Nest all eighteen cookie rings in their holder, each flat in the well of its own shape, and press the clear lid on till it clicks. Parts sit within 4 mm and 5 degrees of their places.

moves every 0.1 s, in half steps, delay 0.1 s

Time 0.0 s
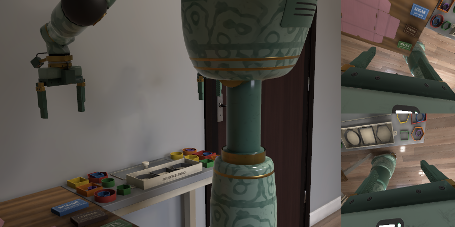C510 R538563667500600500564500576110e594506621 L424552532499600500565500576110e457484468

hold
B502496498
B507484491
B512470484
B517459478
R506506515 L506496515 B519452474
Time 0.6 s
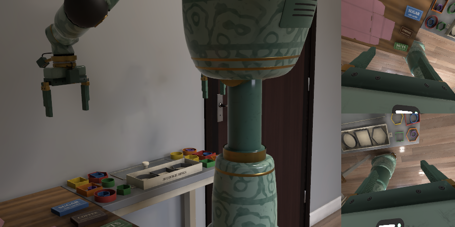C510 R547563678501600500568499574110e601506631 L427552547500600501568500574110e458484484

B520451473
B518457476
B513468482
B507481490
hold
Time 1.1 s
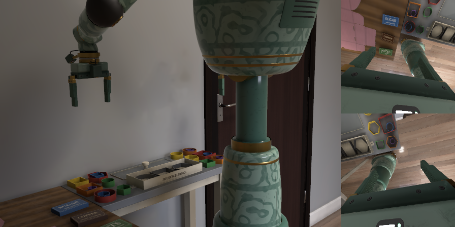C510 R565564700500600499573500568110e614506647 L436552578499600500573501568110e461484511

hold
hold
hold
hold
hold
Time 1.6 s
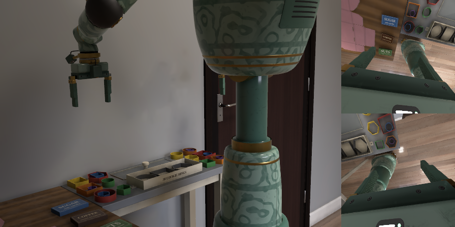C510 R565563699500600500573500568110e615506647 L436552578499600500573500568110e461484511

hold
hold
hold
hold
hold
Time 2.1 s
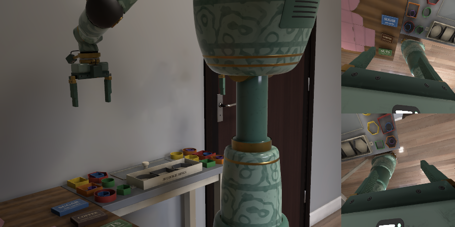C510 R565563699500600500573500568110e615506647 L435552577499600500573500568110e461484511

hold
hold
Re500508500 Le497504499
hold
R500498500e500514500 L500498500e497506497
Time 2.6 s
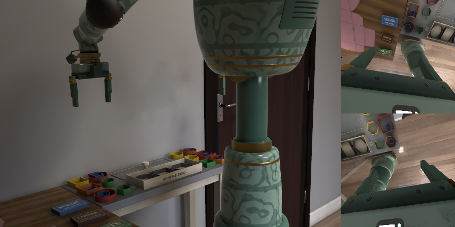C510 R565563699501600500573500568110e615507647 L436552577499600500573500568110e460484510

Re500514500 Le494508496
Re500518500 Le494510496
Re500518500 Le494510496
Re498520501 Le494512496
Re498524501 L500498500e492512497
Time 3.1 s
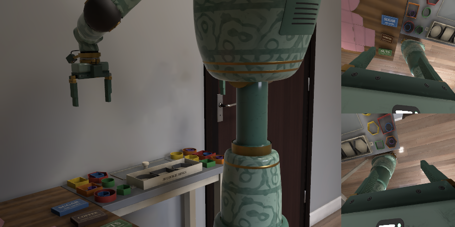C510 R565563699500600500573500568110e615512647 L436552577499600500573500568110e459487509

Re499526503 Le491514495
Re499528503 Le491514495
Re496528502 Le491516495
R499498498e495530502 Le491516495
Re495534502 Le489516496
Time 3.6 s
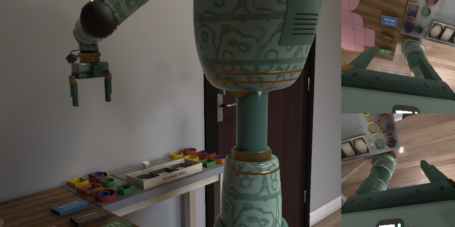C510 R565563699500600500573500568110e614519647 L436552578499600500573500568110e457491508

Re494536505 Le489518496
Re494536505 Le489520496
Re492536508 Le488520497
Re493538510 L500498500e488520497
R502500499e498536514 Le488520497
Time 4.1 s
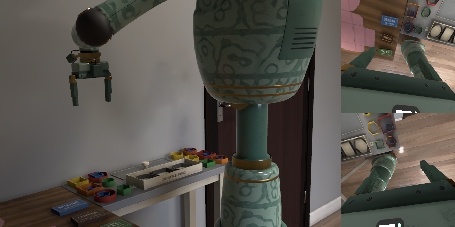C510 R565563699500600500573500568110e613529649 L436552578499600500573500568110e454496507

Re502534519 Le488520497
R500498500e511526530 Le488520499
Re520520539 Le488520499
Re529512546 Le487520499
Re536506552 Le487520501
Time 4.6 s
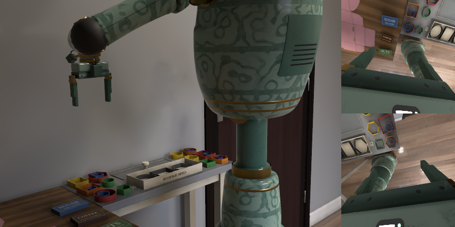C510 R565563699500600500573499568110e617536657 L436552578499600500573500568110e451501507

Re537500554 L500500500e489520500
Re534498551 Le489520500
Re527498547 Le489520500
Re523500542 Le490520502
Re518500540 L500498500e490520502
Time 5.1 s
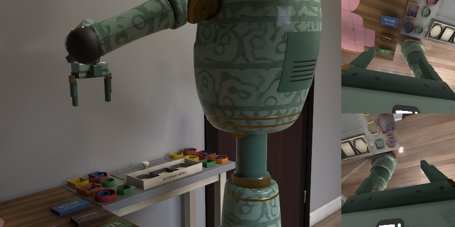C510 R565563699501600501573499568110e625536670 L436552578499600500573500568110e448506507

Re517498538 Le490520502
Re514498536 Le490520502
Re512500532 Le490520502
Re509500531 Le491520504
Re509500529 L500500500e491522504
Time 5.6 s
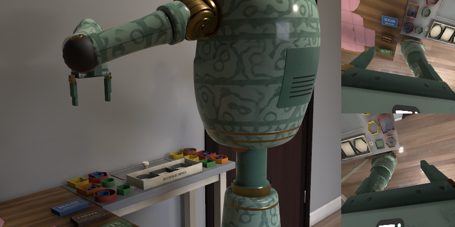C510 R565563699501600500573499568110e628535679 L436552578499600500573500568110e445512507

Re508502527 Le491522504
R499500498e507502525 Le491520504
Re506502524 Le491520504
Re503502523 Le492520506
Re503502521 L500500500e492522506
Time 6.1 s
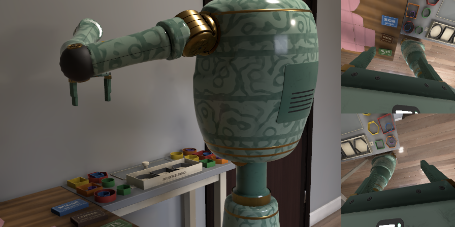C510 R565563699500600500573499568110e630536685 L436552578499600500573500568110e443517508

Re504502518 Le492520506
Re503504516 Le492518506
R502500499e501504517 Le492518506
Re501506517 Le492520506
Re500506515 Le491522509
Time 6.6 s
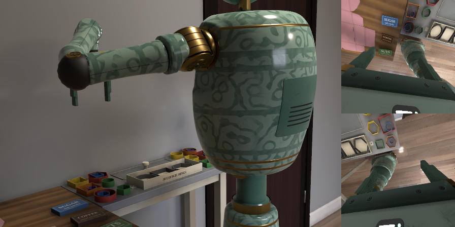C510 R565563699500600500573499568110e631537690 L436552578499600500573500568110e440522510

Re500506515 L500500500e492520508
Re499506513 Le492520508
R499500498498500501500e499508512 Le492518508
Re498506510 Le494514507
Re498506510 Le494512505
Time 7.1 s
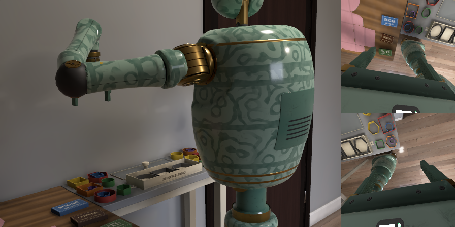C510 R565563699500600500573500568110e630538694 L436552578500600500573500568110e438527512

R502500499e499506507 Le495508504
Re499506507 L500502500e497500499
Le499492494
Re498506505 Le500492496
hold
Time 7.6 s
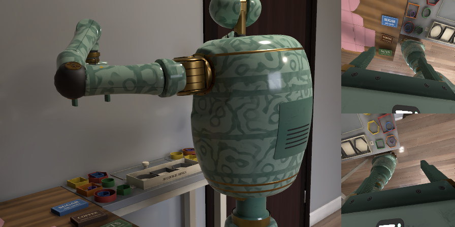C510 R565563699500600500573500568110e630540695 L436552578500600500573500569110e438527512

Re499502503 Le501494497
Re499502503 Le501494497
R500502500e499502503 Le501496497
Re501498502 Le501496497
hold
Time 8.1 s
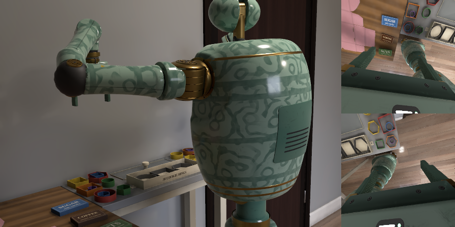C510 R565563699500600500573500568110e630540696 L436552578500600500573500569110e438526511

hold
L499500498
hold
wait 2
R499502498
R497510497497502499500
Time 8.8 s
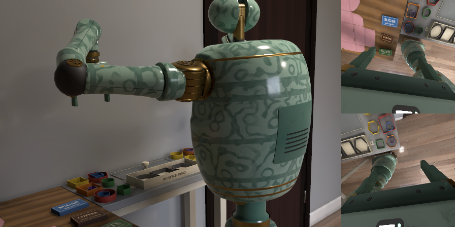C510 R565563699500600500573500568110e630540696 L435552577500600500573500569110e438526511

R490520493494502496500e491498504
R484534489491504495500e489496505
R476546486491504495500e487496506
R470556487491506495500e484498507
R466566489492506497500e477496508
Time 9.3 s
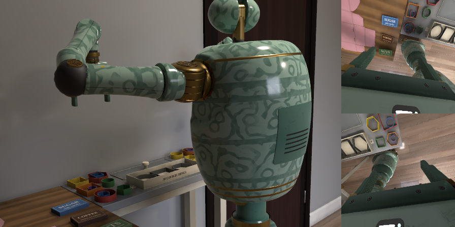C510 R560572696504600493575501566110e626539697 L435552577500600500573500568110e438526511

R463578490493504499500e477496508
R463584497496504502500e479496507
R469586503502502504500e481494506
R473586508507498506500e487490506
R480582513510494507500e489488505
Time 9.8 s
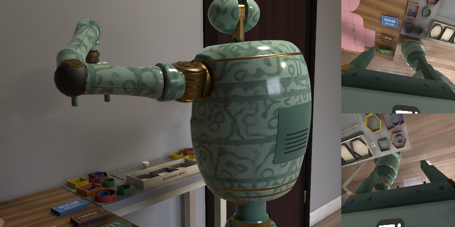C510 R551594695505599490577502564110e621538700 L435552578500600500573500568110e438526511

R486574517510492507500e486492504
R491562519510492507500e488492503
R495550518510492507500e496494502
R499538513509494505500e496494502
R500522509506496504500e498494501
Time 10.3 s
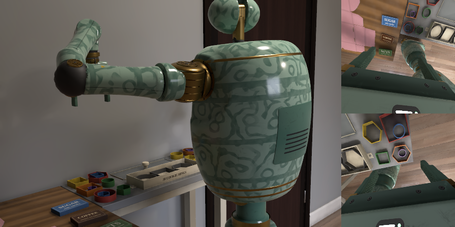C510 R549611700501600498572501569110e618536701 L435552578500600500573500568110e438526511

hold
R500500500
hold
R502500499
hold
hold
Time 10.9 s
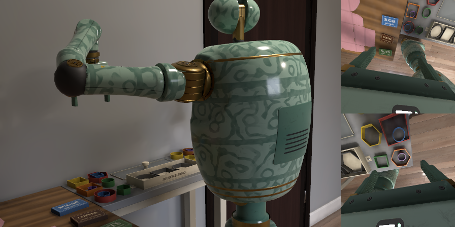C510 R549613701500600500572500570110e618536700 L435552577500600500573500568110e438526511

R500512500500498500460 L500512504500500500460e502498499
R500528500500498500460 L497526512500498500460e499500503
R502550499500500500460 L492546521500496500460e494506507
R502564499500500500460e496516502 L488562527500494500460e493518514
R500562500502500499460e483526501 L486576532501494502460
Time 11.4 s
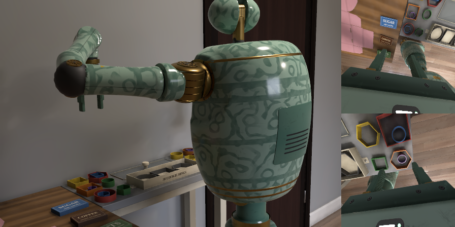C510 R549623701500600499571500570039e616539701 L434561582500600500571500570031e437527513

R500548500502500499476 L486586537501496502485
R500530500 L485590540500496500500
R500514500 L485590540500496500500
R500504500 L485590540503494501500
L485592540503494501500e493546529
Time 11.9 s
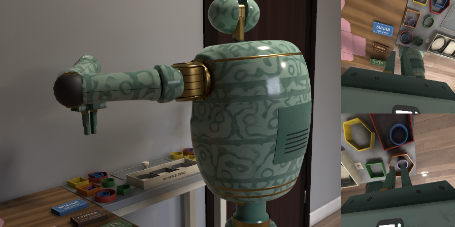C510 R549630701501600500571500570015e614543701 L430585592500600499568501573016e434536521

R502500499 L485592540
L485590540501496502500
L485590540501494502500
L485592540503494501500
L484592538503494501500
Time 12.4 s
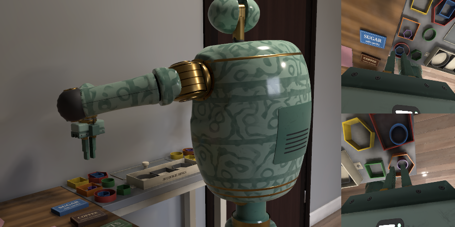C510 R549630701500600500571500570015e614543701 L425609603500600500565500576016e433548532

L485588535
L489580529501496502500
L493568523501496502500
L495548513
L498528505
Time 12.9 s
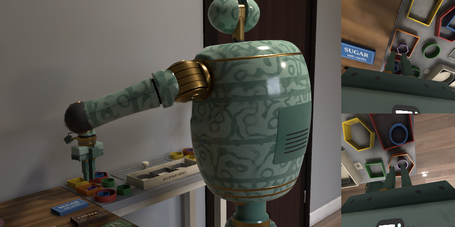C510 R549630701500600500571500570015e614543701 L422629610499600499562501578016e435558541

L501512502
hold
L500498500500498500500
hold
hold
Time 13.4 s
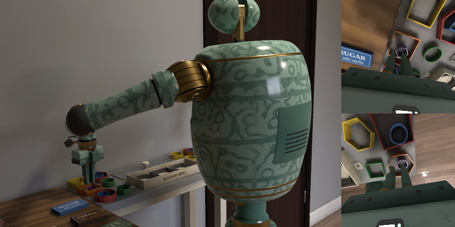C510 R549630701500600500571500570015e614543701 L422630610499600500561501579016e435559541

L498508496500502500500
L497518497
L499528498
L499532498
L499524498
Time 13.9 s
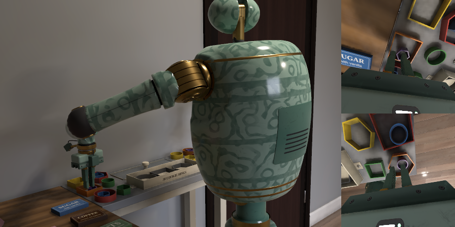C510 R549630701500600500571500570015e614543701 L422636610500600499562501578016e436561542

L502510499
L502502499
hold
L500500500502500499485
hold
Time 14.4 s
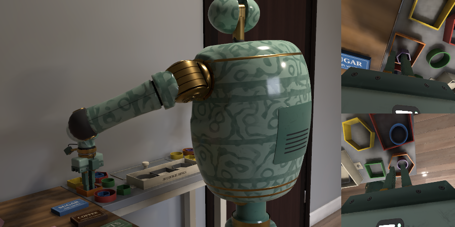C510 R549630701500600500571500570015e614543701 L422637610500600500562500578010e437562542

L500498500500500500500
hold
hold
L500486500
L498472501
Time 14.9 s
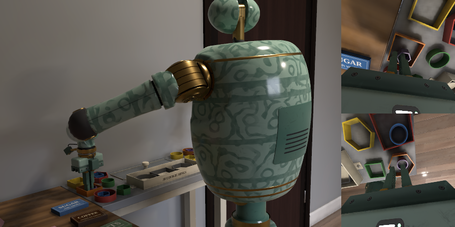C510 R549630701500600500571500570015e614543701 L422636610500600500562500578007e437562542

L498456501
L501450502
L512456508500502500500
L527470516
L549482531500504500500
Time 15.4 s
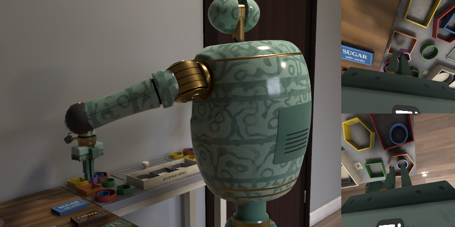C510 R549630701500600500571500570015e614543701 L424626612499600500563500578007e435557542

L565488543500504500500
L578492553500504500500
L590496559499504498500
L593498562499506498500
L594498563500506500500
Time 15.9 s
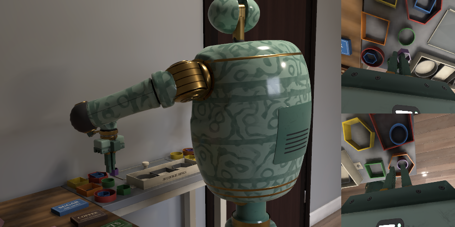C510 R549630701500600500571499570015e614543701 L445624626500600500566500575007e437559555

L594498563
L594500563500504500500
L593500562502506499500
L593500562
L593498562500504500500
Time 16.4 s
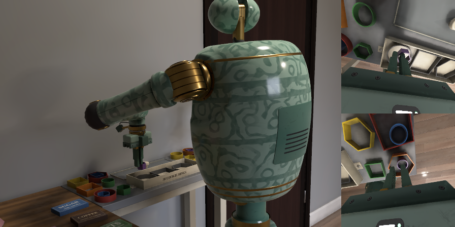C510 R549630701500600500571499570015e614543701 L470624643500600500569500572007e444561576

L593498562500504500500
L594498563502506499500
L593500562
L590504561502504499500
L584510557503504501500
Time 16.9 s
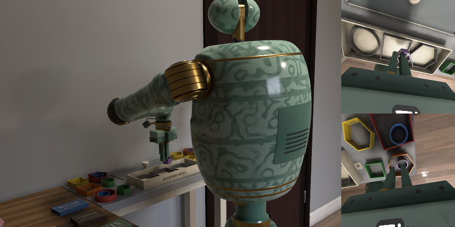C510 R549630701500600500571499570015e614543701 L495625660500600499572500570007e461562597

L569518546503504501500
L552520534502504499500
R499498498 L530518519
L515514509
hold
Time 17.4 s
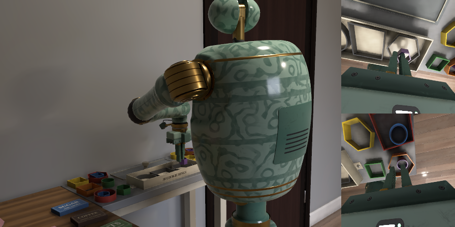C510 R549630701500600500571500570015e614543701 L507629668500600500574500568007e473564605

hold
hold
R500502500 L500502500500502500500
R502506499 L498506501500506500500
R501510497 L498508501500506500500
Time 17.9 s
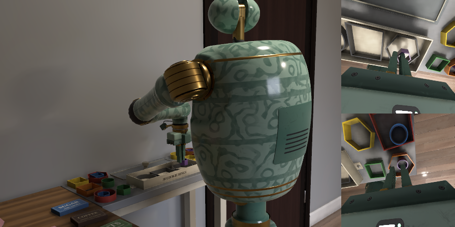C510 R549631701500600500571500570015e614544701 L507630668500600500575500566007e473565604

R501510497 L500510500
R502510499 L500510500
R502510499 L500510500
R501512497 L500510500
R501510497 L499510498
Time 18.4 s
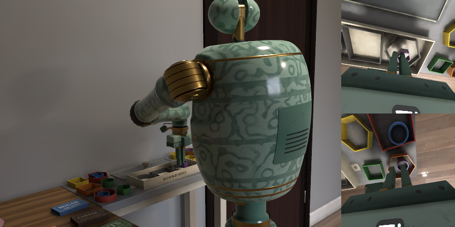C510 R549634700500600500571500570015e613545701 L506633668500600500576500565007e475566604

R502510499 L499508498
R500510500 L502508499
R499510498 L502510499
R499510498 L500510500
R500510500 L500510500
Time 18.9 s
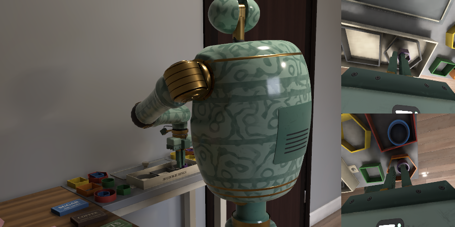C510 R549637700500600500571500570015e612547701 L506636668500600500576500565007e475568604

R500506500
R502502499
R502498499
hold
hold
hold
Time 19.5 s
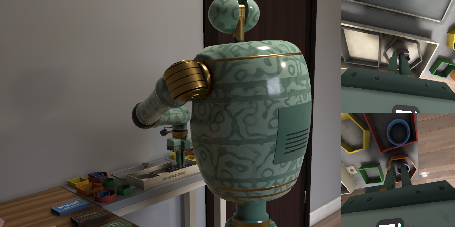C510 R549638700500600500571500570015e612547701 L506637668500600500576500565007e476568604

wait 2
R500498500500500500492 L499500498500500500510
L499500498500500500508
hold
L502498499
R500500500501500502497 L502494499
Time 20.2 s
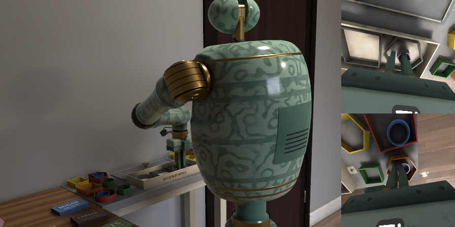C510 R549638700500600500571500570006e612547701 L506637668500600500576500565015e476568604

L500486500
R501494497 L500476500
R500482496500500500507 L500468500
R500466496 L496464495500506500531
R500454496 L487468486500516500500
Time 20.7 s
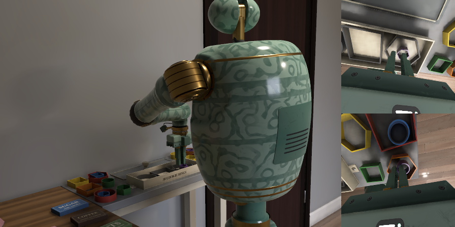C510 R549634700499600501571500570005e614545701 L506630668500600500577500564033e473565604

R495452494 L475476474500526500500
R483462486 L462482460500534500500
R468476473 L450488448498538501500
R450484457 L439494437498538501500
R435488443 L434498431498538501500
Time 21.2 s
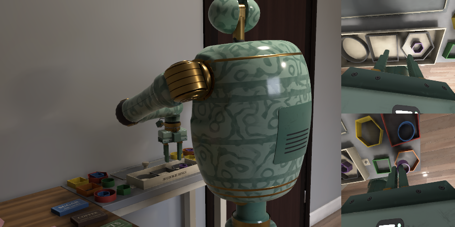C510 R543626694500600500571500570005e609542702 L495626657499600501592500538046e459564594

R424492433 L432500430499538498500
R417496427 L434500431499538498500
R417498425498500501500 L434500431498538501500
R417500425 L434500431498540501500
R417500425 L433500429497540499500
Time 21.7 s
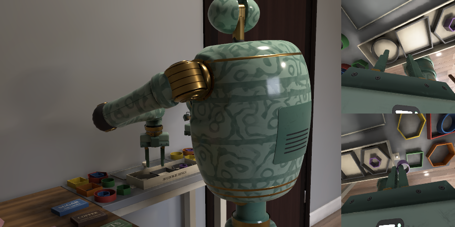C510 R521625676500600500571500570005e584544701 L478626639499600501600500504046e445564574

R415498426 L433500429497538499500
R415498426 L432502432498538501500
R417498427 L433500433500538500500
R417498425 L434500431500538500500
R417498427 L434500431498538501500
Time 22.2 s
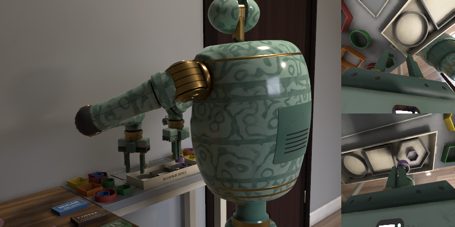C510 R498625656500600500571500570005e558546691 L460626620500600501595500468046e437562552

R417500427 L434500431498538501500
R418502429 L435502433498538501500
R419508431 L438502434500538500500
R429514438 L445508441500538500500
R443520451 L456516454500534500500
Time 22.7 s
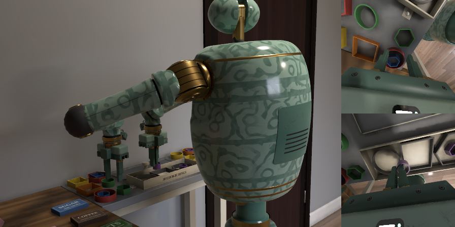C510 R477626638500600500571500570005e538550672 L443627603500600500578500437046e436558532

R462520469 L471518469500526500500
R480516485 L484514483500514500500
R491510495 L492510492498506501500
hold
hold
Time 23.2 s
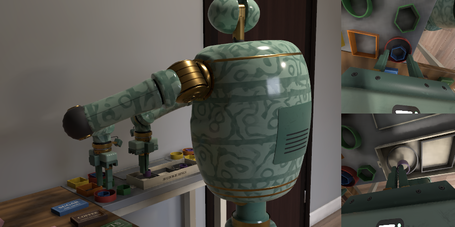C510 R471630633499600500571500570005e534553664 L438630598500600500569500428046e437558528

hold
hold
hold
L502498499
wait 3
R499502503 L502502499
R497504503 L502508499
R497504503 L502510499500498500500
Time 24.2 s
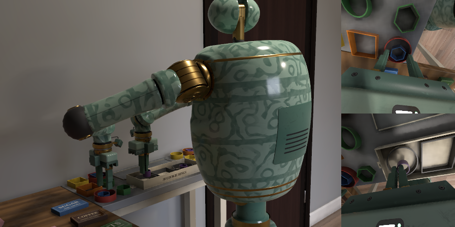C510 R471630634499600500571500570005e534554664 L438631598500600500569500428046e437558528

R498504501 L500510500
R502506499 L500510500
R502508499 L501510497
R500510500 L501510497
R500510500 L500510500
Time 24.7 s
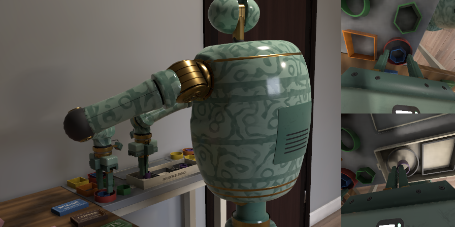C510 R471632634499600500571500570005e534555663 L438634598500600500570500428046e437560529

R502510499 L500510500
R502510499 L502510499
R500510500 L502510499
R500510500 L500508500
R500510500 L500506500
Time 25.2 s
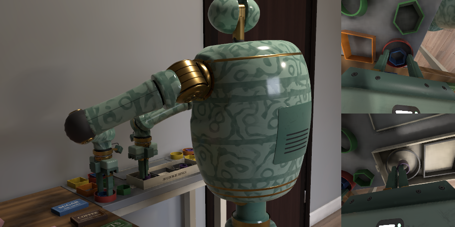C510 R471635634500600500571500570005e534557662 L438637598500600500570500428046e438561529

R500510500
R502506499
R500498500
R500498500
hold
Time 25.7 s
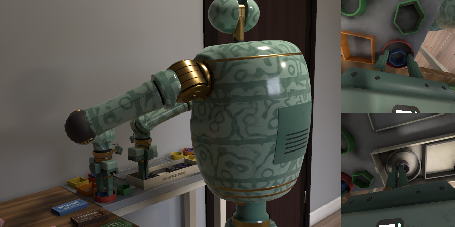C510 R470637634499600500571500570005e534558662 L438637598500600500570500428046e438561529

R502500499
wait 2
L500500500500500500487
R502502499
R502504499500500500510
R502506499500500500507
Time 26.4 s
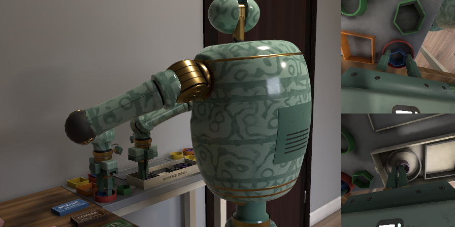C510 R471637634499600500571500570005e534558662 L438637598500600500570500428040e438561529

R502508499
L502498499500500500490
R500498500
R500486500 L500500500
R500472500 L500498500
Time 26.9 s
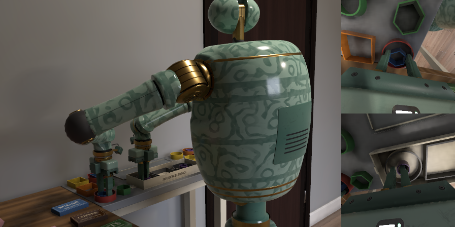C510 R471637634499600500571500570012e534558662 L438637598500600500570500428040e438561529

R502464499 L503486501
R503462501500500500497 L503472503
R508466512500502500500 L502458504
R513474529500506500500 L503450503500498500500
R522484549503508501500 L511458510500492500500
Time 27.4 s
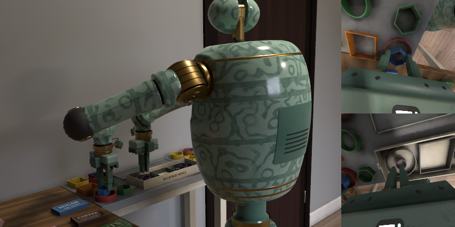C510 R472628637499600500573500569009e535552667 L439629599500600500570500429040e437558528

R530488568503508501500 L521470523500484500500
R537494584503510501500 L540482541500476500500
R542496595503510501500 L553486555500474500500
R545498601503510501500 L566492569498472501500
R544498599501510502500 L574496577500472500500
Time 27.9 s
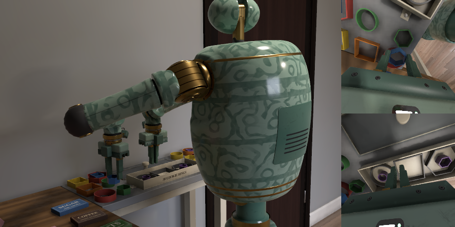C510 R482627659497600503578500562009e548550682 L450624611500600500583500445040e436559541

R545500596500510500500 L577498580500472500500
R545500596502510499500 L579498579500472500500
R546500598503510501500 L579498579500472500500
R544498599503510501500 L579500579502472499500
R544498599503510501500 L576498578503472501500
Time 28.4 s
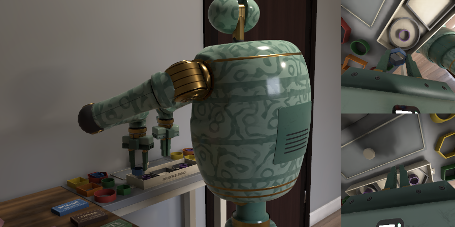C510 R494627685497600504584500555009e563549693 L470624632500600499595500468040e441562567

R544498599504510500500 L577498580503470501500
R546500598504510500500e544492520 L577498580500472500500
R544500599503510501500 L579498579500472500500
R544498599503510501500 L576500578503472501500
R546500598503510501500 L577500580503472501500
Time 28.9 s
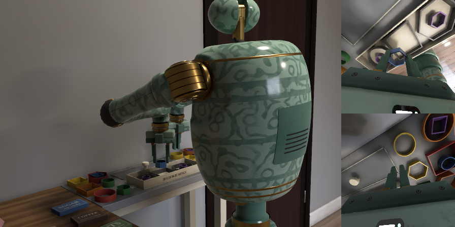C510 R505627712497600507588500547009e575548698 L491624653499600499600500495040e456562592

R543502592503510503500 L574504577502472499500
R540506590503510503500 L571512571502472499500
R532512573503508501500 L559518559503474501500
R524518553503508501500 L542520545503478501500
R514516531 L524518524502486499500
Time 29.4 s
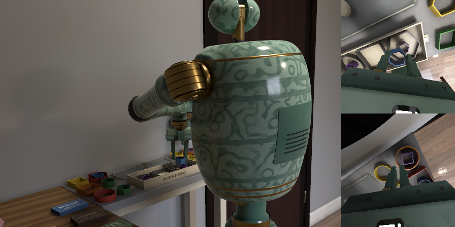C510 R515629733496600509592500539009e579551699 L508628670499600499598501519040e476562607

R506512515 L511514510502494499500
R502506504502500499500 L502508504502498499500
R500500500
hold
hold
hold
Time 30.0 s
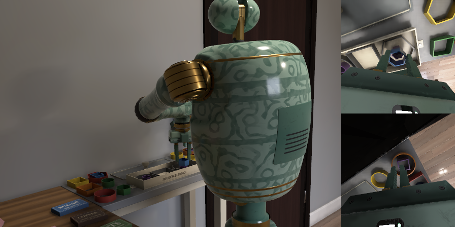C510 R516631735496599510592500539009e579552698 L509630672500600500598500522040e478563608

hold
hold
R499498498 L499500498
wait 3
R502500499 L500500500500498500500
R502504499500498500500 L500502500500496500500
R502510499500496500500 L500504500500496500500
R502510499500496500500 L499506498
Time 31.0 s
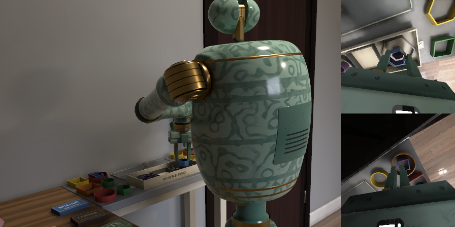C510 R516632735496599510592500540009e579553698 L509630672500600499597500524040e479564608

R502510499500496500500 L501508497
R501510497500496500500 L501510497
R501510497 L502512499
R500510500 L500512500
R500510500 L500510500
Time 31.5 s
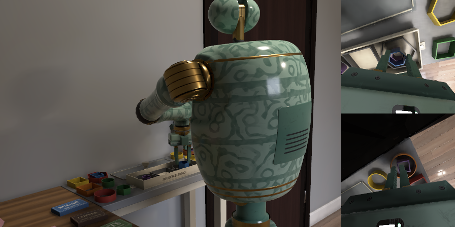C510 R516635735496599509591500542009e578554697 L509633672500600499597500524040e480565608

R500510500 L501510497
R502510499 L501510497
R502510499 L499510498
R500508500 L500506500
hold
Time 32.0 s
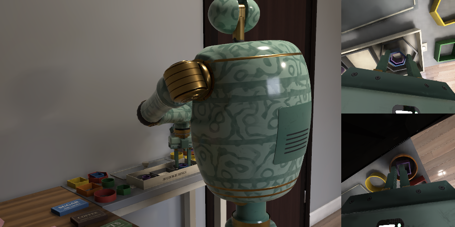C510 R516638735496599509591500542009e577556697 L509636672500600499597500524040e480567607

hold
hold
R502498499500500500491 L500500500500500500510
L500500500500500500505
hold
hold
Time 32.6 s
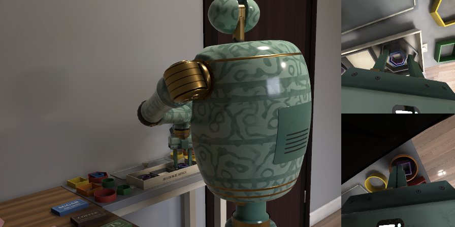C510 R516638735496599509591500542001e577556697 L509636672500600499597500524045e481567607

R499492498 L501494497
R498480496 L501486497
R498464496 L500476500
R499452498e516466511 L500466500
R499452492500498500500 L492464497501496502500
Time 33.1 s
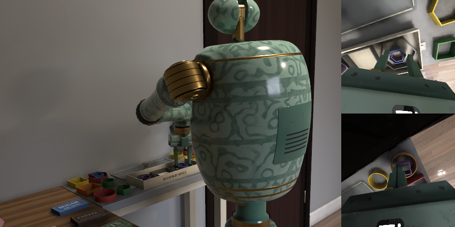C510 R516631734496599510591500542001e579552698 L509632672500600500597500524045e479564607

R494462476500496500500 L479472492501492502500
R488476457500492500500 L458480488501488502500
R479484437500490500500 L437486482503486501500
R472490418500490500500 L417490476503484501500
R469494405500492500500 L403494473503482501500
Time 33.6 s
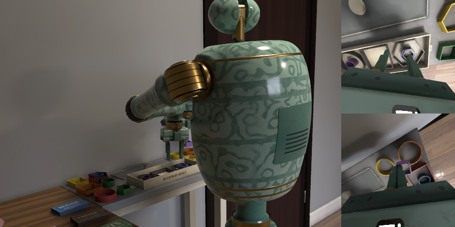C510 R511625722495599510588500548001e581547700 L496627668498600502594501534045e467562602

R467496396497490499500 L396496472503482501500
R465498393497490499500 L393498471503484501500
R465500393500490500500 L392500469503484501500
R468500394500490500500 L392500469503484503500
R468500394498490501500e454494485 L393500471503484503500
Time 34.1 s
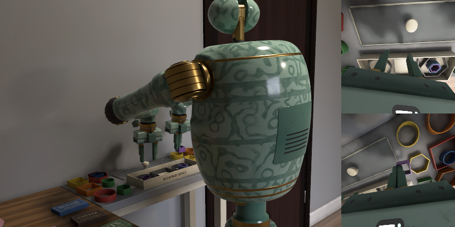C510 R502625694494599510583500556001e574547698 L467626661497600504587501549045e452561589

R466500395498490501500e448494482 L395500470502484504500
R466498395499490498500e446500476 L395500470501482502500
R468500394499490498500e441504471 L393498471503482501500
R467502396498490501500 L395500470503484503500
R469508400498490501500 L399504470503484503500
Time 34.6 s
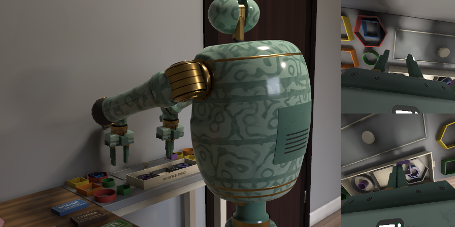C510 R493625666493599508578500563001e559547691 L439626653495600506579501561045e445560579

R472514412500490500500 L412508475503484503500
R478518431500492500500 L430516481503486503500
R486518454500494500500 L453518488503490503500
R493516475 L476514495501494502500
R498510490 L492508497
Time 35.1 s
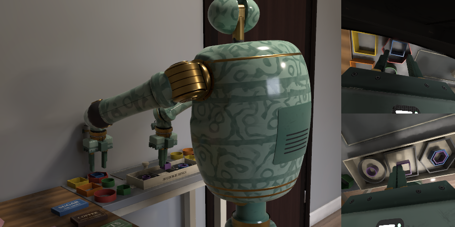C510 R488630650493599508573499568001e549551683 L422630649493599507572500570045e444561576

L499504498
hold
hold
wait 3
L503498501
hold
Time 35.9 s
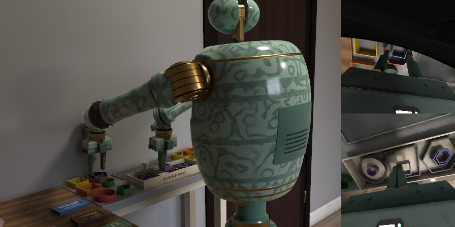C510 R488630650493599508573500568001e549551683 L422631648492599507572501570045e444561576

R503500501
hold
hold
L500502500
R500502500 L502506499
R500506500 L502508499
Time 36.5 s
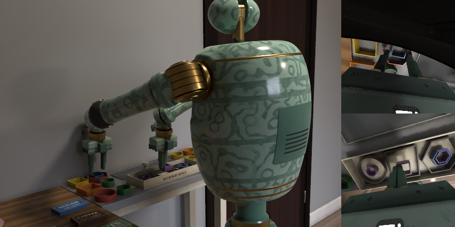C510 R488630650493599508573500568001e549551683 L422631649492599507572500570045e445561576

R499508498 L503508501
R499510498 L503508501
R500510500 L502508499
R502510499 L502510499
R502510499 L500510500
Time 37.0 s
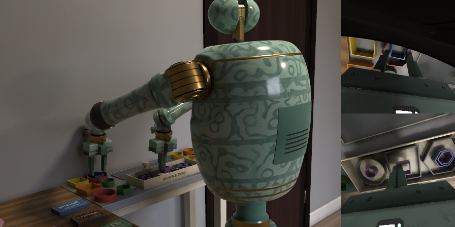C510 R488633650493599508573500568001e549553683 L423633649492599507572501570045e446563577

R500510500 L500508500
R500510500 L500508500
R502510499 L502510499
R502510499 L502510499
R500508500 L502506499
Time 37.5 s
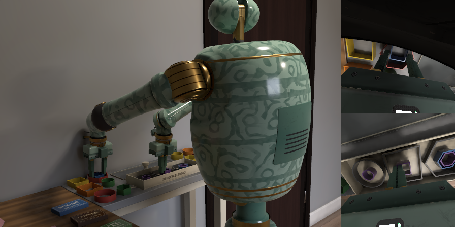C510 R488636650493599508573500568001e549555682 L423636649492599507572501570045e447564578

hold
hold
hold
R502500499500500500512 L500500500502500499488
hold
hold
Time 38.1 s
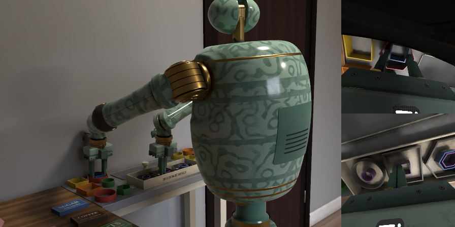C510 R488637650493599508573500568013e549556682 L423637649493599508572500570040e447564578

R500498500
R500494500 L501492497
R500486500 L503480497500502500490
R499474498 L503464497
R501466497 L501452497
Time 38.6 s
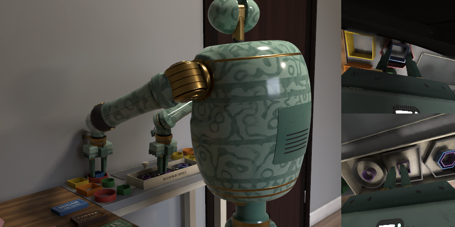C510 R488634650493599508573500568013e549554682 L423633649493599508572500569040e445563576

R508466503500500500540 L506452499
R518472512499500498540 L520462500
R534480522497502497537 L539476500
R550486535 L560484502
R567492547497502497500 L576490503
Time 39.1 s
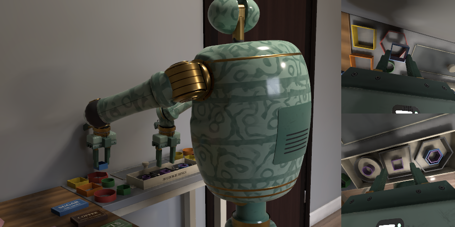C510 R495628655494600507574500567059e556549689 L430625649493599508572500569040e442559573

R577494555497504497500 L589494504
R582496557497504497500 L596496505
R585500558497502497500 L600498504
R585500558496502495500 L600498504500502500500
R585500558 L600500504
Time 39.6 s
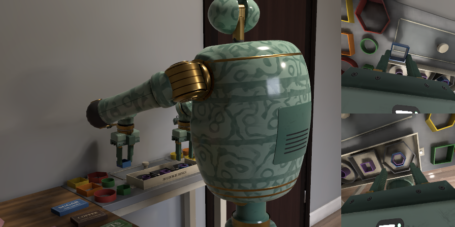C510 R516627670496600503576501565059e579547699 L456624650492599508573500569040e444561575

R582502557498504496500 L596500503
R580506556498504495500 L596498503
R572510549496502495500 L596502503
R556516538497502497500 L594508504
R538518527 L582516503499502498500
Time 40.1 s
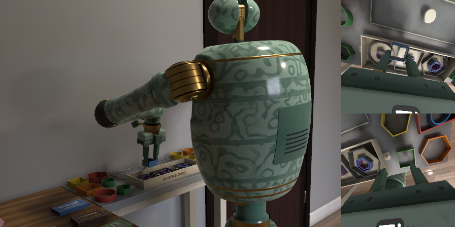C510 R535629683499600500577501564059e600546702 L481625651492599508573500569040e450562584

R520516515 L564520502
R507510506 L544520500
L524516500
R500500500 L511508500
hold
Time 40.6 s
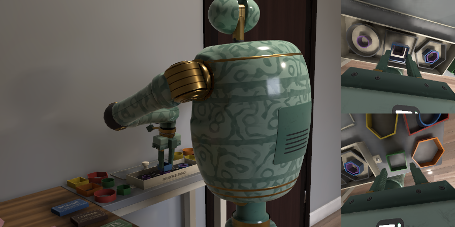C510 R538632686499600500577500563059e603547702 L492629651493599508573500568040e455565588

hold
hold
L500500500
hold
R499498498
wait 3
R500502500 L499500498
R499506498 L500504500
R499508498499500498500 L500506500
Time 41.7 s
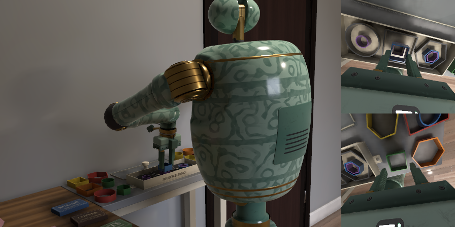C510 R538632685499600500577500563059e602547702 L492629651493599508573500568040e455566588

R502508499 L500508500
R502508499 L500510500
R502508499 L502512499
R499508498 L501510497
R500508500 L499510498
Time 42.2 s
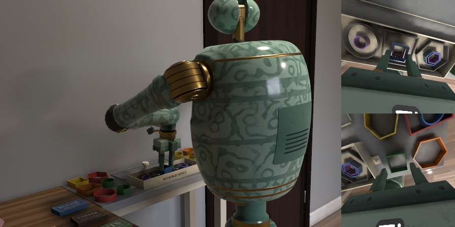C510 R538634685500600500577500563059e601548702 L492632652493599508573500568040e455567588

R500508500 L500510500
R500508500 L500510500
R499508498 L502510499
R501508497 L501510497
R501506497 L500508500
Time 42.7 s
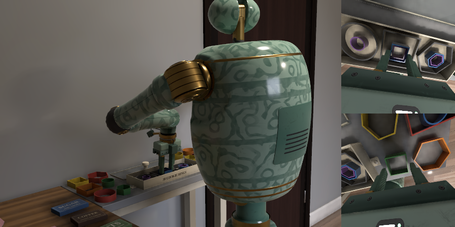C510 R538637685500600500577500563059e601550701 L492635651493599508573500568040e456569588

hold
hold
hold
R500498500500500500484 L501498497500500500510
L501498497500500500505
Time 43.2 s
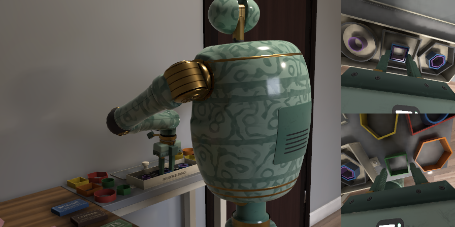C510 R538637685500600500577500563050e601550701 L492636651493599508573500568050e456569588

L500500500
hold
R500492500 L500494500
R502480499500500500490 L502486499
R502464499 L502476499
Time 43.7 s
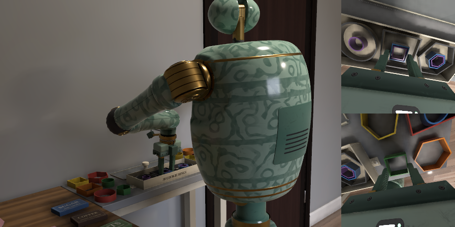C510 R538636685500600500577500563049e601549701 L491635652493599508573500568045e456569588

R502452499 L501466497
R494452496 L494464492500496500514
R484464488 L484472483499492498500
R469476474500498500500 L468480468497486497500
R455484463 L452486451497482497500
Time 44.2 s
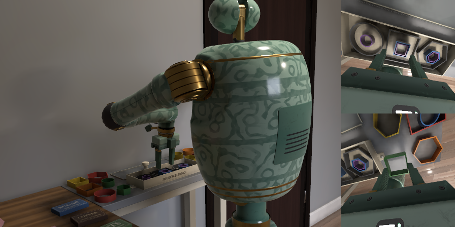C510 R535625683500600500577500564049e599544702 L488627648494600507569499572059e451564585

R442490453500498500500 L441492436497480497500
R430494446500498500500 L432496425496478495500
R424496442500496500500 L425498420496478495500
R424498442 L422500419496480495500
R423498440 L424502418496480495500
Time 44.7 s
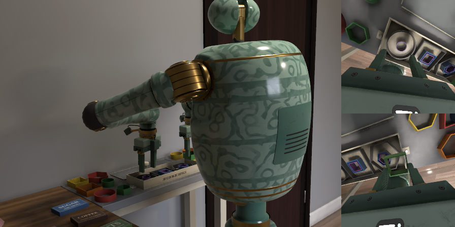C510 R516624669501600500576499565049e577545699 L470626629497600503554499584059e439560564

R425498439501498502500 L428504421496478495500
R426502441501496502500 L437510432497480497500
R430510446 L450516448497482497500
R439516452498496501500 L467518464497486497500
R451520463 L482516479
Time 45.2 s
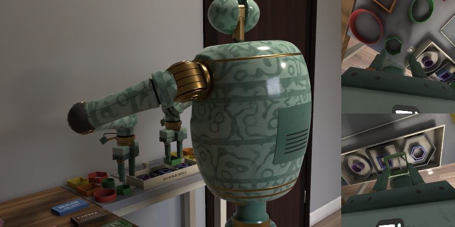C510 R497626654501600500574499567049e556548689 L455629613500600500539500592059e435558545

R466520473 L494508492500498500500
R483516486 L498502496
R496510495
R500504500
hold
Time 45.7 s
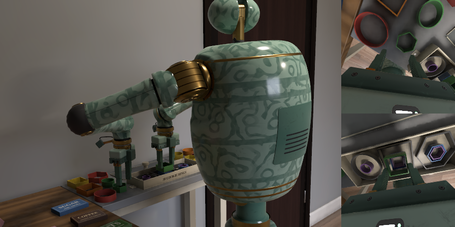C510 R492630651500600500574500568049e552551685 L454630612500600500538500592059e435559544

hold
L500500500
R502502499 L497500503
R503504501500498500500 L496500506500498500500
R503508501 L495498509
R500510500 L493498510
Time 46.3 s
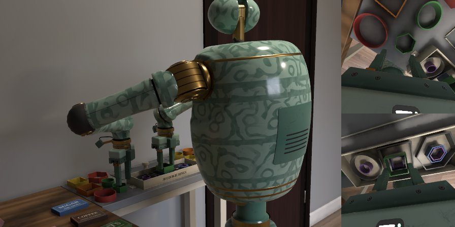C510 R493631651500600500573500568049e552552685 L453631613500600500537500593059e435559545

R499510498 L492500508
R500510500 L492500508
R502510499 L492498508
R502510499 L495498509
R502510499 L495500509500498500500
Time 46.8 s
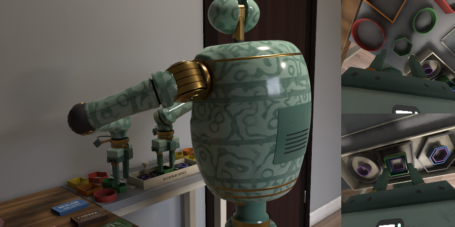C510 R492634651500600500573500568049e552554685 L451631615500600500537500593059e436559547

R500510500 L492500508
R500510500 L492498508
R502510499 L494498507
R502506499 L494498507
L495498509
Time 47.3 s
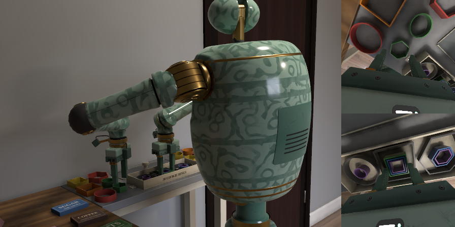C510 R493636651500600500573500568049e552555684 L449631617500600500537500593059e436559548

L496500506
hold
hold
hold
R500500500500500500510 L502506499
R500500500500500500505 L499516498
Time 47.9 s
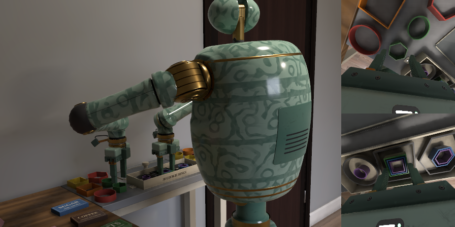C510 R492636651500600500573500568058e552555684 L448631618500600500537500593059e436559549

L499526498
R502498499 L500530500
R502490499 L502522499
R500480500 L502508499501498502483
R500470500
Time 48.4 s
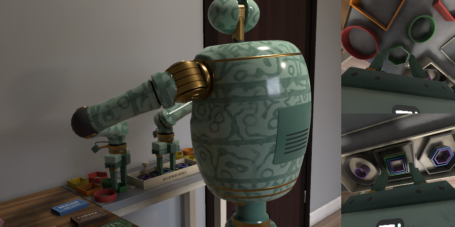C510 R492634651500600500573500568054e552554684 L448637618500600500536500593059e437562549

R503466501500500500460
R509468509500500500460 L500500500
R517474523500500500460
R529482540
R540488556 L502498499500500500490
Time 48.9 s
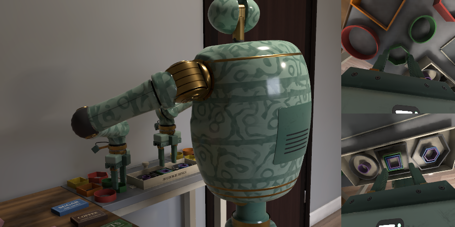C510 R496627656500600500573500568042e556549689 L448637618500600500536500593049e437562549

R551494569500500500460 L502486499
R555496579500498500486 L500472500
R558498581 L500456500
R558500581 L501450502
R558500581 L510458509
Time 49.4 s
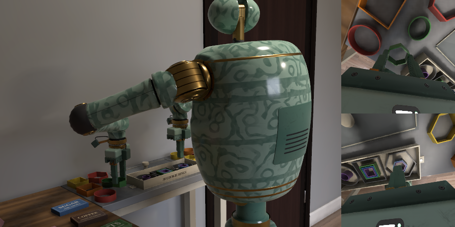C510 R510627676499600499572501569000e575547698 L448629618500600501536500593049e435558549

R558500581502500499500 L523470518
R558500581 L539480533
R558500581 L552488543498498501500
R558498581 L564492555500496500500
R557500580e554490504 L571496562
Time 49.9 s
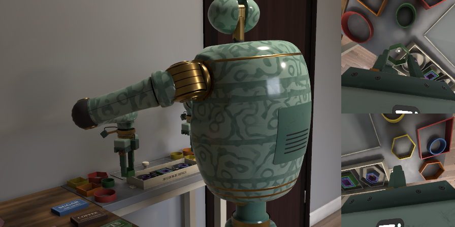C510 R525626698500600500572500569000e594546702 L459624628500600500534500594049e437557560

R557502580502498499500 L577498564
R553506575 L577498564500498500500
R544512559 L574498563
R533518544 L574498563502498499500
R518516527 L576500563502498499500
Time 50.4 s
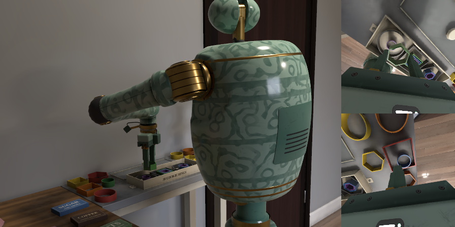C510 R538629715500600500571500570000e604546702 L479624645500600499533501594049e447558582

R510512513 L576500563
L576498563501498502500
R500502500 L574498563503498501500
L571504562502498499500
L567512558502498499500
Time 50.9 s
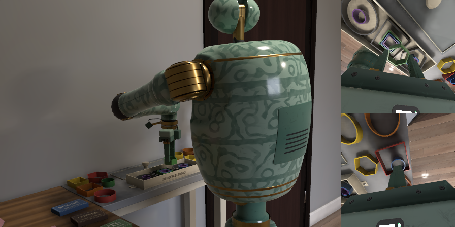C510 R539631717500600500571500570000e604547702 L499624662500600499531501595049e464559601

L556516547
L544520535503498501500
L524518520
L511512510
L503506503
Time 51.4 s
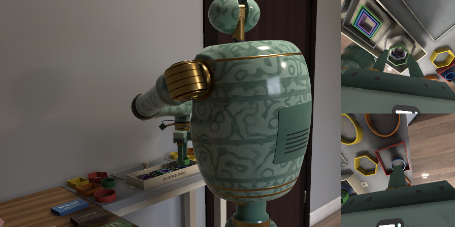C510 R539631717500600500571500570000e604547702 L509629670499600500530500596049e476561608

hold
hold
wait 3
L497500499
hold
hold
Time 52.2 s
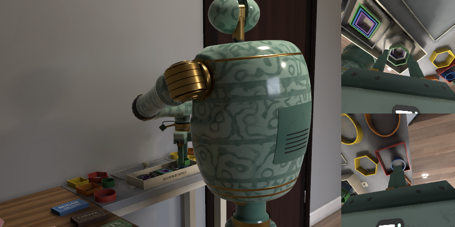C510 R539631717500600500571500570000e604547702 L509629670499600500530500595049e476561607

hold
L502500499
L502504499
L499508498
L499510498
L499510498
L502510499
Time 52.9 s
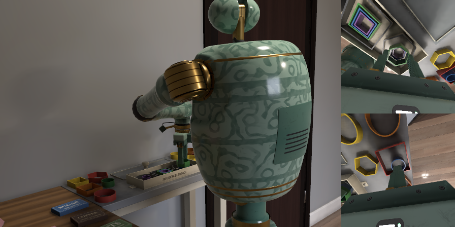C510 R539631717500600500571500570000e604547702 L509631670499600500530500595049e477563607

L500510500
L500510500
L500510500
L499510498
L499510498
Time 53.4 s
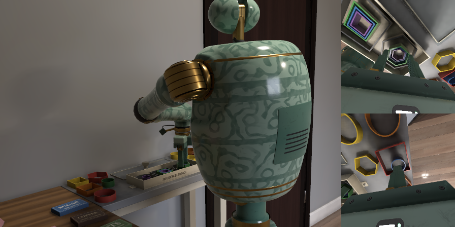C510 R539631717500600500571500570000e604547702 L509634670500600500530500595049e478564607

L500510500
L502508499
hold
hold
hold
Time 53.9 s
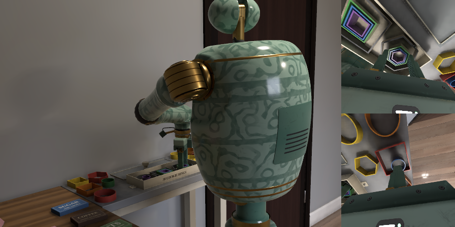C510 R539631717500600500571500570000e604547702 L509636670500600500530500595049e478565607

R502506499 L500500500500500500510
R502516499 L500500500500500500505
R502528499
R499532498
R490522502 L499490498
R480508504 L499480498
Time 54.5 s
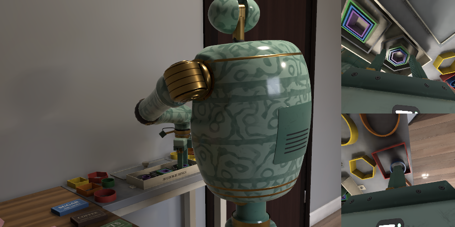C510 R539637717500600500571500570000e602550701 L509636670500600500530500595054e478565607

R476500506 L500470500
R476500506 L497464499500500500512
R485500505 L487468495500502500500
R495496502 L473476488500506500500
R500486500 L451484478500510500500
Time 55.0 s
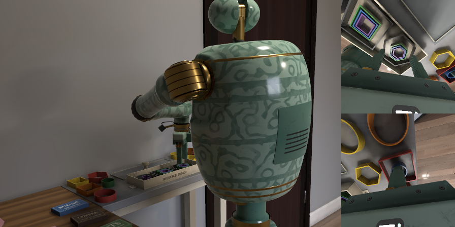C510 R534638719500600500571500570000e597551701 L507629670500600500531500595066e473561606

R502474499 L434488470498512501500
R505470498 L417494467498512501500
R505470498500500500540 L407496463500512500500
R505480498498500501540 L402498461499512498500
R503492497498500501537 L402500461499512498500
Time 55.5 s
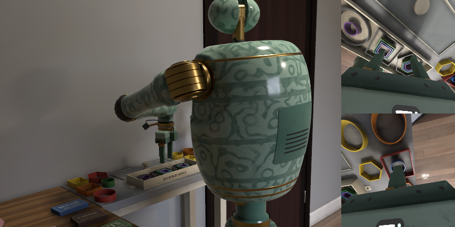C510 R535631719500600500571500570025e600548702 L486626661499600501541500591066e457560594

L403500460498512501500
L403500460498512501500
L402498461500512500500
L401500459500510500500
L403500460500510500500
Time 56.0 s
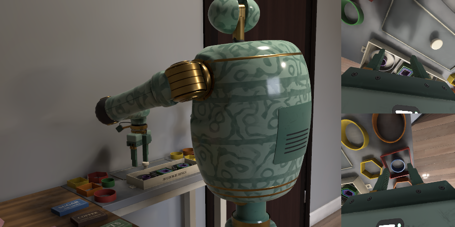C510 R535631718500600500571501570047e600548702 L460626651500600500551500586066e446559579

L403500460500512500500
L403500460498512501500
L403500460498512501500
L403500460500512500500
L404500462500512500500
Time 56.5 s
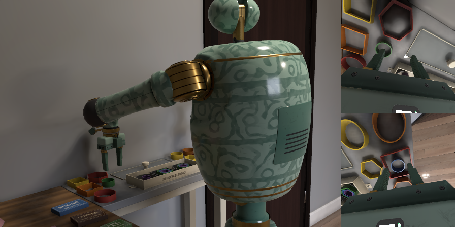C510 R535631718500600500571501570047e600548702 L434626640500600500560500580066e440559569

L407502463501512502500
L412504465501510502500
L427512469501510502500
L446518478500510500500
L468518488
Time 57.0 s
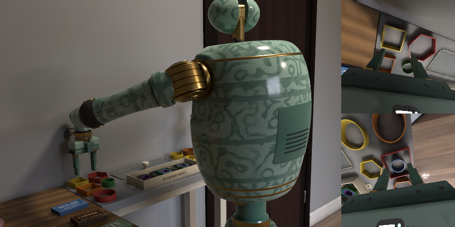C510 R535631718500600500571500570047e600548702 L411628631500600500568500573066e440559567

L485512496
L497506499
R502500499
hold
hold
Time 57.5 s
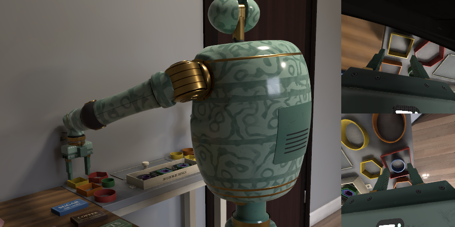C510 R535631718500600500571500570047e600548702 L408631630500600500569500572066e440560567

hold
L499498498
R498504501
R495512502
R495520502
R499528503
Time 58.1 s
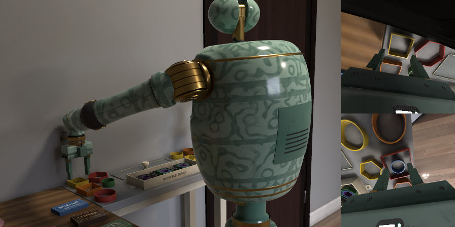C510 R534633719500600500571500570047e599550701 L408631630500600500569500572066e440560567

R500524500502500499500
R502514499
R500504500
hold
hold
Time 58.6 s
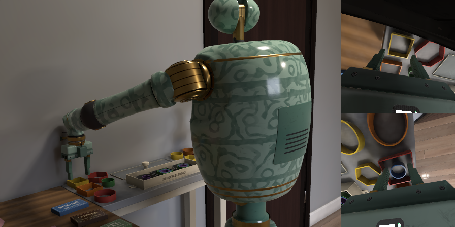C510 R534638719500600500571500570047e597552701 L408631630500600500569500572066e440560567

R502500499500500500487
hold
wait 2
R500496500
R501486502500500500490
R501470502
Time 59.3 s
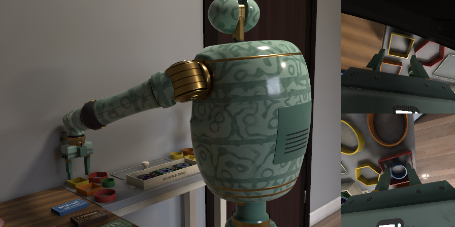C510 R534637719500600500571500570040e598551701 L408631630500600500569500572066e440560567

R501456502e507472506
R499450498
R492458486
R482470473
R466482454
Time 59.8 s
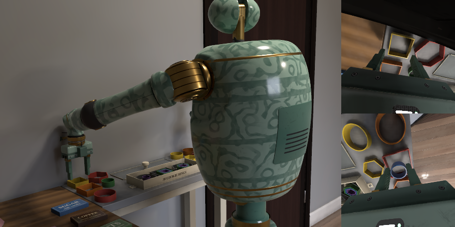C510 R533627718500600500571500570040e599545702 L408631630500600500569500572066e440560567

R452488436
R442492423
R436494415498500501500
R433498409
R433498407
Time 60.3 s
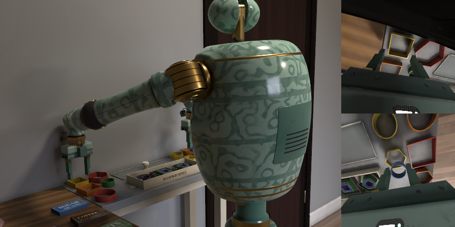C510 R519624699500600500571500570040e585545701 L408631630500600500569500572066e440560567

R433498409
R433498409
R433500409
R433500409e417498465
R433500407
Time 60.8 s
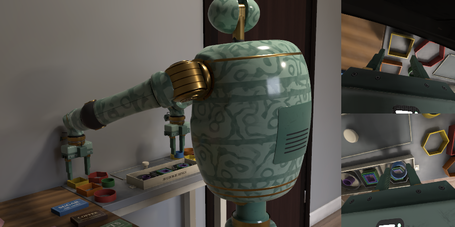C510 R501624675500600500571500570040e564546694 L408631630500600500569500572066e440560567

R433498409
R432498412
R432500412
R435506413
R441512417
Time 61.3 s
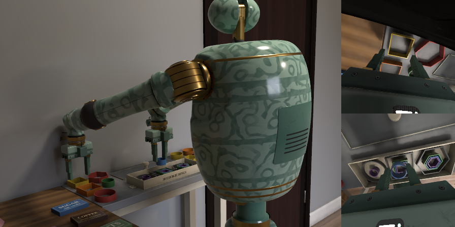C510 R483625651500600500571500570040e543548679 L408631630500600500569500572066e440560567

R450518432
R463520451
R478518470
R490514487
hold
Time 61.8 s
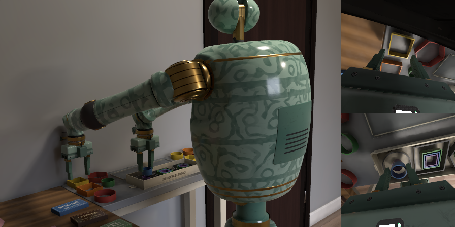C510 R472629637500600500571500570040e535552666 L408631630500600500569500572066e440560567

R500500500500500500500
hold
hold
R502500499
R500502500 L501502502
R498504501 L503506501
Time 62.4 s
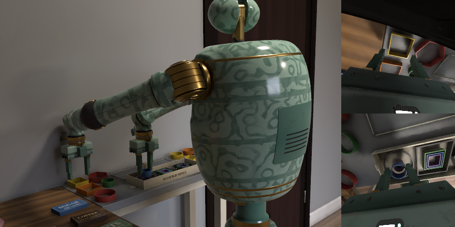C510 R472630637500600500571500570040e535553666 L408631630500600500569500572066e440560568

R500506500 L503508501500502500500
R500510500 L502506499
R502512499 L500506500
R502510499 L500508500
R502510499 L503508501
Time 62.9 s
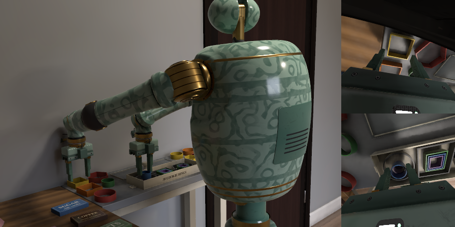C510 R472633637500600500571500570040e535554665 L408633630500600500570500572066e441561569

R502510499 L502506499
R502510499 L502506499
R502510499 L502508499
R500510500 L500508500
R500510500 L500506500
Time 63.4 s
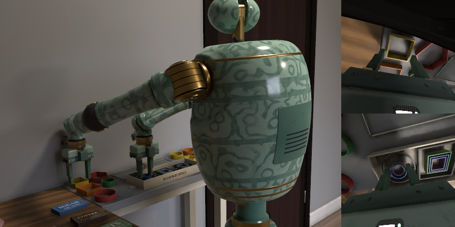C510 R472635637500600500571500570040e535556664 L408635630500600500570500572066e442562569

hold
L502500499
hold
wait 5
R502500499500500500510 L502498499501500502485
R502500499500500500505
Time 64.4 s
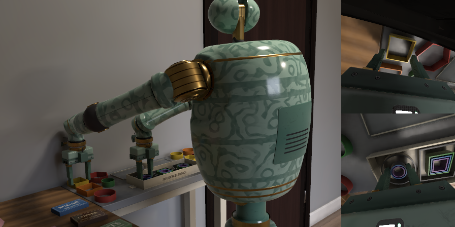C510 R472637637500600500571500570040e535557664 L408636630500600500570500572066e442562569

hold
hold
R500494500 L500492500
R500486500 L500480500500500500490
R499474498 L501464502
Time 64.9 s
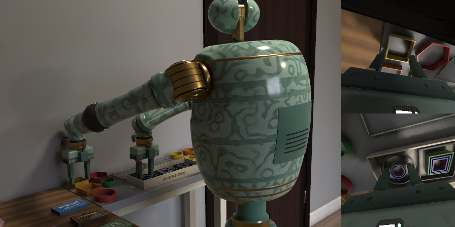C510 R472635637500600500571500570045e535556665 L408634631500600500570500572059e441561568

R501466497 L502452499
R506464504500502500522 L509452500
R514472516500506500500 L521462504
R524480533500512500500 L542476510
R535486550500516500500 L564484515499502498500
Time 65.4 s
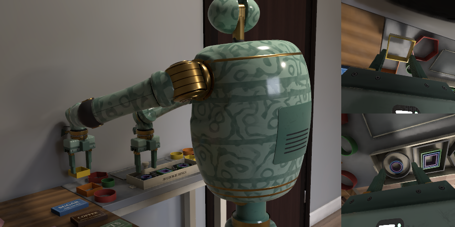C510 R474628641499600500574500567067e537551670 L413624632499600501570500572059e438557565

R548492564499516498500 L582490518
R555494574499516498500 L595494521
R559496579500516500500 L603498524500502500500
R561498582500516500500 L605498525
R561500582500516500500 L607500525499502498500
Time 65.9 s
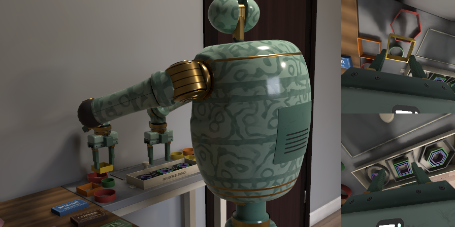C510 R489627660499600500584500555067e552548687 L438623637499600500571500571059e439558566

R558500581499516498500 L605500524499502498500
R559500583499516498500 L605500524
R561498582500516500500e566486536 L605498524500502500500
R561498582502516499500 L607498525
R560500581501516497500 L605498524500502500500
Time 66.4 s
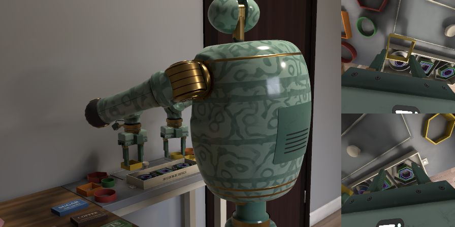C510 R505627682500600500591500542067e571545697 L466623644499600500572501570059e444560576

R557502580499516498500 L602502523
R556504576500516500500 L597510522499502498500
R550508568500516500500 L588516520
R541516554500514500500 L570520515502502499500
R527518536502510499500 L546520510
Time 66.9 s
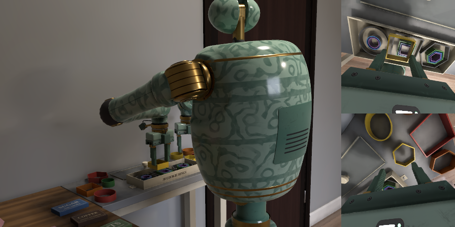C510 R518629701500600499596500528067e585545701 L490626650499600500573501568059e453562588

R514516518502506499500 L524516505
R506508508 L510508502
hold
L502500499
hold
R499500498
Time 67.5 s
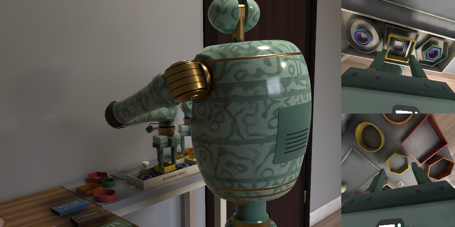C510 R520631704500600500597500526067e587547701 L493629650500600500573500568059e455564590

R499502498 L499500498
R500504500 L499502498
R501506502 L499506498
R501508502 L500508500
R500508500 L500510500
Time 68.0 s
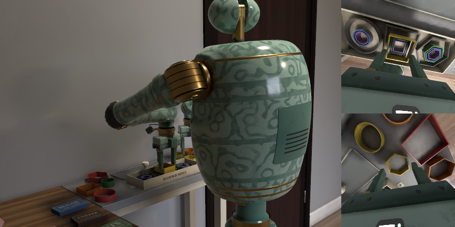C510 R520633704500600500597500526067e586547701 L493630650500600500573500568059e455565589

R498508501 L502510499
R499508503 L501510497
R500508500 L501510497
R500506500 L501510497
R500508500 L502510499
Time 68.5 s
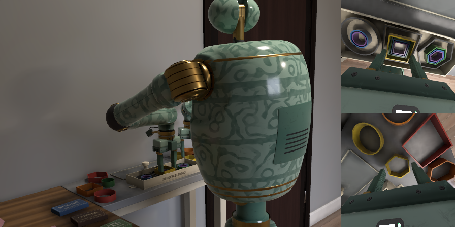C510 R520635704500600500597500526067e585549700 L493633650500600500573500568059e456567589

R500508500 L500510500
R502508499 L500510500
R502506499 L502508499
L501504497
hold
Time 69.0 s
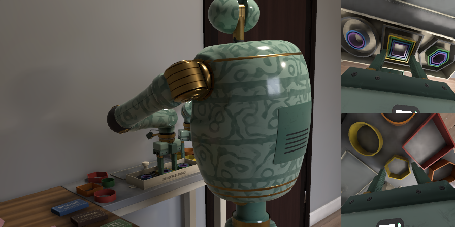C510 R520637704500600500597500526067e585550700 L493635650500600500573500568059e457568589

hold
L500500500
R500498500500500500484 L500500500500500500510
L500500500500500500505
hold
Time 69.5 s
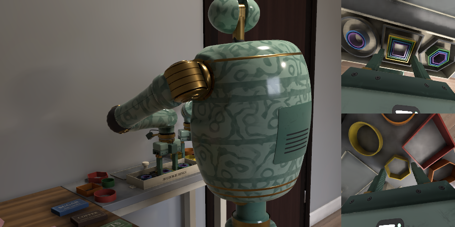C510 R520637705500600500597500526058e585550700 L493635650500600500573500568064e457568589

hold
R499492498 L500494500
R499478498 L500486500
R500464500500500500490 L500476500
R502452499 L501466497
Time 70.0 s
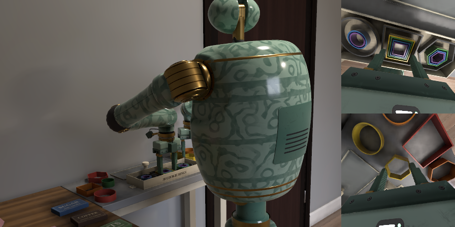C510 R520633705500600500597500526058e586548701 L493633650500600500573500568064e456566589

R499452492 L494466496500500500495
R496464480 L482474493
R490478463 L462484488
R485484446500502500500 L442490482
R480488430 L426492476
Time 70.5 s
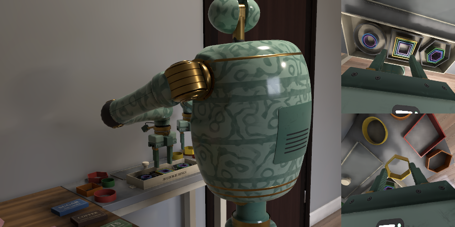C510 R518624697500600501597500525058e585543701 L485627648500600500573500568059e450562585

R476494417497502499500 L413494471
R474502413497502499500e457496491 L406498470498498501500
R474508413500502500500e453500488 L404500471
R479514424500502500500e457506486 L406500470
R484518439 L406498470500498500500
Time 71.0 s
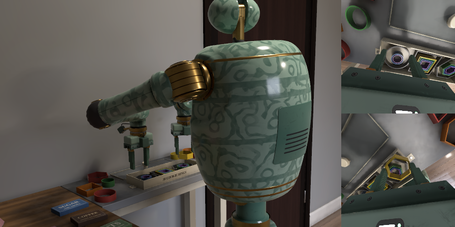C510 R511625676500600500597499523058e574543699 L461626640500600500572500569059e442560571

R488518459 L406500470
R494516476500502500500 L408504471
R500510491 L421510474
R501504497 L438516479
L459518487501498502500
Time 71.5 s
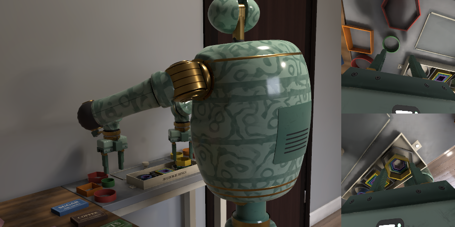C510 R510629670500600500598499522058e571545697 L438628633500600500572500569059e439560562

L477516493
L492510497
hold
hold
hold
R500500500500498500500 L499500498
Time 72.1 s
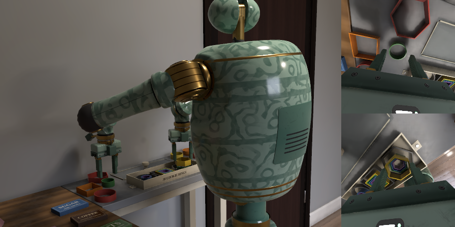C510 R510629670500600500598500522058e570545697 L435631632500600500571500570059e439561562

R500502500 L499504498
R501506497500498500500 L500508500
R501508497500498500500 L502510499
R502510499 L502510499
R502510499 L502508499
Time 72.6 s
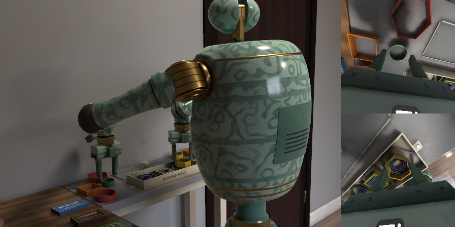C510 R510631670501600500597499524058e570546697 L435633632500600500571500570059e439562562

R502510499 L502508499
R500510500 L502510499
R500510500 L500510500
R500510500 L500508500
R502510499 L502508499
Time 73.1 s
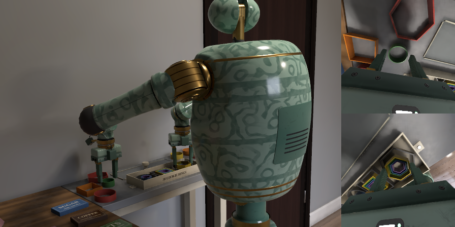C510 R510634670501600500597499524058e570548696 L435635632500600500571500570059e440563562

R502510499 L502510499
R502508499
R500504500 L499502498
hold
hold
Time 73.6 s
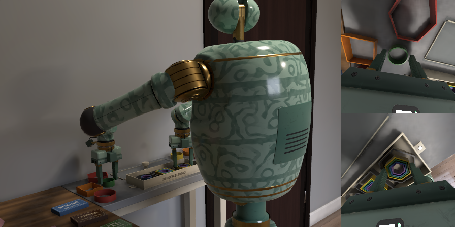C510 R510636670501600500597499524058e570550696 L435637632500600500571500570059e440564562

hold
R502498499500500500510 L500498500500500500484
R502498499500500500505
hold
R500500500 L502500499
R500496500 L502492499
R499486498 L502478499
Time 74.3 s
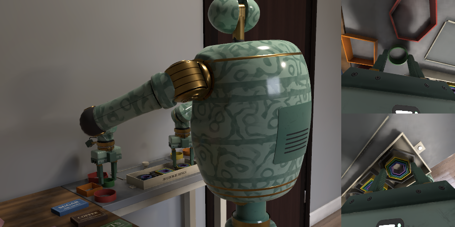C510 R510635670501600500597499524063e570549696 L435637632500600500571500570050e440564562

R500474500 L500464500500500500490
R502466499 L500452500
R505468502500494500514 L509452500
R512476508500484500500 L521464502
R525486517500476500500 L539476504
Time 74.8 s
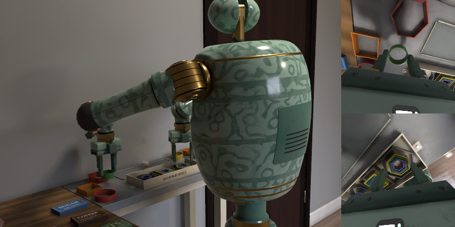C510 R510629670500600500596500527077e572545698 L436627632500600500571500570050e438559561

R536490528500470500500 L558484507
R546494534500466500500 L576490508
R555496539500464500500 L589494509
R561498543500466500500 L594500511
R560500546500466500500 L593508511
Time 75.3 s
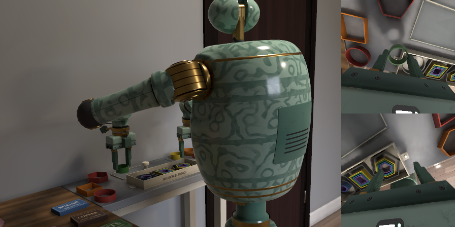C510 R522627679500600500584500554077e587544701 L455624634499600500571500570050e439559566

R559500544500466500500 L580514508
R559500544502466499500 L564520506
R559498544502466499500 L543520503
R559500544500466500500 L525516502
R559502544500466500500 L511508500
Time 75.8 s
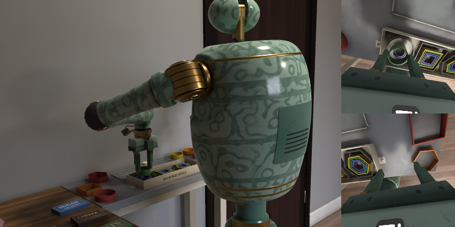C510 R537627691500600500563500578077e605543702 L472628636500600500571500570050e443562571

R558504542502466499500
R549508537502468499500 L500500500
R539516529500470500500
R526520519500478500500
R513516510502488499500
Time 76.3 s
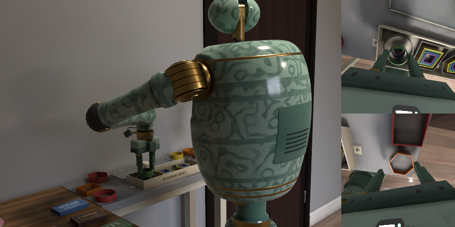C510 R550630700500600500538501593077e617544700 L473629636500600500571500570050e443563572

R504508505
hold
R502500499
hold
hold
R499500498 L500500500
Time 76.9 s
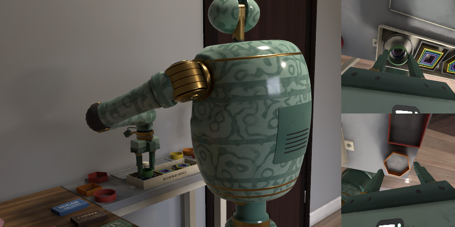C510 R551631701500600500535500594077e617544700 L472629636500600500571500570050e443563572

R499504498 L498504501
R501508497 L500506500
R501508497 L500508500
R501506497 L502510499
R499506498 L502512499
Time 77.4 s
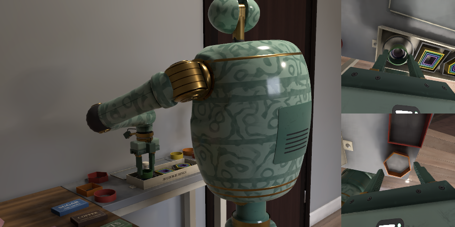C510 R551633701500600500535500594077e616545700 L472631637500600500571500570050e444564572

R499508498 L502510499
R499508498 L500510500
R502508499 L499510498
R502508499 L501510497
R500508500 L501510497
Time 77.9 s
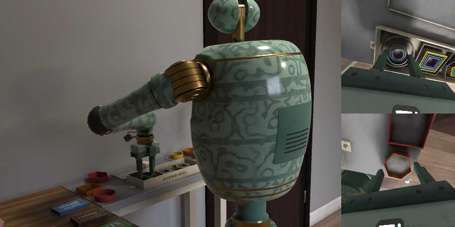C510 R551635701500600500535500594077e616546700 L472634636500600500571500570050e444565571

R500508500 L500510500
L500508500
R499502498
hold
hold
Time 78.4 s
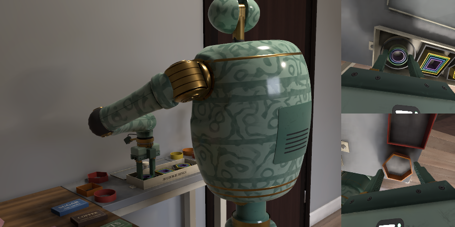C510 R551637701500600500535500594077e615547700 L472636637500600500571500570050e445566571

hold
R502498499500498500483 L500500500500500500510
L500500500500500500505
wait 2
R500492500 L500494500
R500478500500500500490 L501486497
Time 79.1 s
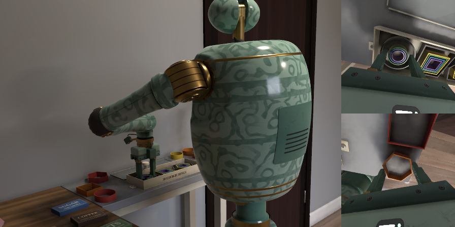C510 R551637701500600500534500594068e615547700 L472636637500600500571500570055e445566572

R500464500 L499476498
R502452499 L500466500
R495452494e502474504 L495466498500500500523
R483464486 L483472492
R467476475497498499500 L467482484
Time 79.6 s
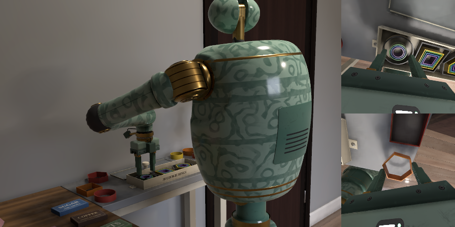C510 R551626700500600501534500594068e616542700 L472629636500600500571500570078e442562570

R448484462 L446486478
R434490450500498500500 L434492470
R423494440500498500500 L423496464
R417496436500496500500 L416498463500498500500
R414498435 L413498462
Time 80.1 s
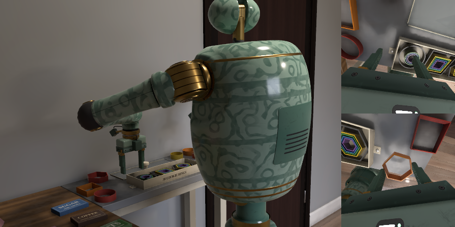C510 R534623688500600500532500595068e598542703 L455626629500600500571500570078e437559559

R418502438 L413500462
R420510439499498503500 L416500463
R431516448499496503500 L418500464
R446520458 L418502464
R464518472500498500500 L427508469498498501500
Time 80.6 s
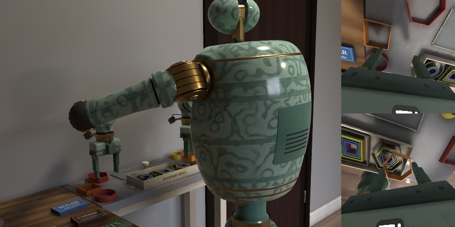C510 R514626673500600500530500595068e575546699 L432626619500600500571500571078e435557548

R480514485 L446516476
R493508494 L464518483
R499504498 L481516491
L492510497
hold
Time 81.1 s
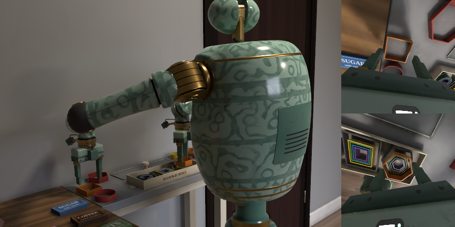C510 R510629670500600500529500596068e572548697 L421630615500600499570500571078e435558546

hold
hold
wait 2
R502502499 L502502499
R504504498 L501506497
R504508498 L501508497
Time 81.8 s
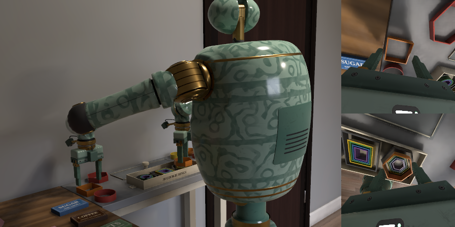C510 R510630670500600500529500596068e572548697 L421631615500600499570500571078e435559546

R502510499 L500506500
R502510499 L500506500
R502510499 L500506500
R500510500 L502508499
R500510500 L502508499
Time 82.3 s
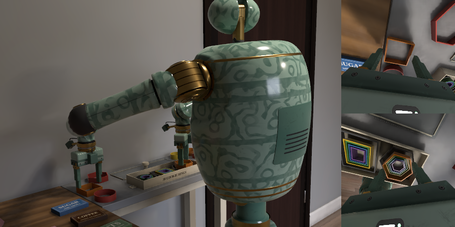C510 R510632670500600500529500596068e572550697 L421634615500600499570500571078e436560547

R501510497 L500506500
R501510497 L500506500
R500510500 L502508499
R500510500 L501508497
hold
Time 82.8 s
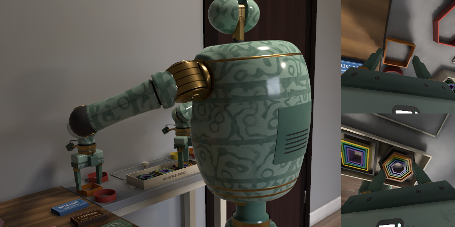C510 R510635670500600500529500596068e572552696 L421636614500600499570500571078e436561547

hold
hold
R502500499500502500510 L500498500500500500483
R500500500500502500505
R500498500500500500500
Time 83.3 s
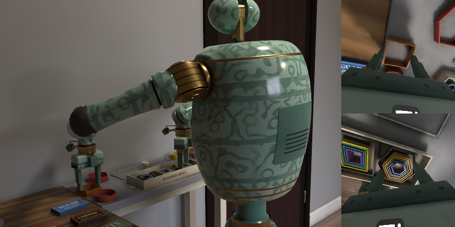C510 R510636670500600500530500595073e572552696 L421636614500600499570500571068e436561547

hold
R502494499 L502492499
R502486499 L502480499503500501490
R500476500 L500464500
R500466500 L500452500500500500500
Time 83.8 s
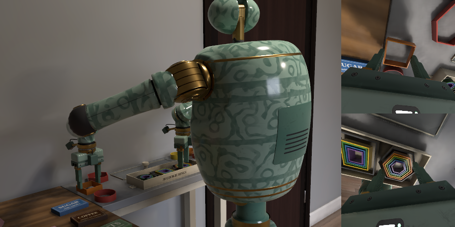C510 R510633670500600500530500595073e572551697 L421632614499600501570500571068e436559546

R501468506500504500495 L509452505
R498474521500510500500 L520464511
R496484539501516502500 L538476521
R492490561501522502500 L560484532
R489494579501524502500 L578490542500502500500
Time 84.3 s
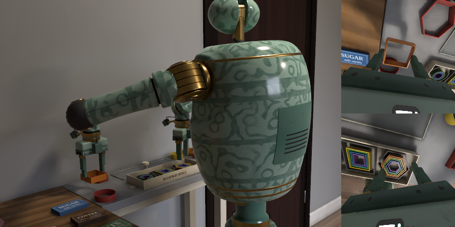C510 R509627678499600500540500592068e574547698 L429623619500600500570500571068e435556548

R489496593501524502500 L590494550
R487496600501524502500 L598496553499502498500
R486498602503522501500 L599498555499502498500
R486500601503522501500 L599498555500502500500
R487504598503524503500 L599498555500502500500
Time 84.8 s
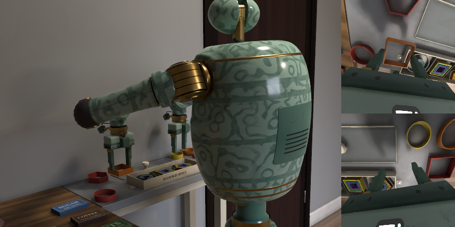C510 R505627704499600501559500581068e575547698 L454623633500600500571501570068e438558563

R489510584503524503500 L601498554
R492516567503520501500 L600500552502502499500
R494518544503514501500 L595504552502504499500
R497516523503508501500 L593510551
R500510509 L583514544
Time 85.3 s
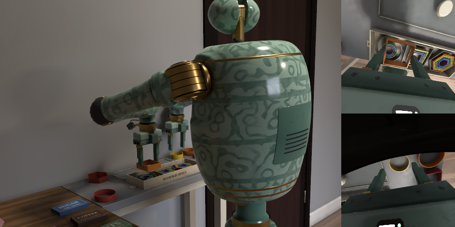C510 R503631719498600502571500570068e569551695 L480624647500600500573500569068e448560583

L566518534
R499500498 L544518524e535522528
L523516512
L510510502500502500500
hold
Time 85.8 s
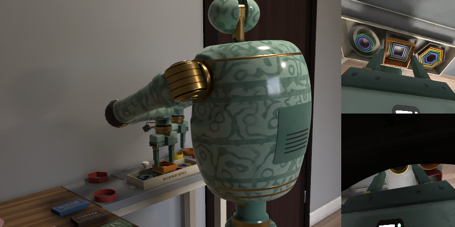C510 R503631720498600503571500570068e569552695 L490628653500600500573500568068e455564590

hold
hold
R500500500 L500500500
R500504500 L502504499
R500508500 L502506499
R500508500 L502508499
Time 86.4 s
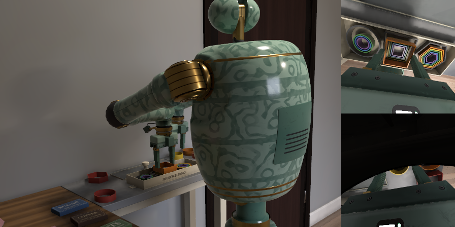C510 R503632720498600503571500570068e568552695 L490629653500600499573500568068e456564590

R500508500 L502510499
R501508502 L499510498
R501508502 L500510500
R500506500 L500510500
R499506498 L500510500
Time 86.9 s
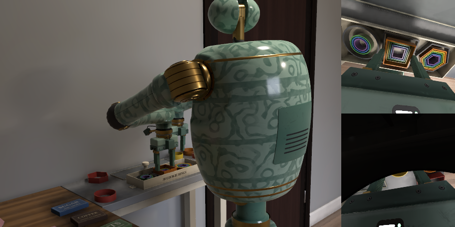C510 R503635720498600503571500570068e568554694 L490632653500600499573500568068e457566590

R502508499 L500510500
R502508499 L502510499
R500508500 L502510499
R499506498 L500508500
hold
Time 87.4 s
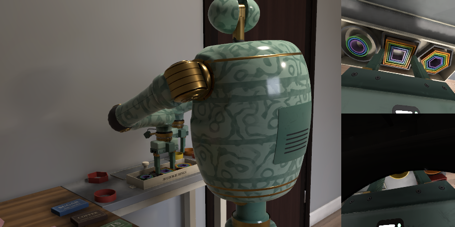C510 R503637720498600503571500570068e567555693 L490635653500600499573500568068e458567590

hold
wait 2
R500498500500500500484 L501500497500500500510
L501500497500500500505
hold
hold
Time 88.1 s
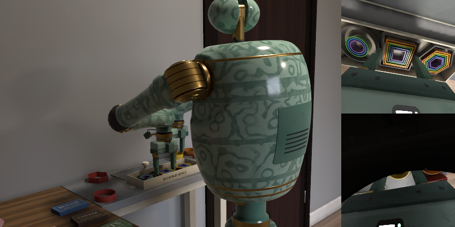C510 R503637720498600503571500570059e567555693 L490635653500600499574500568073e457567590

R502498499 L500498500
R502486499 L500490500
R500472500500500500490e506476508 L500480500
R499456498 L500470500
R500448496 L497466499501502502514
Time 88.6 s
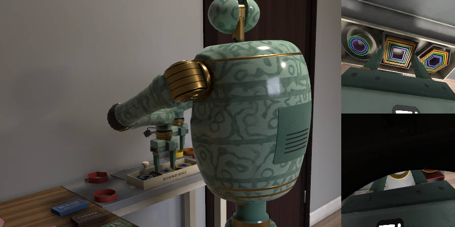C510 R503631720498600503571500570059e568551695 L490632653500600500573500568073e456565590

R496456486 L486470498500506500500
R491470469498500501500 L467478495500510500500
R481482447 L446486491500514500500
R475488428 L423492490500518500500
R466492410 L405494488500518500500
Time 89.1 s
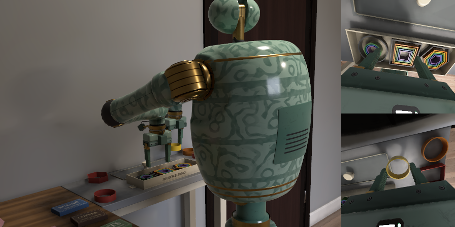C510 R500624710497600503571500570059e569546696 L479626652500600500580500560087e451562586

R463494398 L393496486500518500500
R464498394 L389498486500518500500
R464498395 L391500485500518500500
R463498396e452492475 L391500485500518500500
R463498396e448492471 L391500485501518502500
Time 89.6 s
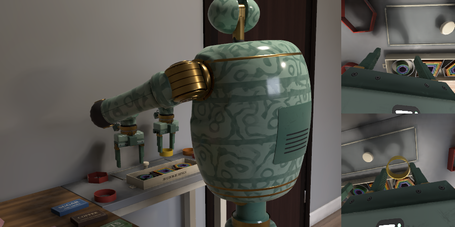C510 R490623683497600503571500570059e559545692 L450626648501600500589500545087e445561577

R464500395e445496465 L391502487501518502500
R464500395 L398506488501518502500
R464498395 L419512490501518502500
R464500395 L439518490501514502500
R464504400 L463518495501508502500
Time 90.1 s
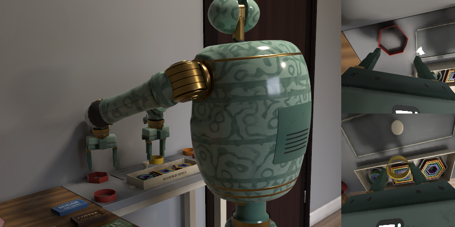C510 R480624655497600503571500570059e544544680 L426628645500600500595500531087e444561576

R467510405 L484514498501504502500
R473516420
R480520441500500500500 L500500500
R489516465 L500498500500500500500
R495512483
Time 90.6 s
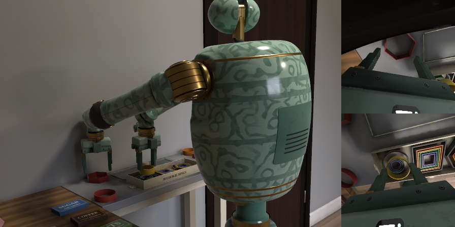C510 R473628637498600503571500570059e535548668 L423630645500600500596500529087e445561577

L503500501
R500502500
hold
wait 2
R502502499 L500502500
R502506499 L500504500
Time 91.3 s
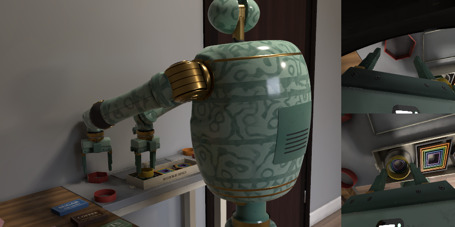C510 R473629636498600503571500570059e534549667 L424631645500600500596500529087e445562577

R502510499 L502506499
R502510499 L502508499
R502510499 L502508499
R500510500 L500508500
R500510500 L500508500
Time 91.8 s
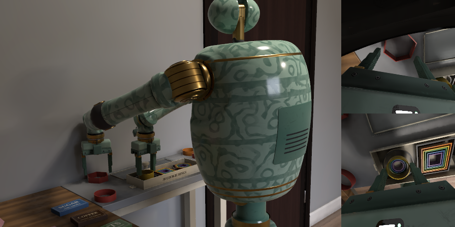C510 R473632636498600503571500570059e534551666 L424633645500600500596500529087e446563578

R502510499 L502508499
R502510499 L502508499
R500510500 L502508499
R500510500 L500506500
R502510499 L500506500
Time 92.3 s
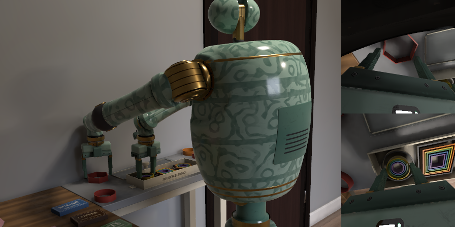C510 R473635636498600503571500570059e534553666 L424635645500600500596500529087e447564578

hold
hold
hold
R500500500500500500510 L500498500500502500483
R500500500500500500505
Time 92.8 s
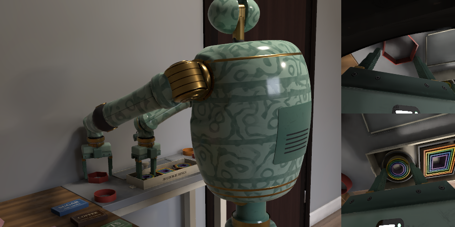C510 R473636636498600503571500570060e535554665 L424636645500600500596500529084e447564579

L502500499500500500500
hold
R500494500
R502486499 L499498498500500500490
R502476499
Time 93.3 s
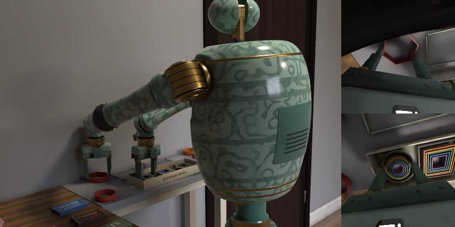C510 R473635636498600503571500570064e535553666 L424636645500600500596500528077e447564578

R500466500
R502466505500500500514 L503492501
R509474520 L503480501
R519484538 L500464500
R528490558 L500452500
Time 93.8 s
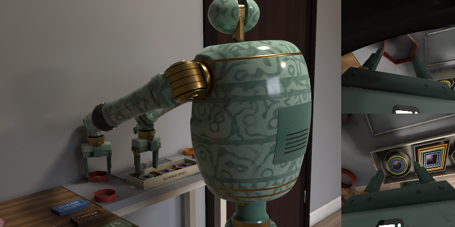C510 R474628639497600503571500570078e537548671 L424633645500600500596500528077e446562577

R535494574 L509452500
R542496589 L522462505
R547498595e558488557 L543476509498502501500
R547500595 L564486515
R546500598 L583490520500502500500
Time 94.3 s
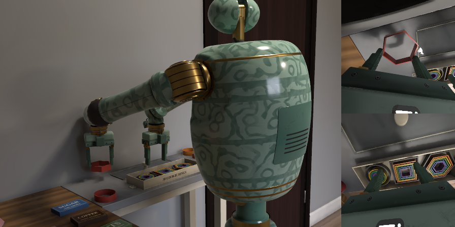C510 R485627661497600502571500570078e551546686 L430624646499600500596501528077e444559576

R548500597 L598494524
R547498595 L606496527499502498500
R545498596 L608498526499504498500
R545500596 L607498525
R548500597 L607498525
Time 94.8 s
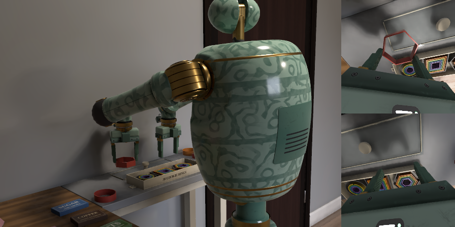C510 R497627687498600502571500570078e567546695 L456623653500600500597501526077e448561583

R548500597 L606498527500502500500
R546500598 L606500527
R545500596 L606500527500502500500
R544498594501500502500 L605498525
R544500594 L605502525502502499500
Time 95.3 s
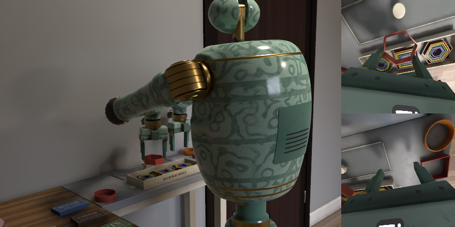C510 R509627713498600502571500570078e578547699 L485623660499600500597501524077e459561595

R545504592e515502504 L603510524502504499500
R540510581 L590518521
R530514563 L568520516
R519518542 L548518509
R509516520 L527514506
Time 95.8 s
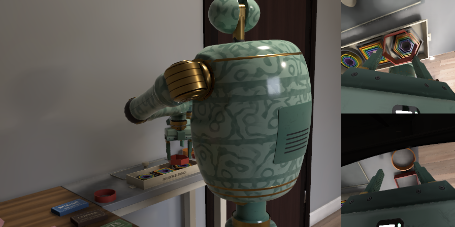C510 R519630734497600501571501570078e579550699 L508627666499600500597501523077e473564604

R503508507 L512508501
R501502502 L502504499500502500500
hold
hold
hold
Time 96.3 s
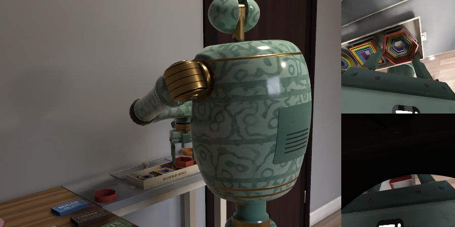C510 R520632736497600502571501570078e579551698 L510629667500600500598500522077e474565605

R499502498 L500500500
R499504498 L500502500500498500500
R499506498 L501506497
R499508498502500499500 L501508497
R499508498 L502510499
R502508499 L500510500
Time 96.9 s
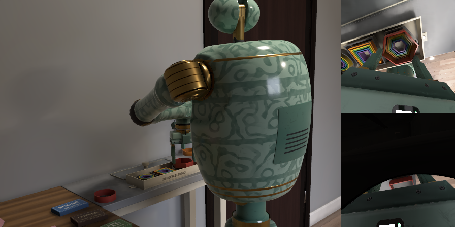C510 R519633735497600502571500570078e578552698 L510630666500600500597500523077e475566605

R502508499 L500510500
R500508500 L499510498
R499506498 L499510498
R499506498 L499510498
R502508499 L502510499
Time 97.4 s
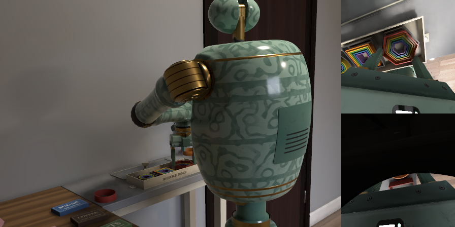C510 R519636735497600503571500570078e577553697 L510633666500600500597500523077e475567604

R502508499 L502510499
R500506500 L500508500
hold
hold
hold
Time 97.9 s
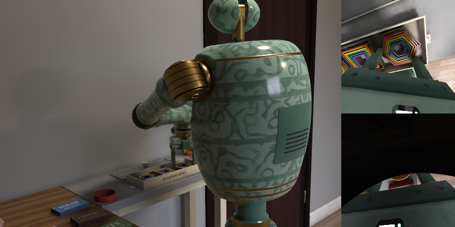C510 R519637735497600503571500570078e577554697 L510635666500600500597500523077e476568604

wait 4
R502498499500500500483 L500498500500500500510
L500498500500500500505
R499498498
hold
hold
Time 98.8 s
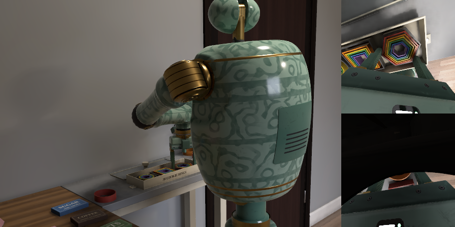C510 R519637735497600503571500570068e577554697 L510635667500600500597500523082e476568604

R502488499500500500490 L501492497
R502474499 L501484497
R502458499 L500472500
R499448498 L502466499500500500504
R494454487 L491468491500498500500
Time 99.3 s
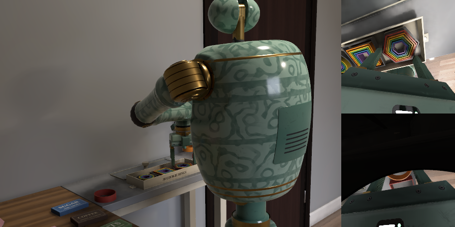C510 R519629735497600503571500570068e580550699 L510630666500600500597500523082e474566604

R489468474 L480476480500492500500
R480480454500502500500 L464486463500488500500
R472486436 L449490450500486500500
R463492418 L436494439498484501500
R459494407 L427498430498484501500
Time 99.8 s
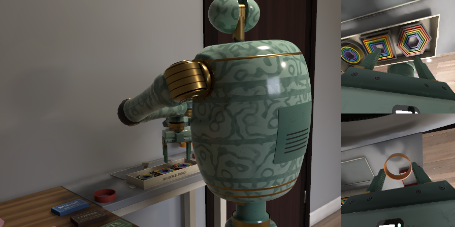C510 R513624722497600503572500569068e581546700 L499626656499600501594500533086e461564596

R454496402497500499500e469488494 L422500423499484498500
R454498402 L420500424499484498500
R456500401 L420500424498486501500
R456498401 L423500425498486501500
R456498401 L423500425497484499500
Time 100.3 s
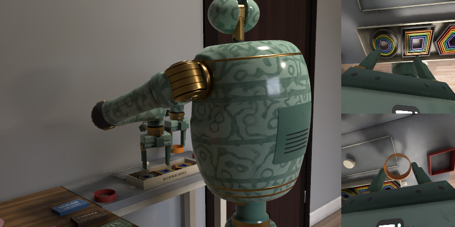C510 R501624696498600503572500569068e571544697 L478626637499600501589500546086e444562574

R456500401500502500500 L422502423497484499500
R456500401 L422500423498484501500
R456498401 L423500425500484500500
R456498401498500501500 L421500426500484500500
R455500404 L423500425500484500500
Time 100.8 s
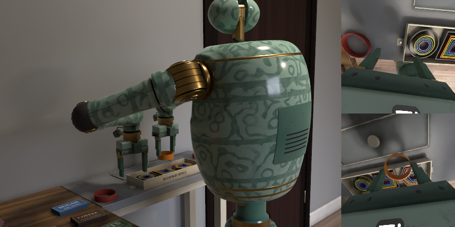C510 R489624670498600503573499569068e555544689 L457626617500600501581500558086e435558549

R455500404 L426502428498486501500
R457500403 L428504431498486501500
R458504405 L439512442500486500500
R459508409500502500500 L454518455500486500500
R466514423 L472518471
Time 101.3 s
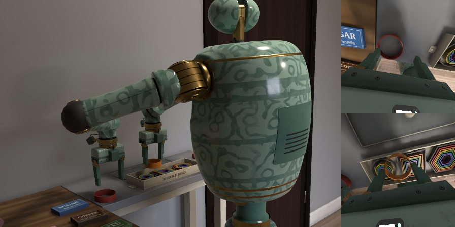C510 R477625645498600503573499568068e539546675 L440628600500600500573500569086e435555531

R474520442 L485514487498496501500
R484518463 L496508495
R492512482
R499508494
hold
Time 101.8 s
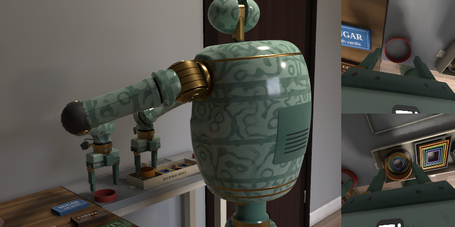C510 R473629636498600503573500568068e534550667 L438630598500600500572500570086e435555529

hold
R500498500
hold
R500500500 L500502500
R501502502 L500506500
R503506501 L502508499
R502510499 L502508499
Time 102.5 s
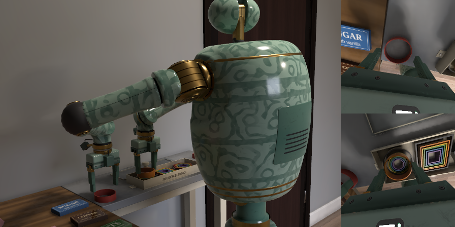C510 R473629636498600503573500568068e535550667 L438631598500600500572500570086e436556530

R502510499 L500508500
R500510500 L499508498
R500510500 L501508497
R501512497 L502508499
R501510497e498500495 L500508500
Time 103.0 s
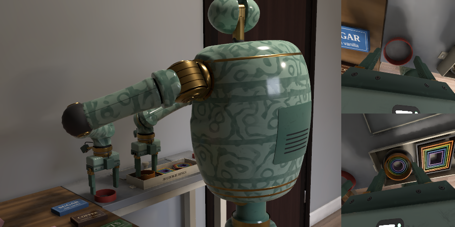C510 R473632636498600503573500568068e535552666 L438634598500600500572500570086e436557530

R500510500 L500508500
R500508500 L502508499
R502510499 L502508499
R500506500
L500502500
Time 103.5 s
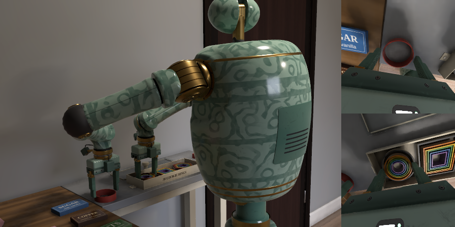C510 R473635636498600503573500568068e534553665 L438636598500600500572500570086e436558530

R502500499
hold
hold
hold
R500498500500500500510 L502498499502500499484
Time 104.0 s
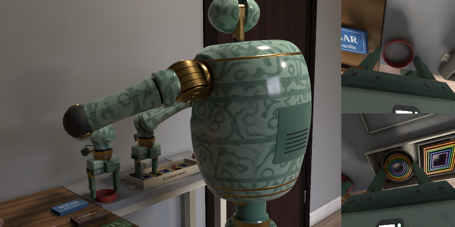C510 R473636636498600503573500568068e534553665 L438636598500600500572500570086e436558530

R500498500500500500505
hold
hold
R502496499 L500494500
R502488499 L500482500
R500478500 L500466500500498500490
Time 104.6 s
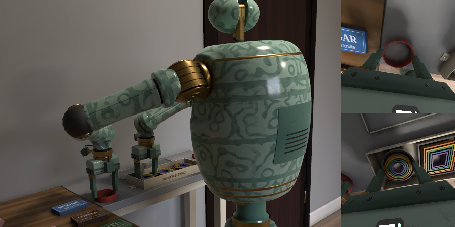C510 R473635636498600503573500568073e534553666 L438635598500600500572500570077e436557530

R500468500 L500454500
R503466503500500500514 L504450505500498500500
R513474514 L515460513498490501500
R525484532 L525474526498482501500
R538490551500498500500 L539484544500476500500
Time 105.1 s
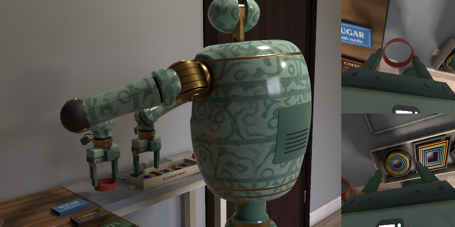C510 R475628638498600503573500568087e537548671 L440625600500600500567500574077e435553531

R550494568499496498500 L554490557500474500500
R562498580 L564492570500472500500
R568498588497498499500 L569496577500472500500
R569498592 L571498580500472500500
R568500590499498498500 L571500576502472499500
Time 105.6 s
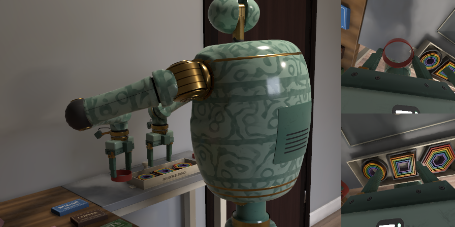C510 R490627658498600502572500570087e554546688 L455623617500600500547500588077e435556552

R568500590 L569506572502472499500
R566500589499498498500 L560512565502474499500
R567500591499498498500 L548518553500476500500
R568500590501496497500 L536518537501482502500
R568498590 L520516520503490501500
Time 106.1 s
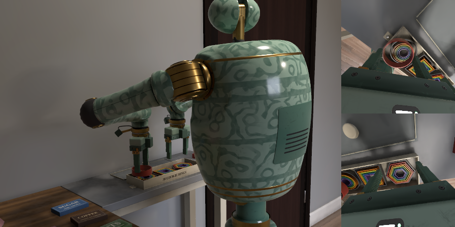C510 R508627682499600501570500571087e576544699 L471626635500600499525501597077e441559571

R568498588500498500500 L508510508502496499500
R568500588500498500500e570490515 L503504501
R566500589
R565502587499498498500
R560508576
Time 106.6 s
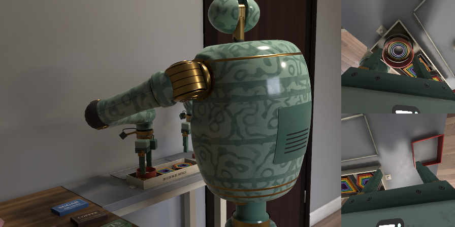C510 R525627706499600500569501573087e594543702 L472628636500600500522500598077e442561572

R547516562 L500500500500498500500
R533518544502498499500
R519516524
R509510509
hold
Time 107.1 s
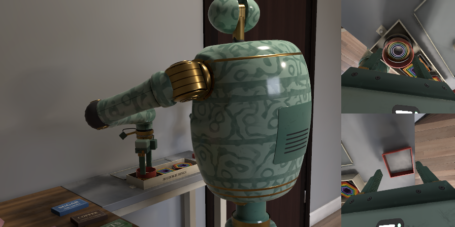C510 R535631718500600500567500574087e599545702 L472628637500600500521500598077e442561572

hold
R500500500
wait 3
R501502497 L501502497
R502506499 L501504497
R500508500 L502508499
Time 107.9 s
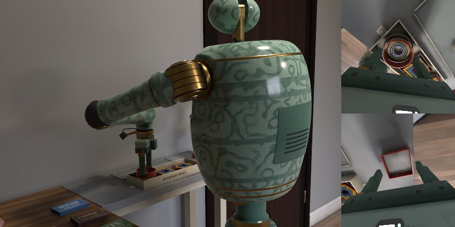C510 R535632718500600500567500574087e599546702 L472629636500600500521500598077e442561572

R500506500 L500510500
R500506500500498500500 L500510500
R500506500 L500510500
R500508500 L502510499
R502508499 L502510499
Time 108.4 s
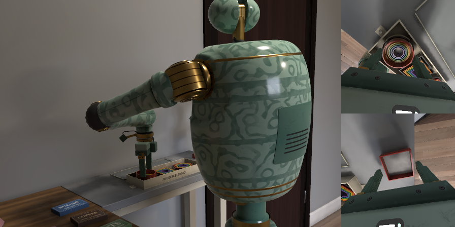C510 R535634718500600500567500574087e598547702 L472631637500600500521500598077e443563572

R502506499 L500510500
R500506500 L500510500
R499508498 L500510500
R499506498 L500510500
hold
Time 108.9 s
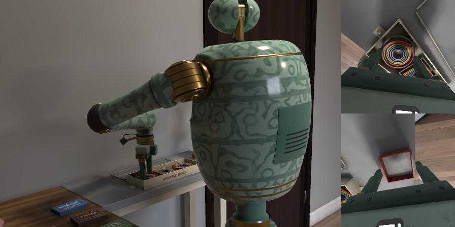C510 R535637718500600500567500574087e598548702 L472634637500600500521500598077e444564572

L501500497
hold
hold
R502498499500500500483 L500498500500500500510
L500498500500500500505
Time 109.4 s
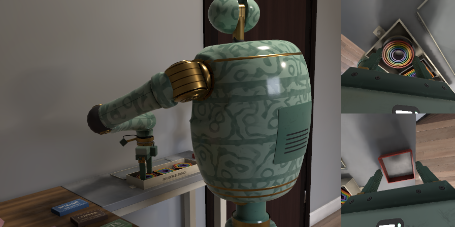C510 R535637718500600500567500574084e598548702 L472635636500600500521500598080e444564572

hold
R500500500
R500494500 L502496499
R500482500500500500490 L502488499
R500466500 L500478500
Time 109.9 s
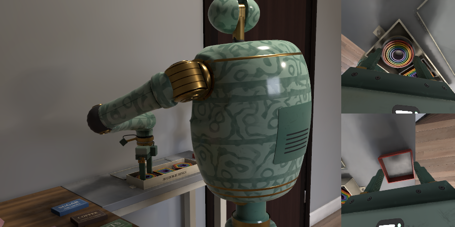C510 R535636718500600500567500574077e598548702 L473634637500600500521500598082e444564572

R501454497 L499468498
R498452495 L496464495500504500478
R490460483500502500500 L487466486500512500500e488488483
R478474466 L473472475500520500500
R465484446499504498500 L457470458500524500500
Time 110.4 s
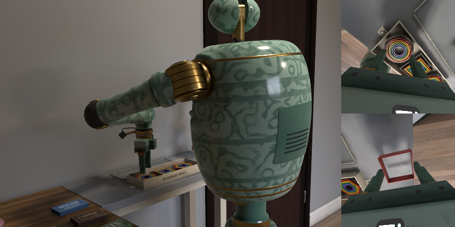C510 R534625716500600501568500574077e599542702 L471626635500600500526500596060e441560568

R451488430 L443468445500528500500
R443492416498502501500e445488498 L431466434500530500500
R439496407498502501500e438492495 L426466428500530500500
R438498405500504500500 L424466427498528501500
R438500405500504500500 L424468427497530499500
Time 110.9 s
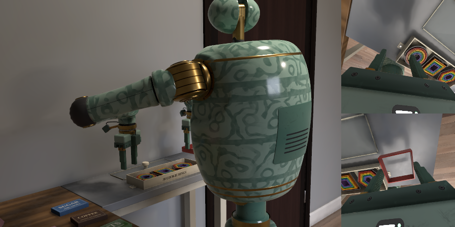C510 R520623696500600500569500572077e585541701 L454617619500600501551499586060e434553547

R438500405 L426468428497530499500
R438498405498502501500 L434470435498528501500
R438498405498504501500 L447476449500526500500
R439502407 L462484464500520500500
R440508410498502501500 L478490479498512501500
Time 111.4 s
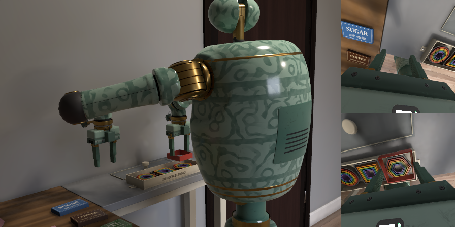C510 R503623671501600500572500570077e564542694 L437610602500600501571499570060e434547530

R446514419500502500500 L491496491
R456518436501504502500
R468518453
R483516472
R495510489 L500498500
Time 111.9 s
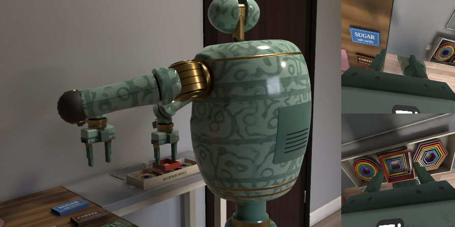C510 R491628653500600500573500568077e550546685 L435609601500600500573500568060e434547529

R499504498
hold
hold
hold
R502502499
R503506501
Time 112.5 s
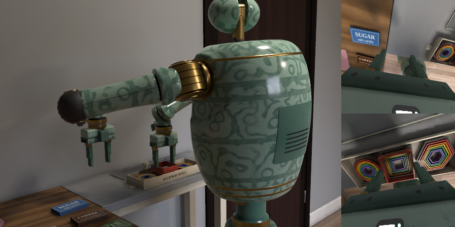C510 R491629652500600500573500568077e550547685 L434609601500600500573500568060e434547529

R503510501
R503510501
R500510500
R500510500
R502510499
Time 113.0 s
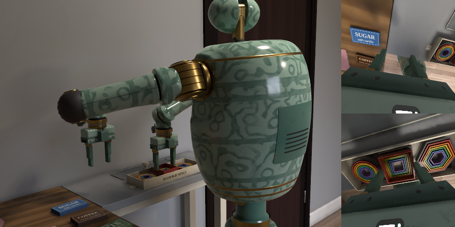C510 R491632653500600500573500568077e550549684 L434609601500600500573500568060e434547529

R502510499
R500510500
R500510500
R500510500
R502510499
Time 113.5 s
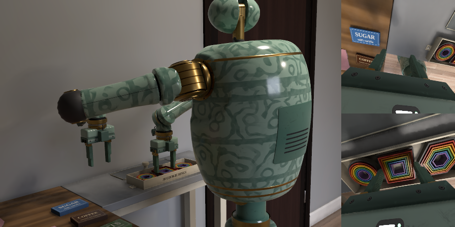C510 R491635653500600500573500568077e550551684 L434609601500600500573500568060e434547529

R502506499
hold
R500498500
hold
hold
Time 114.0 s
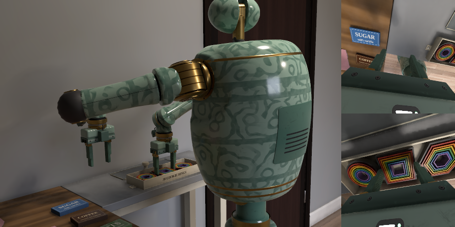C510 R491635653500600500573500568077e550551684 L434609601500600500573500568060e434547529

hold
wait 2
R502500499500500500510
R502500499500500500505
hold
hold
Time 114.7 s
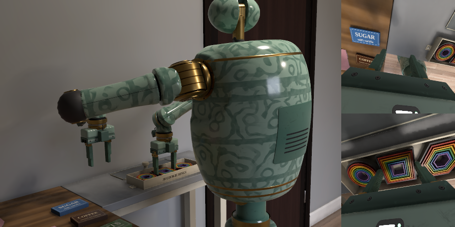C510 R491636653500600500573500568082e550551684 L435609601500600500573500568060e434547529

R500494500
R500486500
R500476500
R502466499
R497466503500500500464
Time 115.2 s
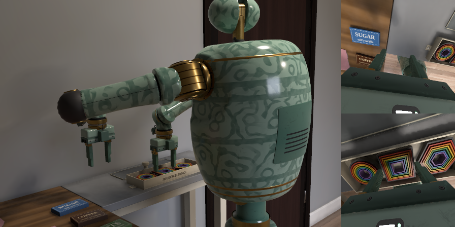C510 R491631653500600500573500568082e550548685 L434609601500600500573500568060e434547529

R489472514
R477480528
R466488541
R456492554
R450496564
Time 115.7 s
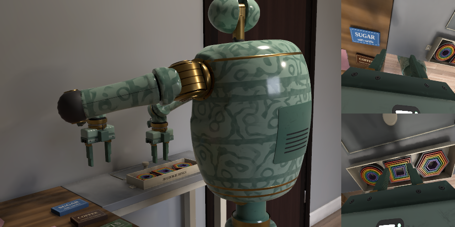C510 R484626662500600500573500568046e548546684 L435609601500600500573500568060e434547529

R445500568
R447504567
R452508561
R464516547
R474518531
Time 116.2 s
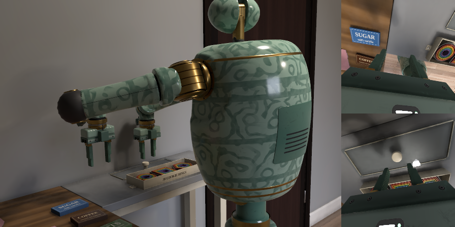C510 R471628678501600499573500568046e540552673 L434609601500600500573500568060e434547529

R488516516
R495510509
hold
R500500500
hold
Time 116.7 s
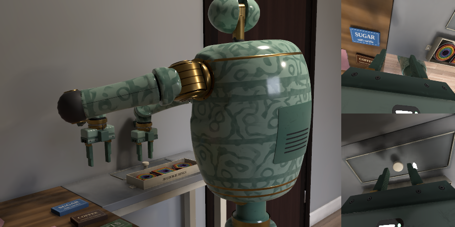C510 R469630680500600500573500568046e538554670 L435609601500600500573500568060e434547529

hold
R502508499
R501520497500498500500
R501534497
R500540500
R500530500
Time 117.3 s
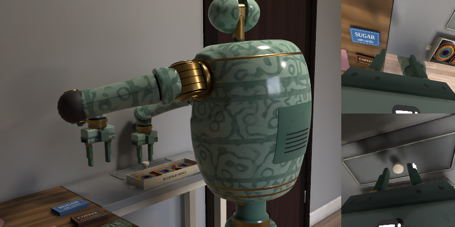C510 R469636680500600500573500569046e536558665 L434609601500600500573500568060e434547529

R501514497
R500502500
hold
hold
R502500499502500499475
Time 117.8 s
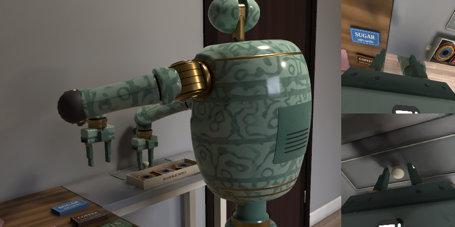C510 R469639680500600500573500569046e535559663 L434609601500600500573500568060e434547529

hold
hold
hold
R500496500
R500486500
R500472500500500500490
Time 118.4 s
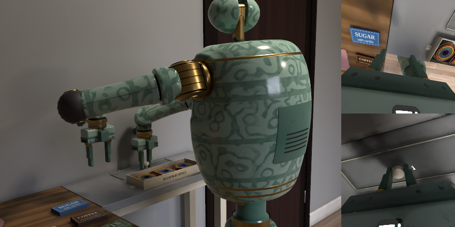C510 R469638680500600500573499569029e536558664 L434609601500600500573500568060e434547529

R502456499
R504444498
R509454490e519466538
R517470479498500501500e522472539
R530482465e530478543
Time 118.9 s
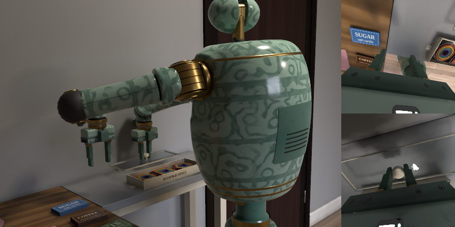C510 R470628678500600501573499569029e540551674 L434609601500600500573500568060e434547529

R542488451
R552492440
R556494434
R557498431499502498500
R554500434
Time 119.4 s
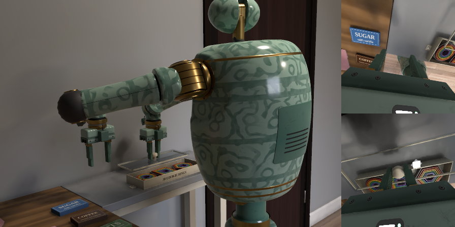C510 R482626664499600501573500568029e549546684 L435609601500600500573500568060e434547529

R544502447
R534504459
R520508476
R510510489
R504506494
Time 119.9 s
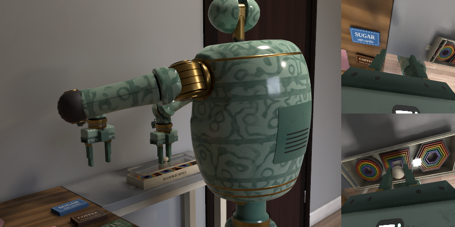C510 R491627654500600501573500568029e551546686 L435609601500600500573500568060e434547529

hold
hold
hold
R500500500
R500504500
R502508499
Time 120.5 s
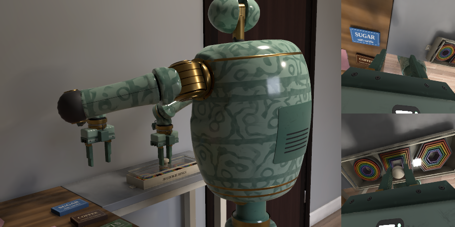C510 R491628653500600500573500568029e551547685 L434609601500600500573500568060e434547529

R502508499
R502506499
R500506500
R500504500
R500502500
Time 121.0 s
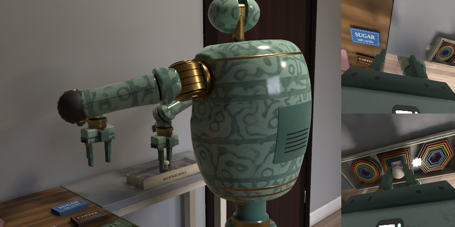C510 R492631653500600500573500568029e551548685 L434609601500600500573500568060e434547529

R500502500
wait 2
R502502499
R502508499
R502514499
R502518499
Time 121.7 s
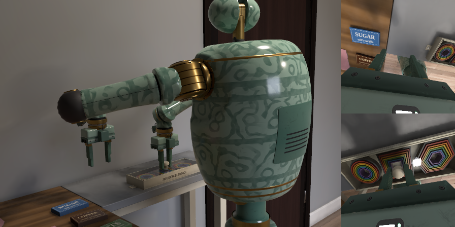C510 R491631653500600501573500568029e551549685 L435609601500600500573500568060e434547529

hold
hold
R500508500
R500500500
R500496500
hold
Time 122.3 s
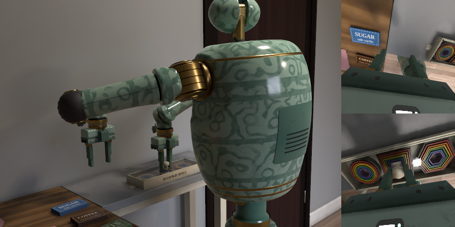C510 R492631653500600500573500568029e551549685 L435609601500600500573500568060e434547529

R500494500
hold
hold
R500498500
hold
hold
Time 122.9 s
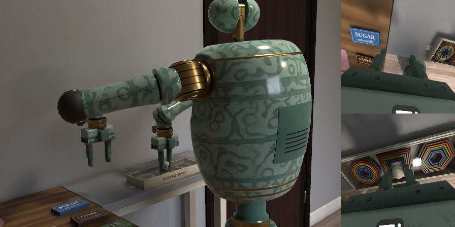C510 R492631653500600500573500568029e551549685 L434609601500600500573500568060e434547529

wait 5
R500500500500500500517
hold
hold
hold
R502496499
R502486499
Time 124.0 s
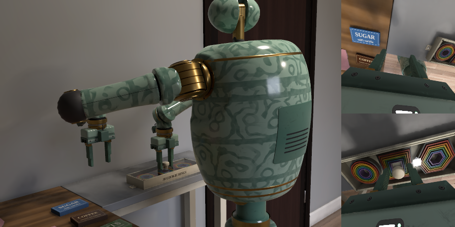C510 R491631653500600500573500568046e551549685 L434609601500600500573500568060e434547529

R502474499
R500460500
R503450501500500500534
R513436505
R528426509
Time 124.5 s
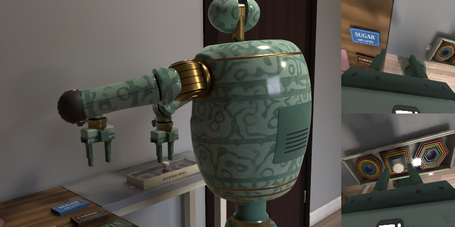C510 R492622653500600500573500568073e552541688 L434609601500600500573500568060e434547529

R547426521
R561434530
R571442536
R573450536
R564462531
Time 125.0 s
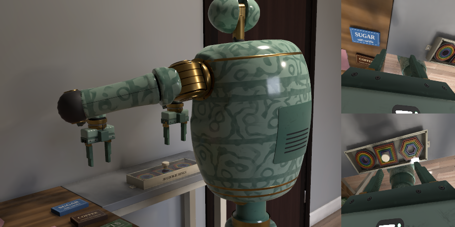C510 R506604661499600501573500568080e569528697 L435609601500600500573500568060e434547529

R547476523
R529488511
R513494505
R505498502
R503498501
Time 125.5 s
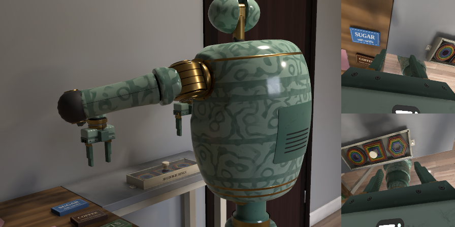C510 R515600665500600500573500568080e576526699 L435609601500600500573500568060e434547529

hold
hold
hold
hold
hold
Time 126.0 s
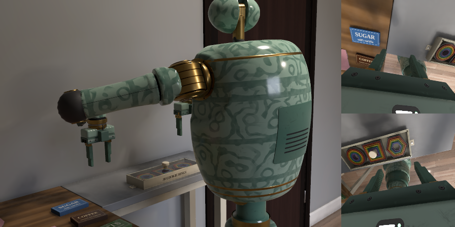C510 R515599665500600500573500568080e576526699 L435609601500600500573500568060e434547529

hold
hold
hold
hold
hold
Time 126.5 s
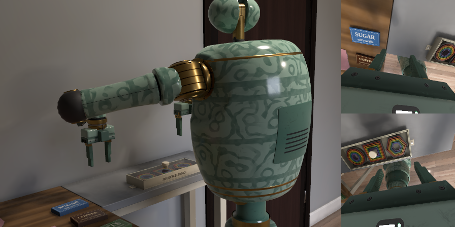C510 R515599665500600500573500568080e576526699 L435609601500600500573500568060e434547529

done
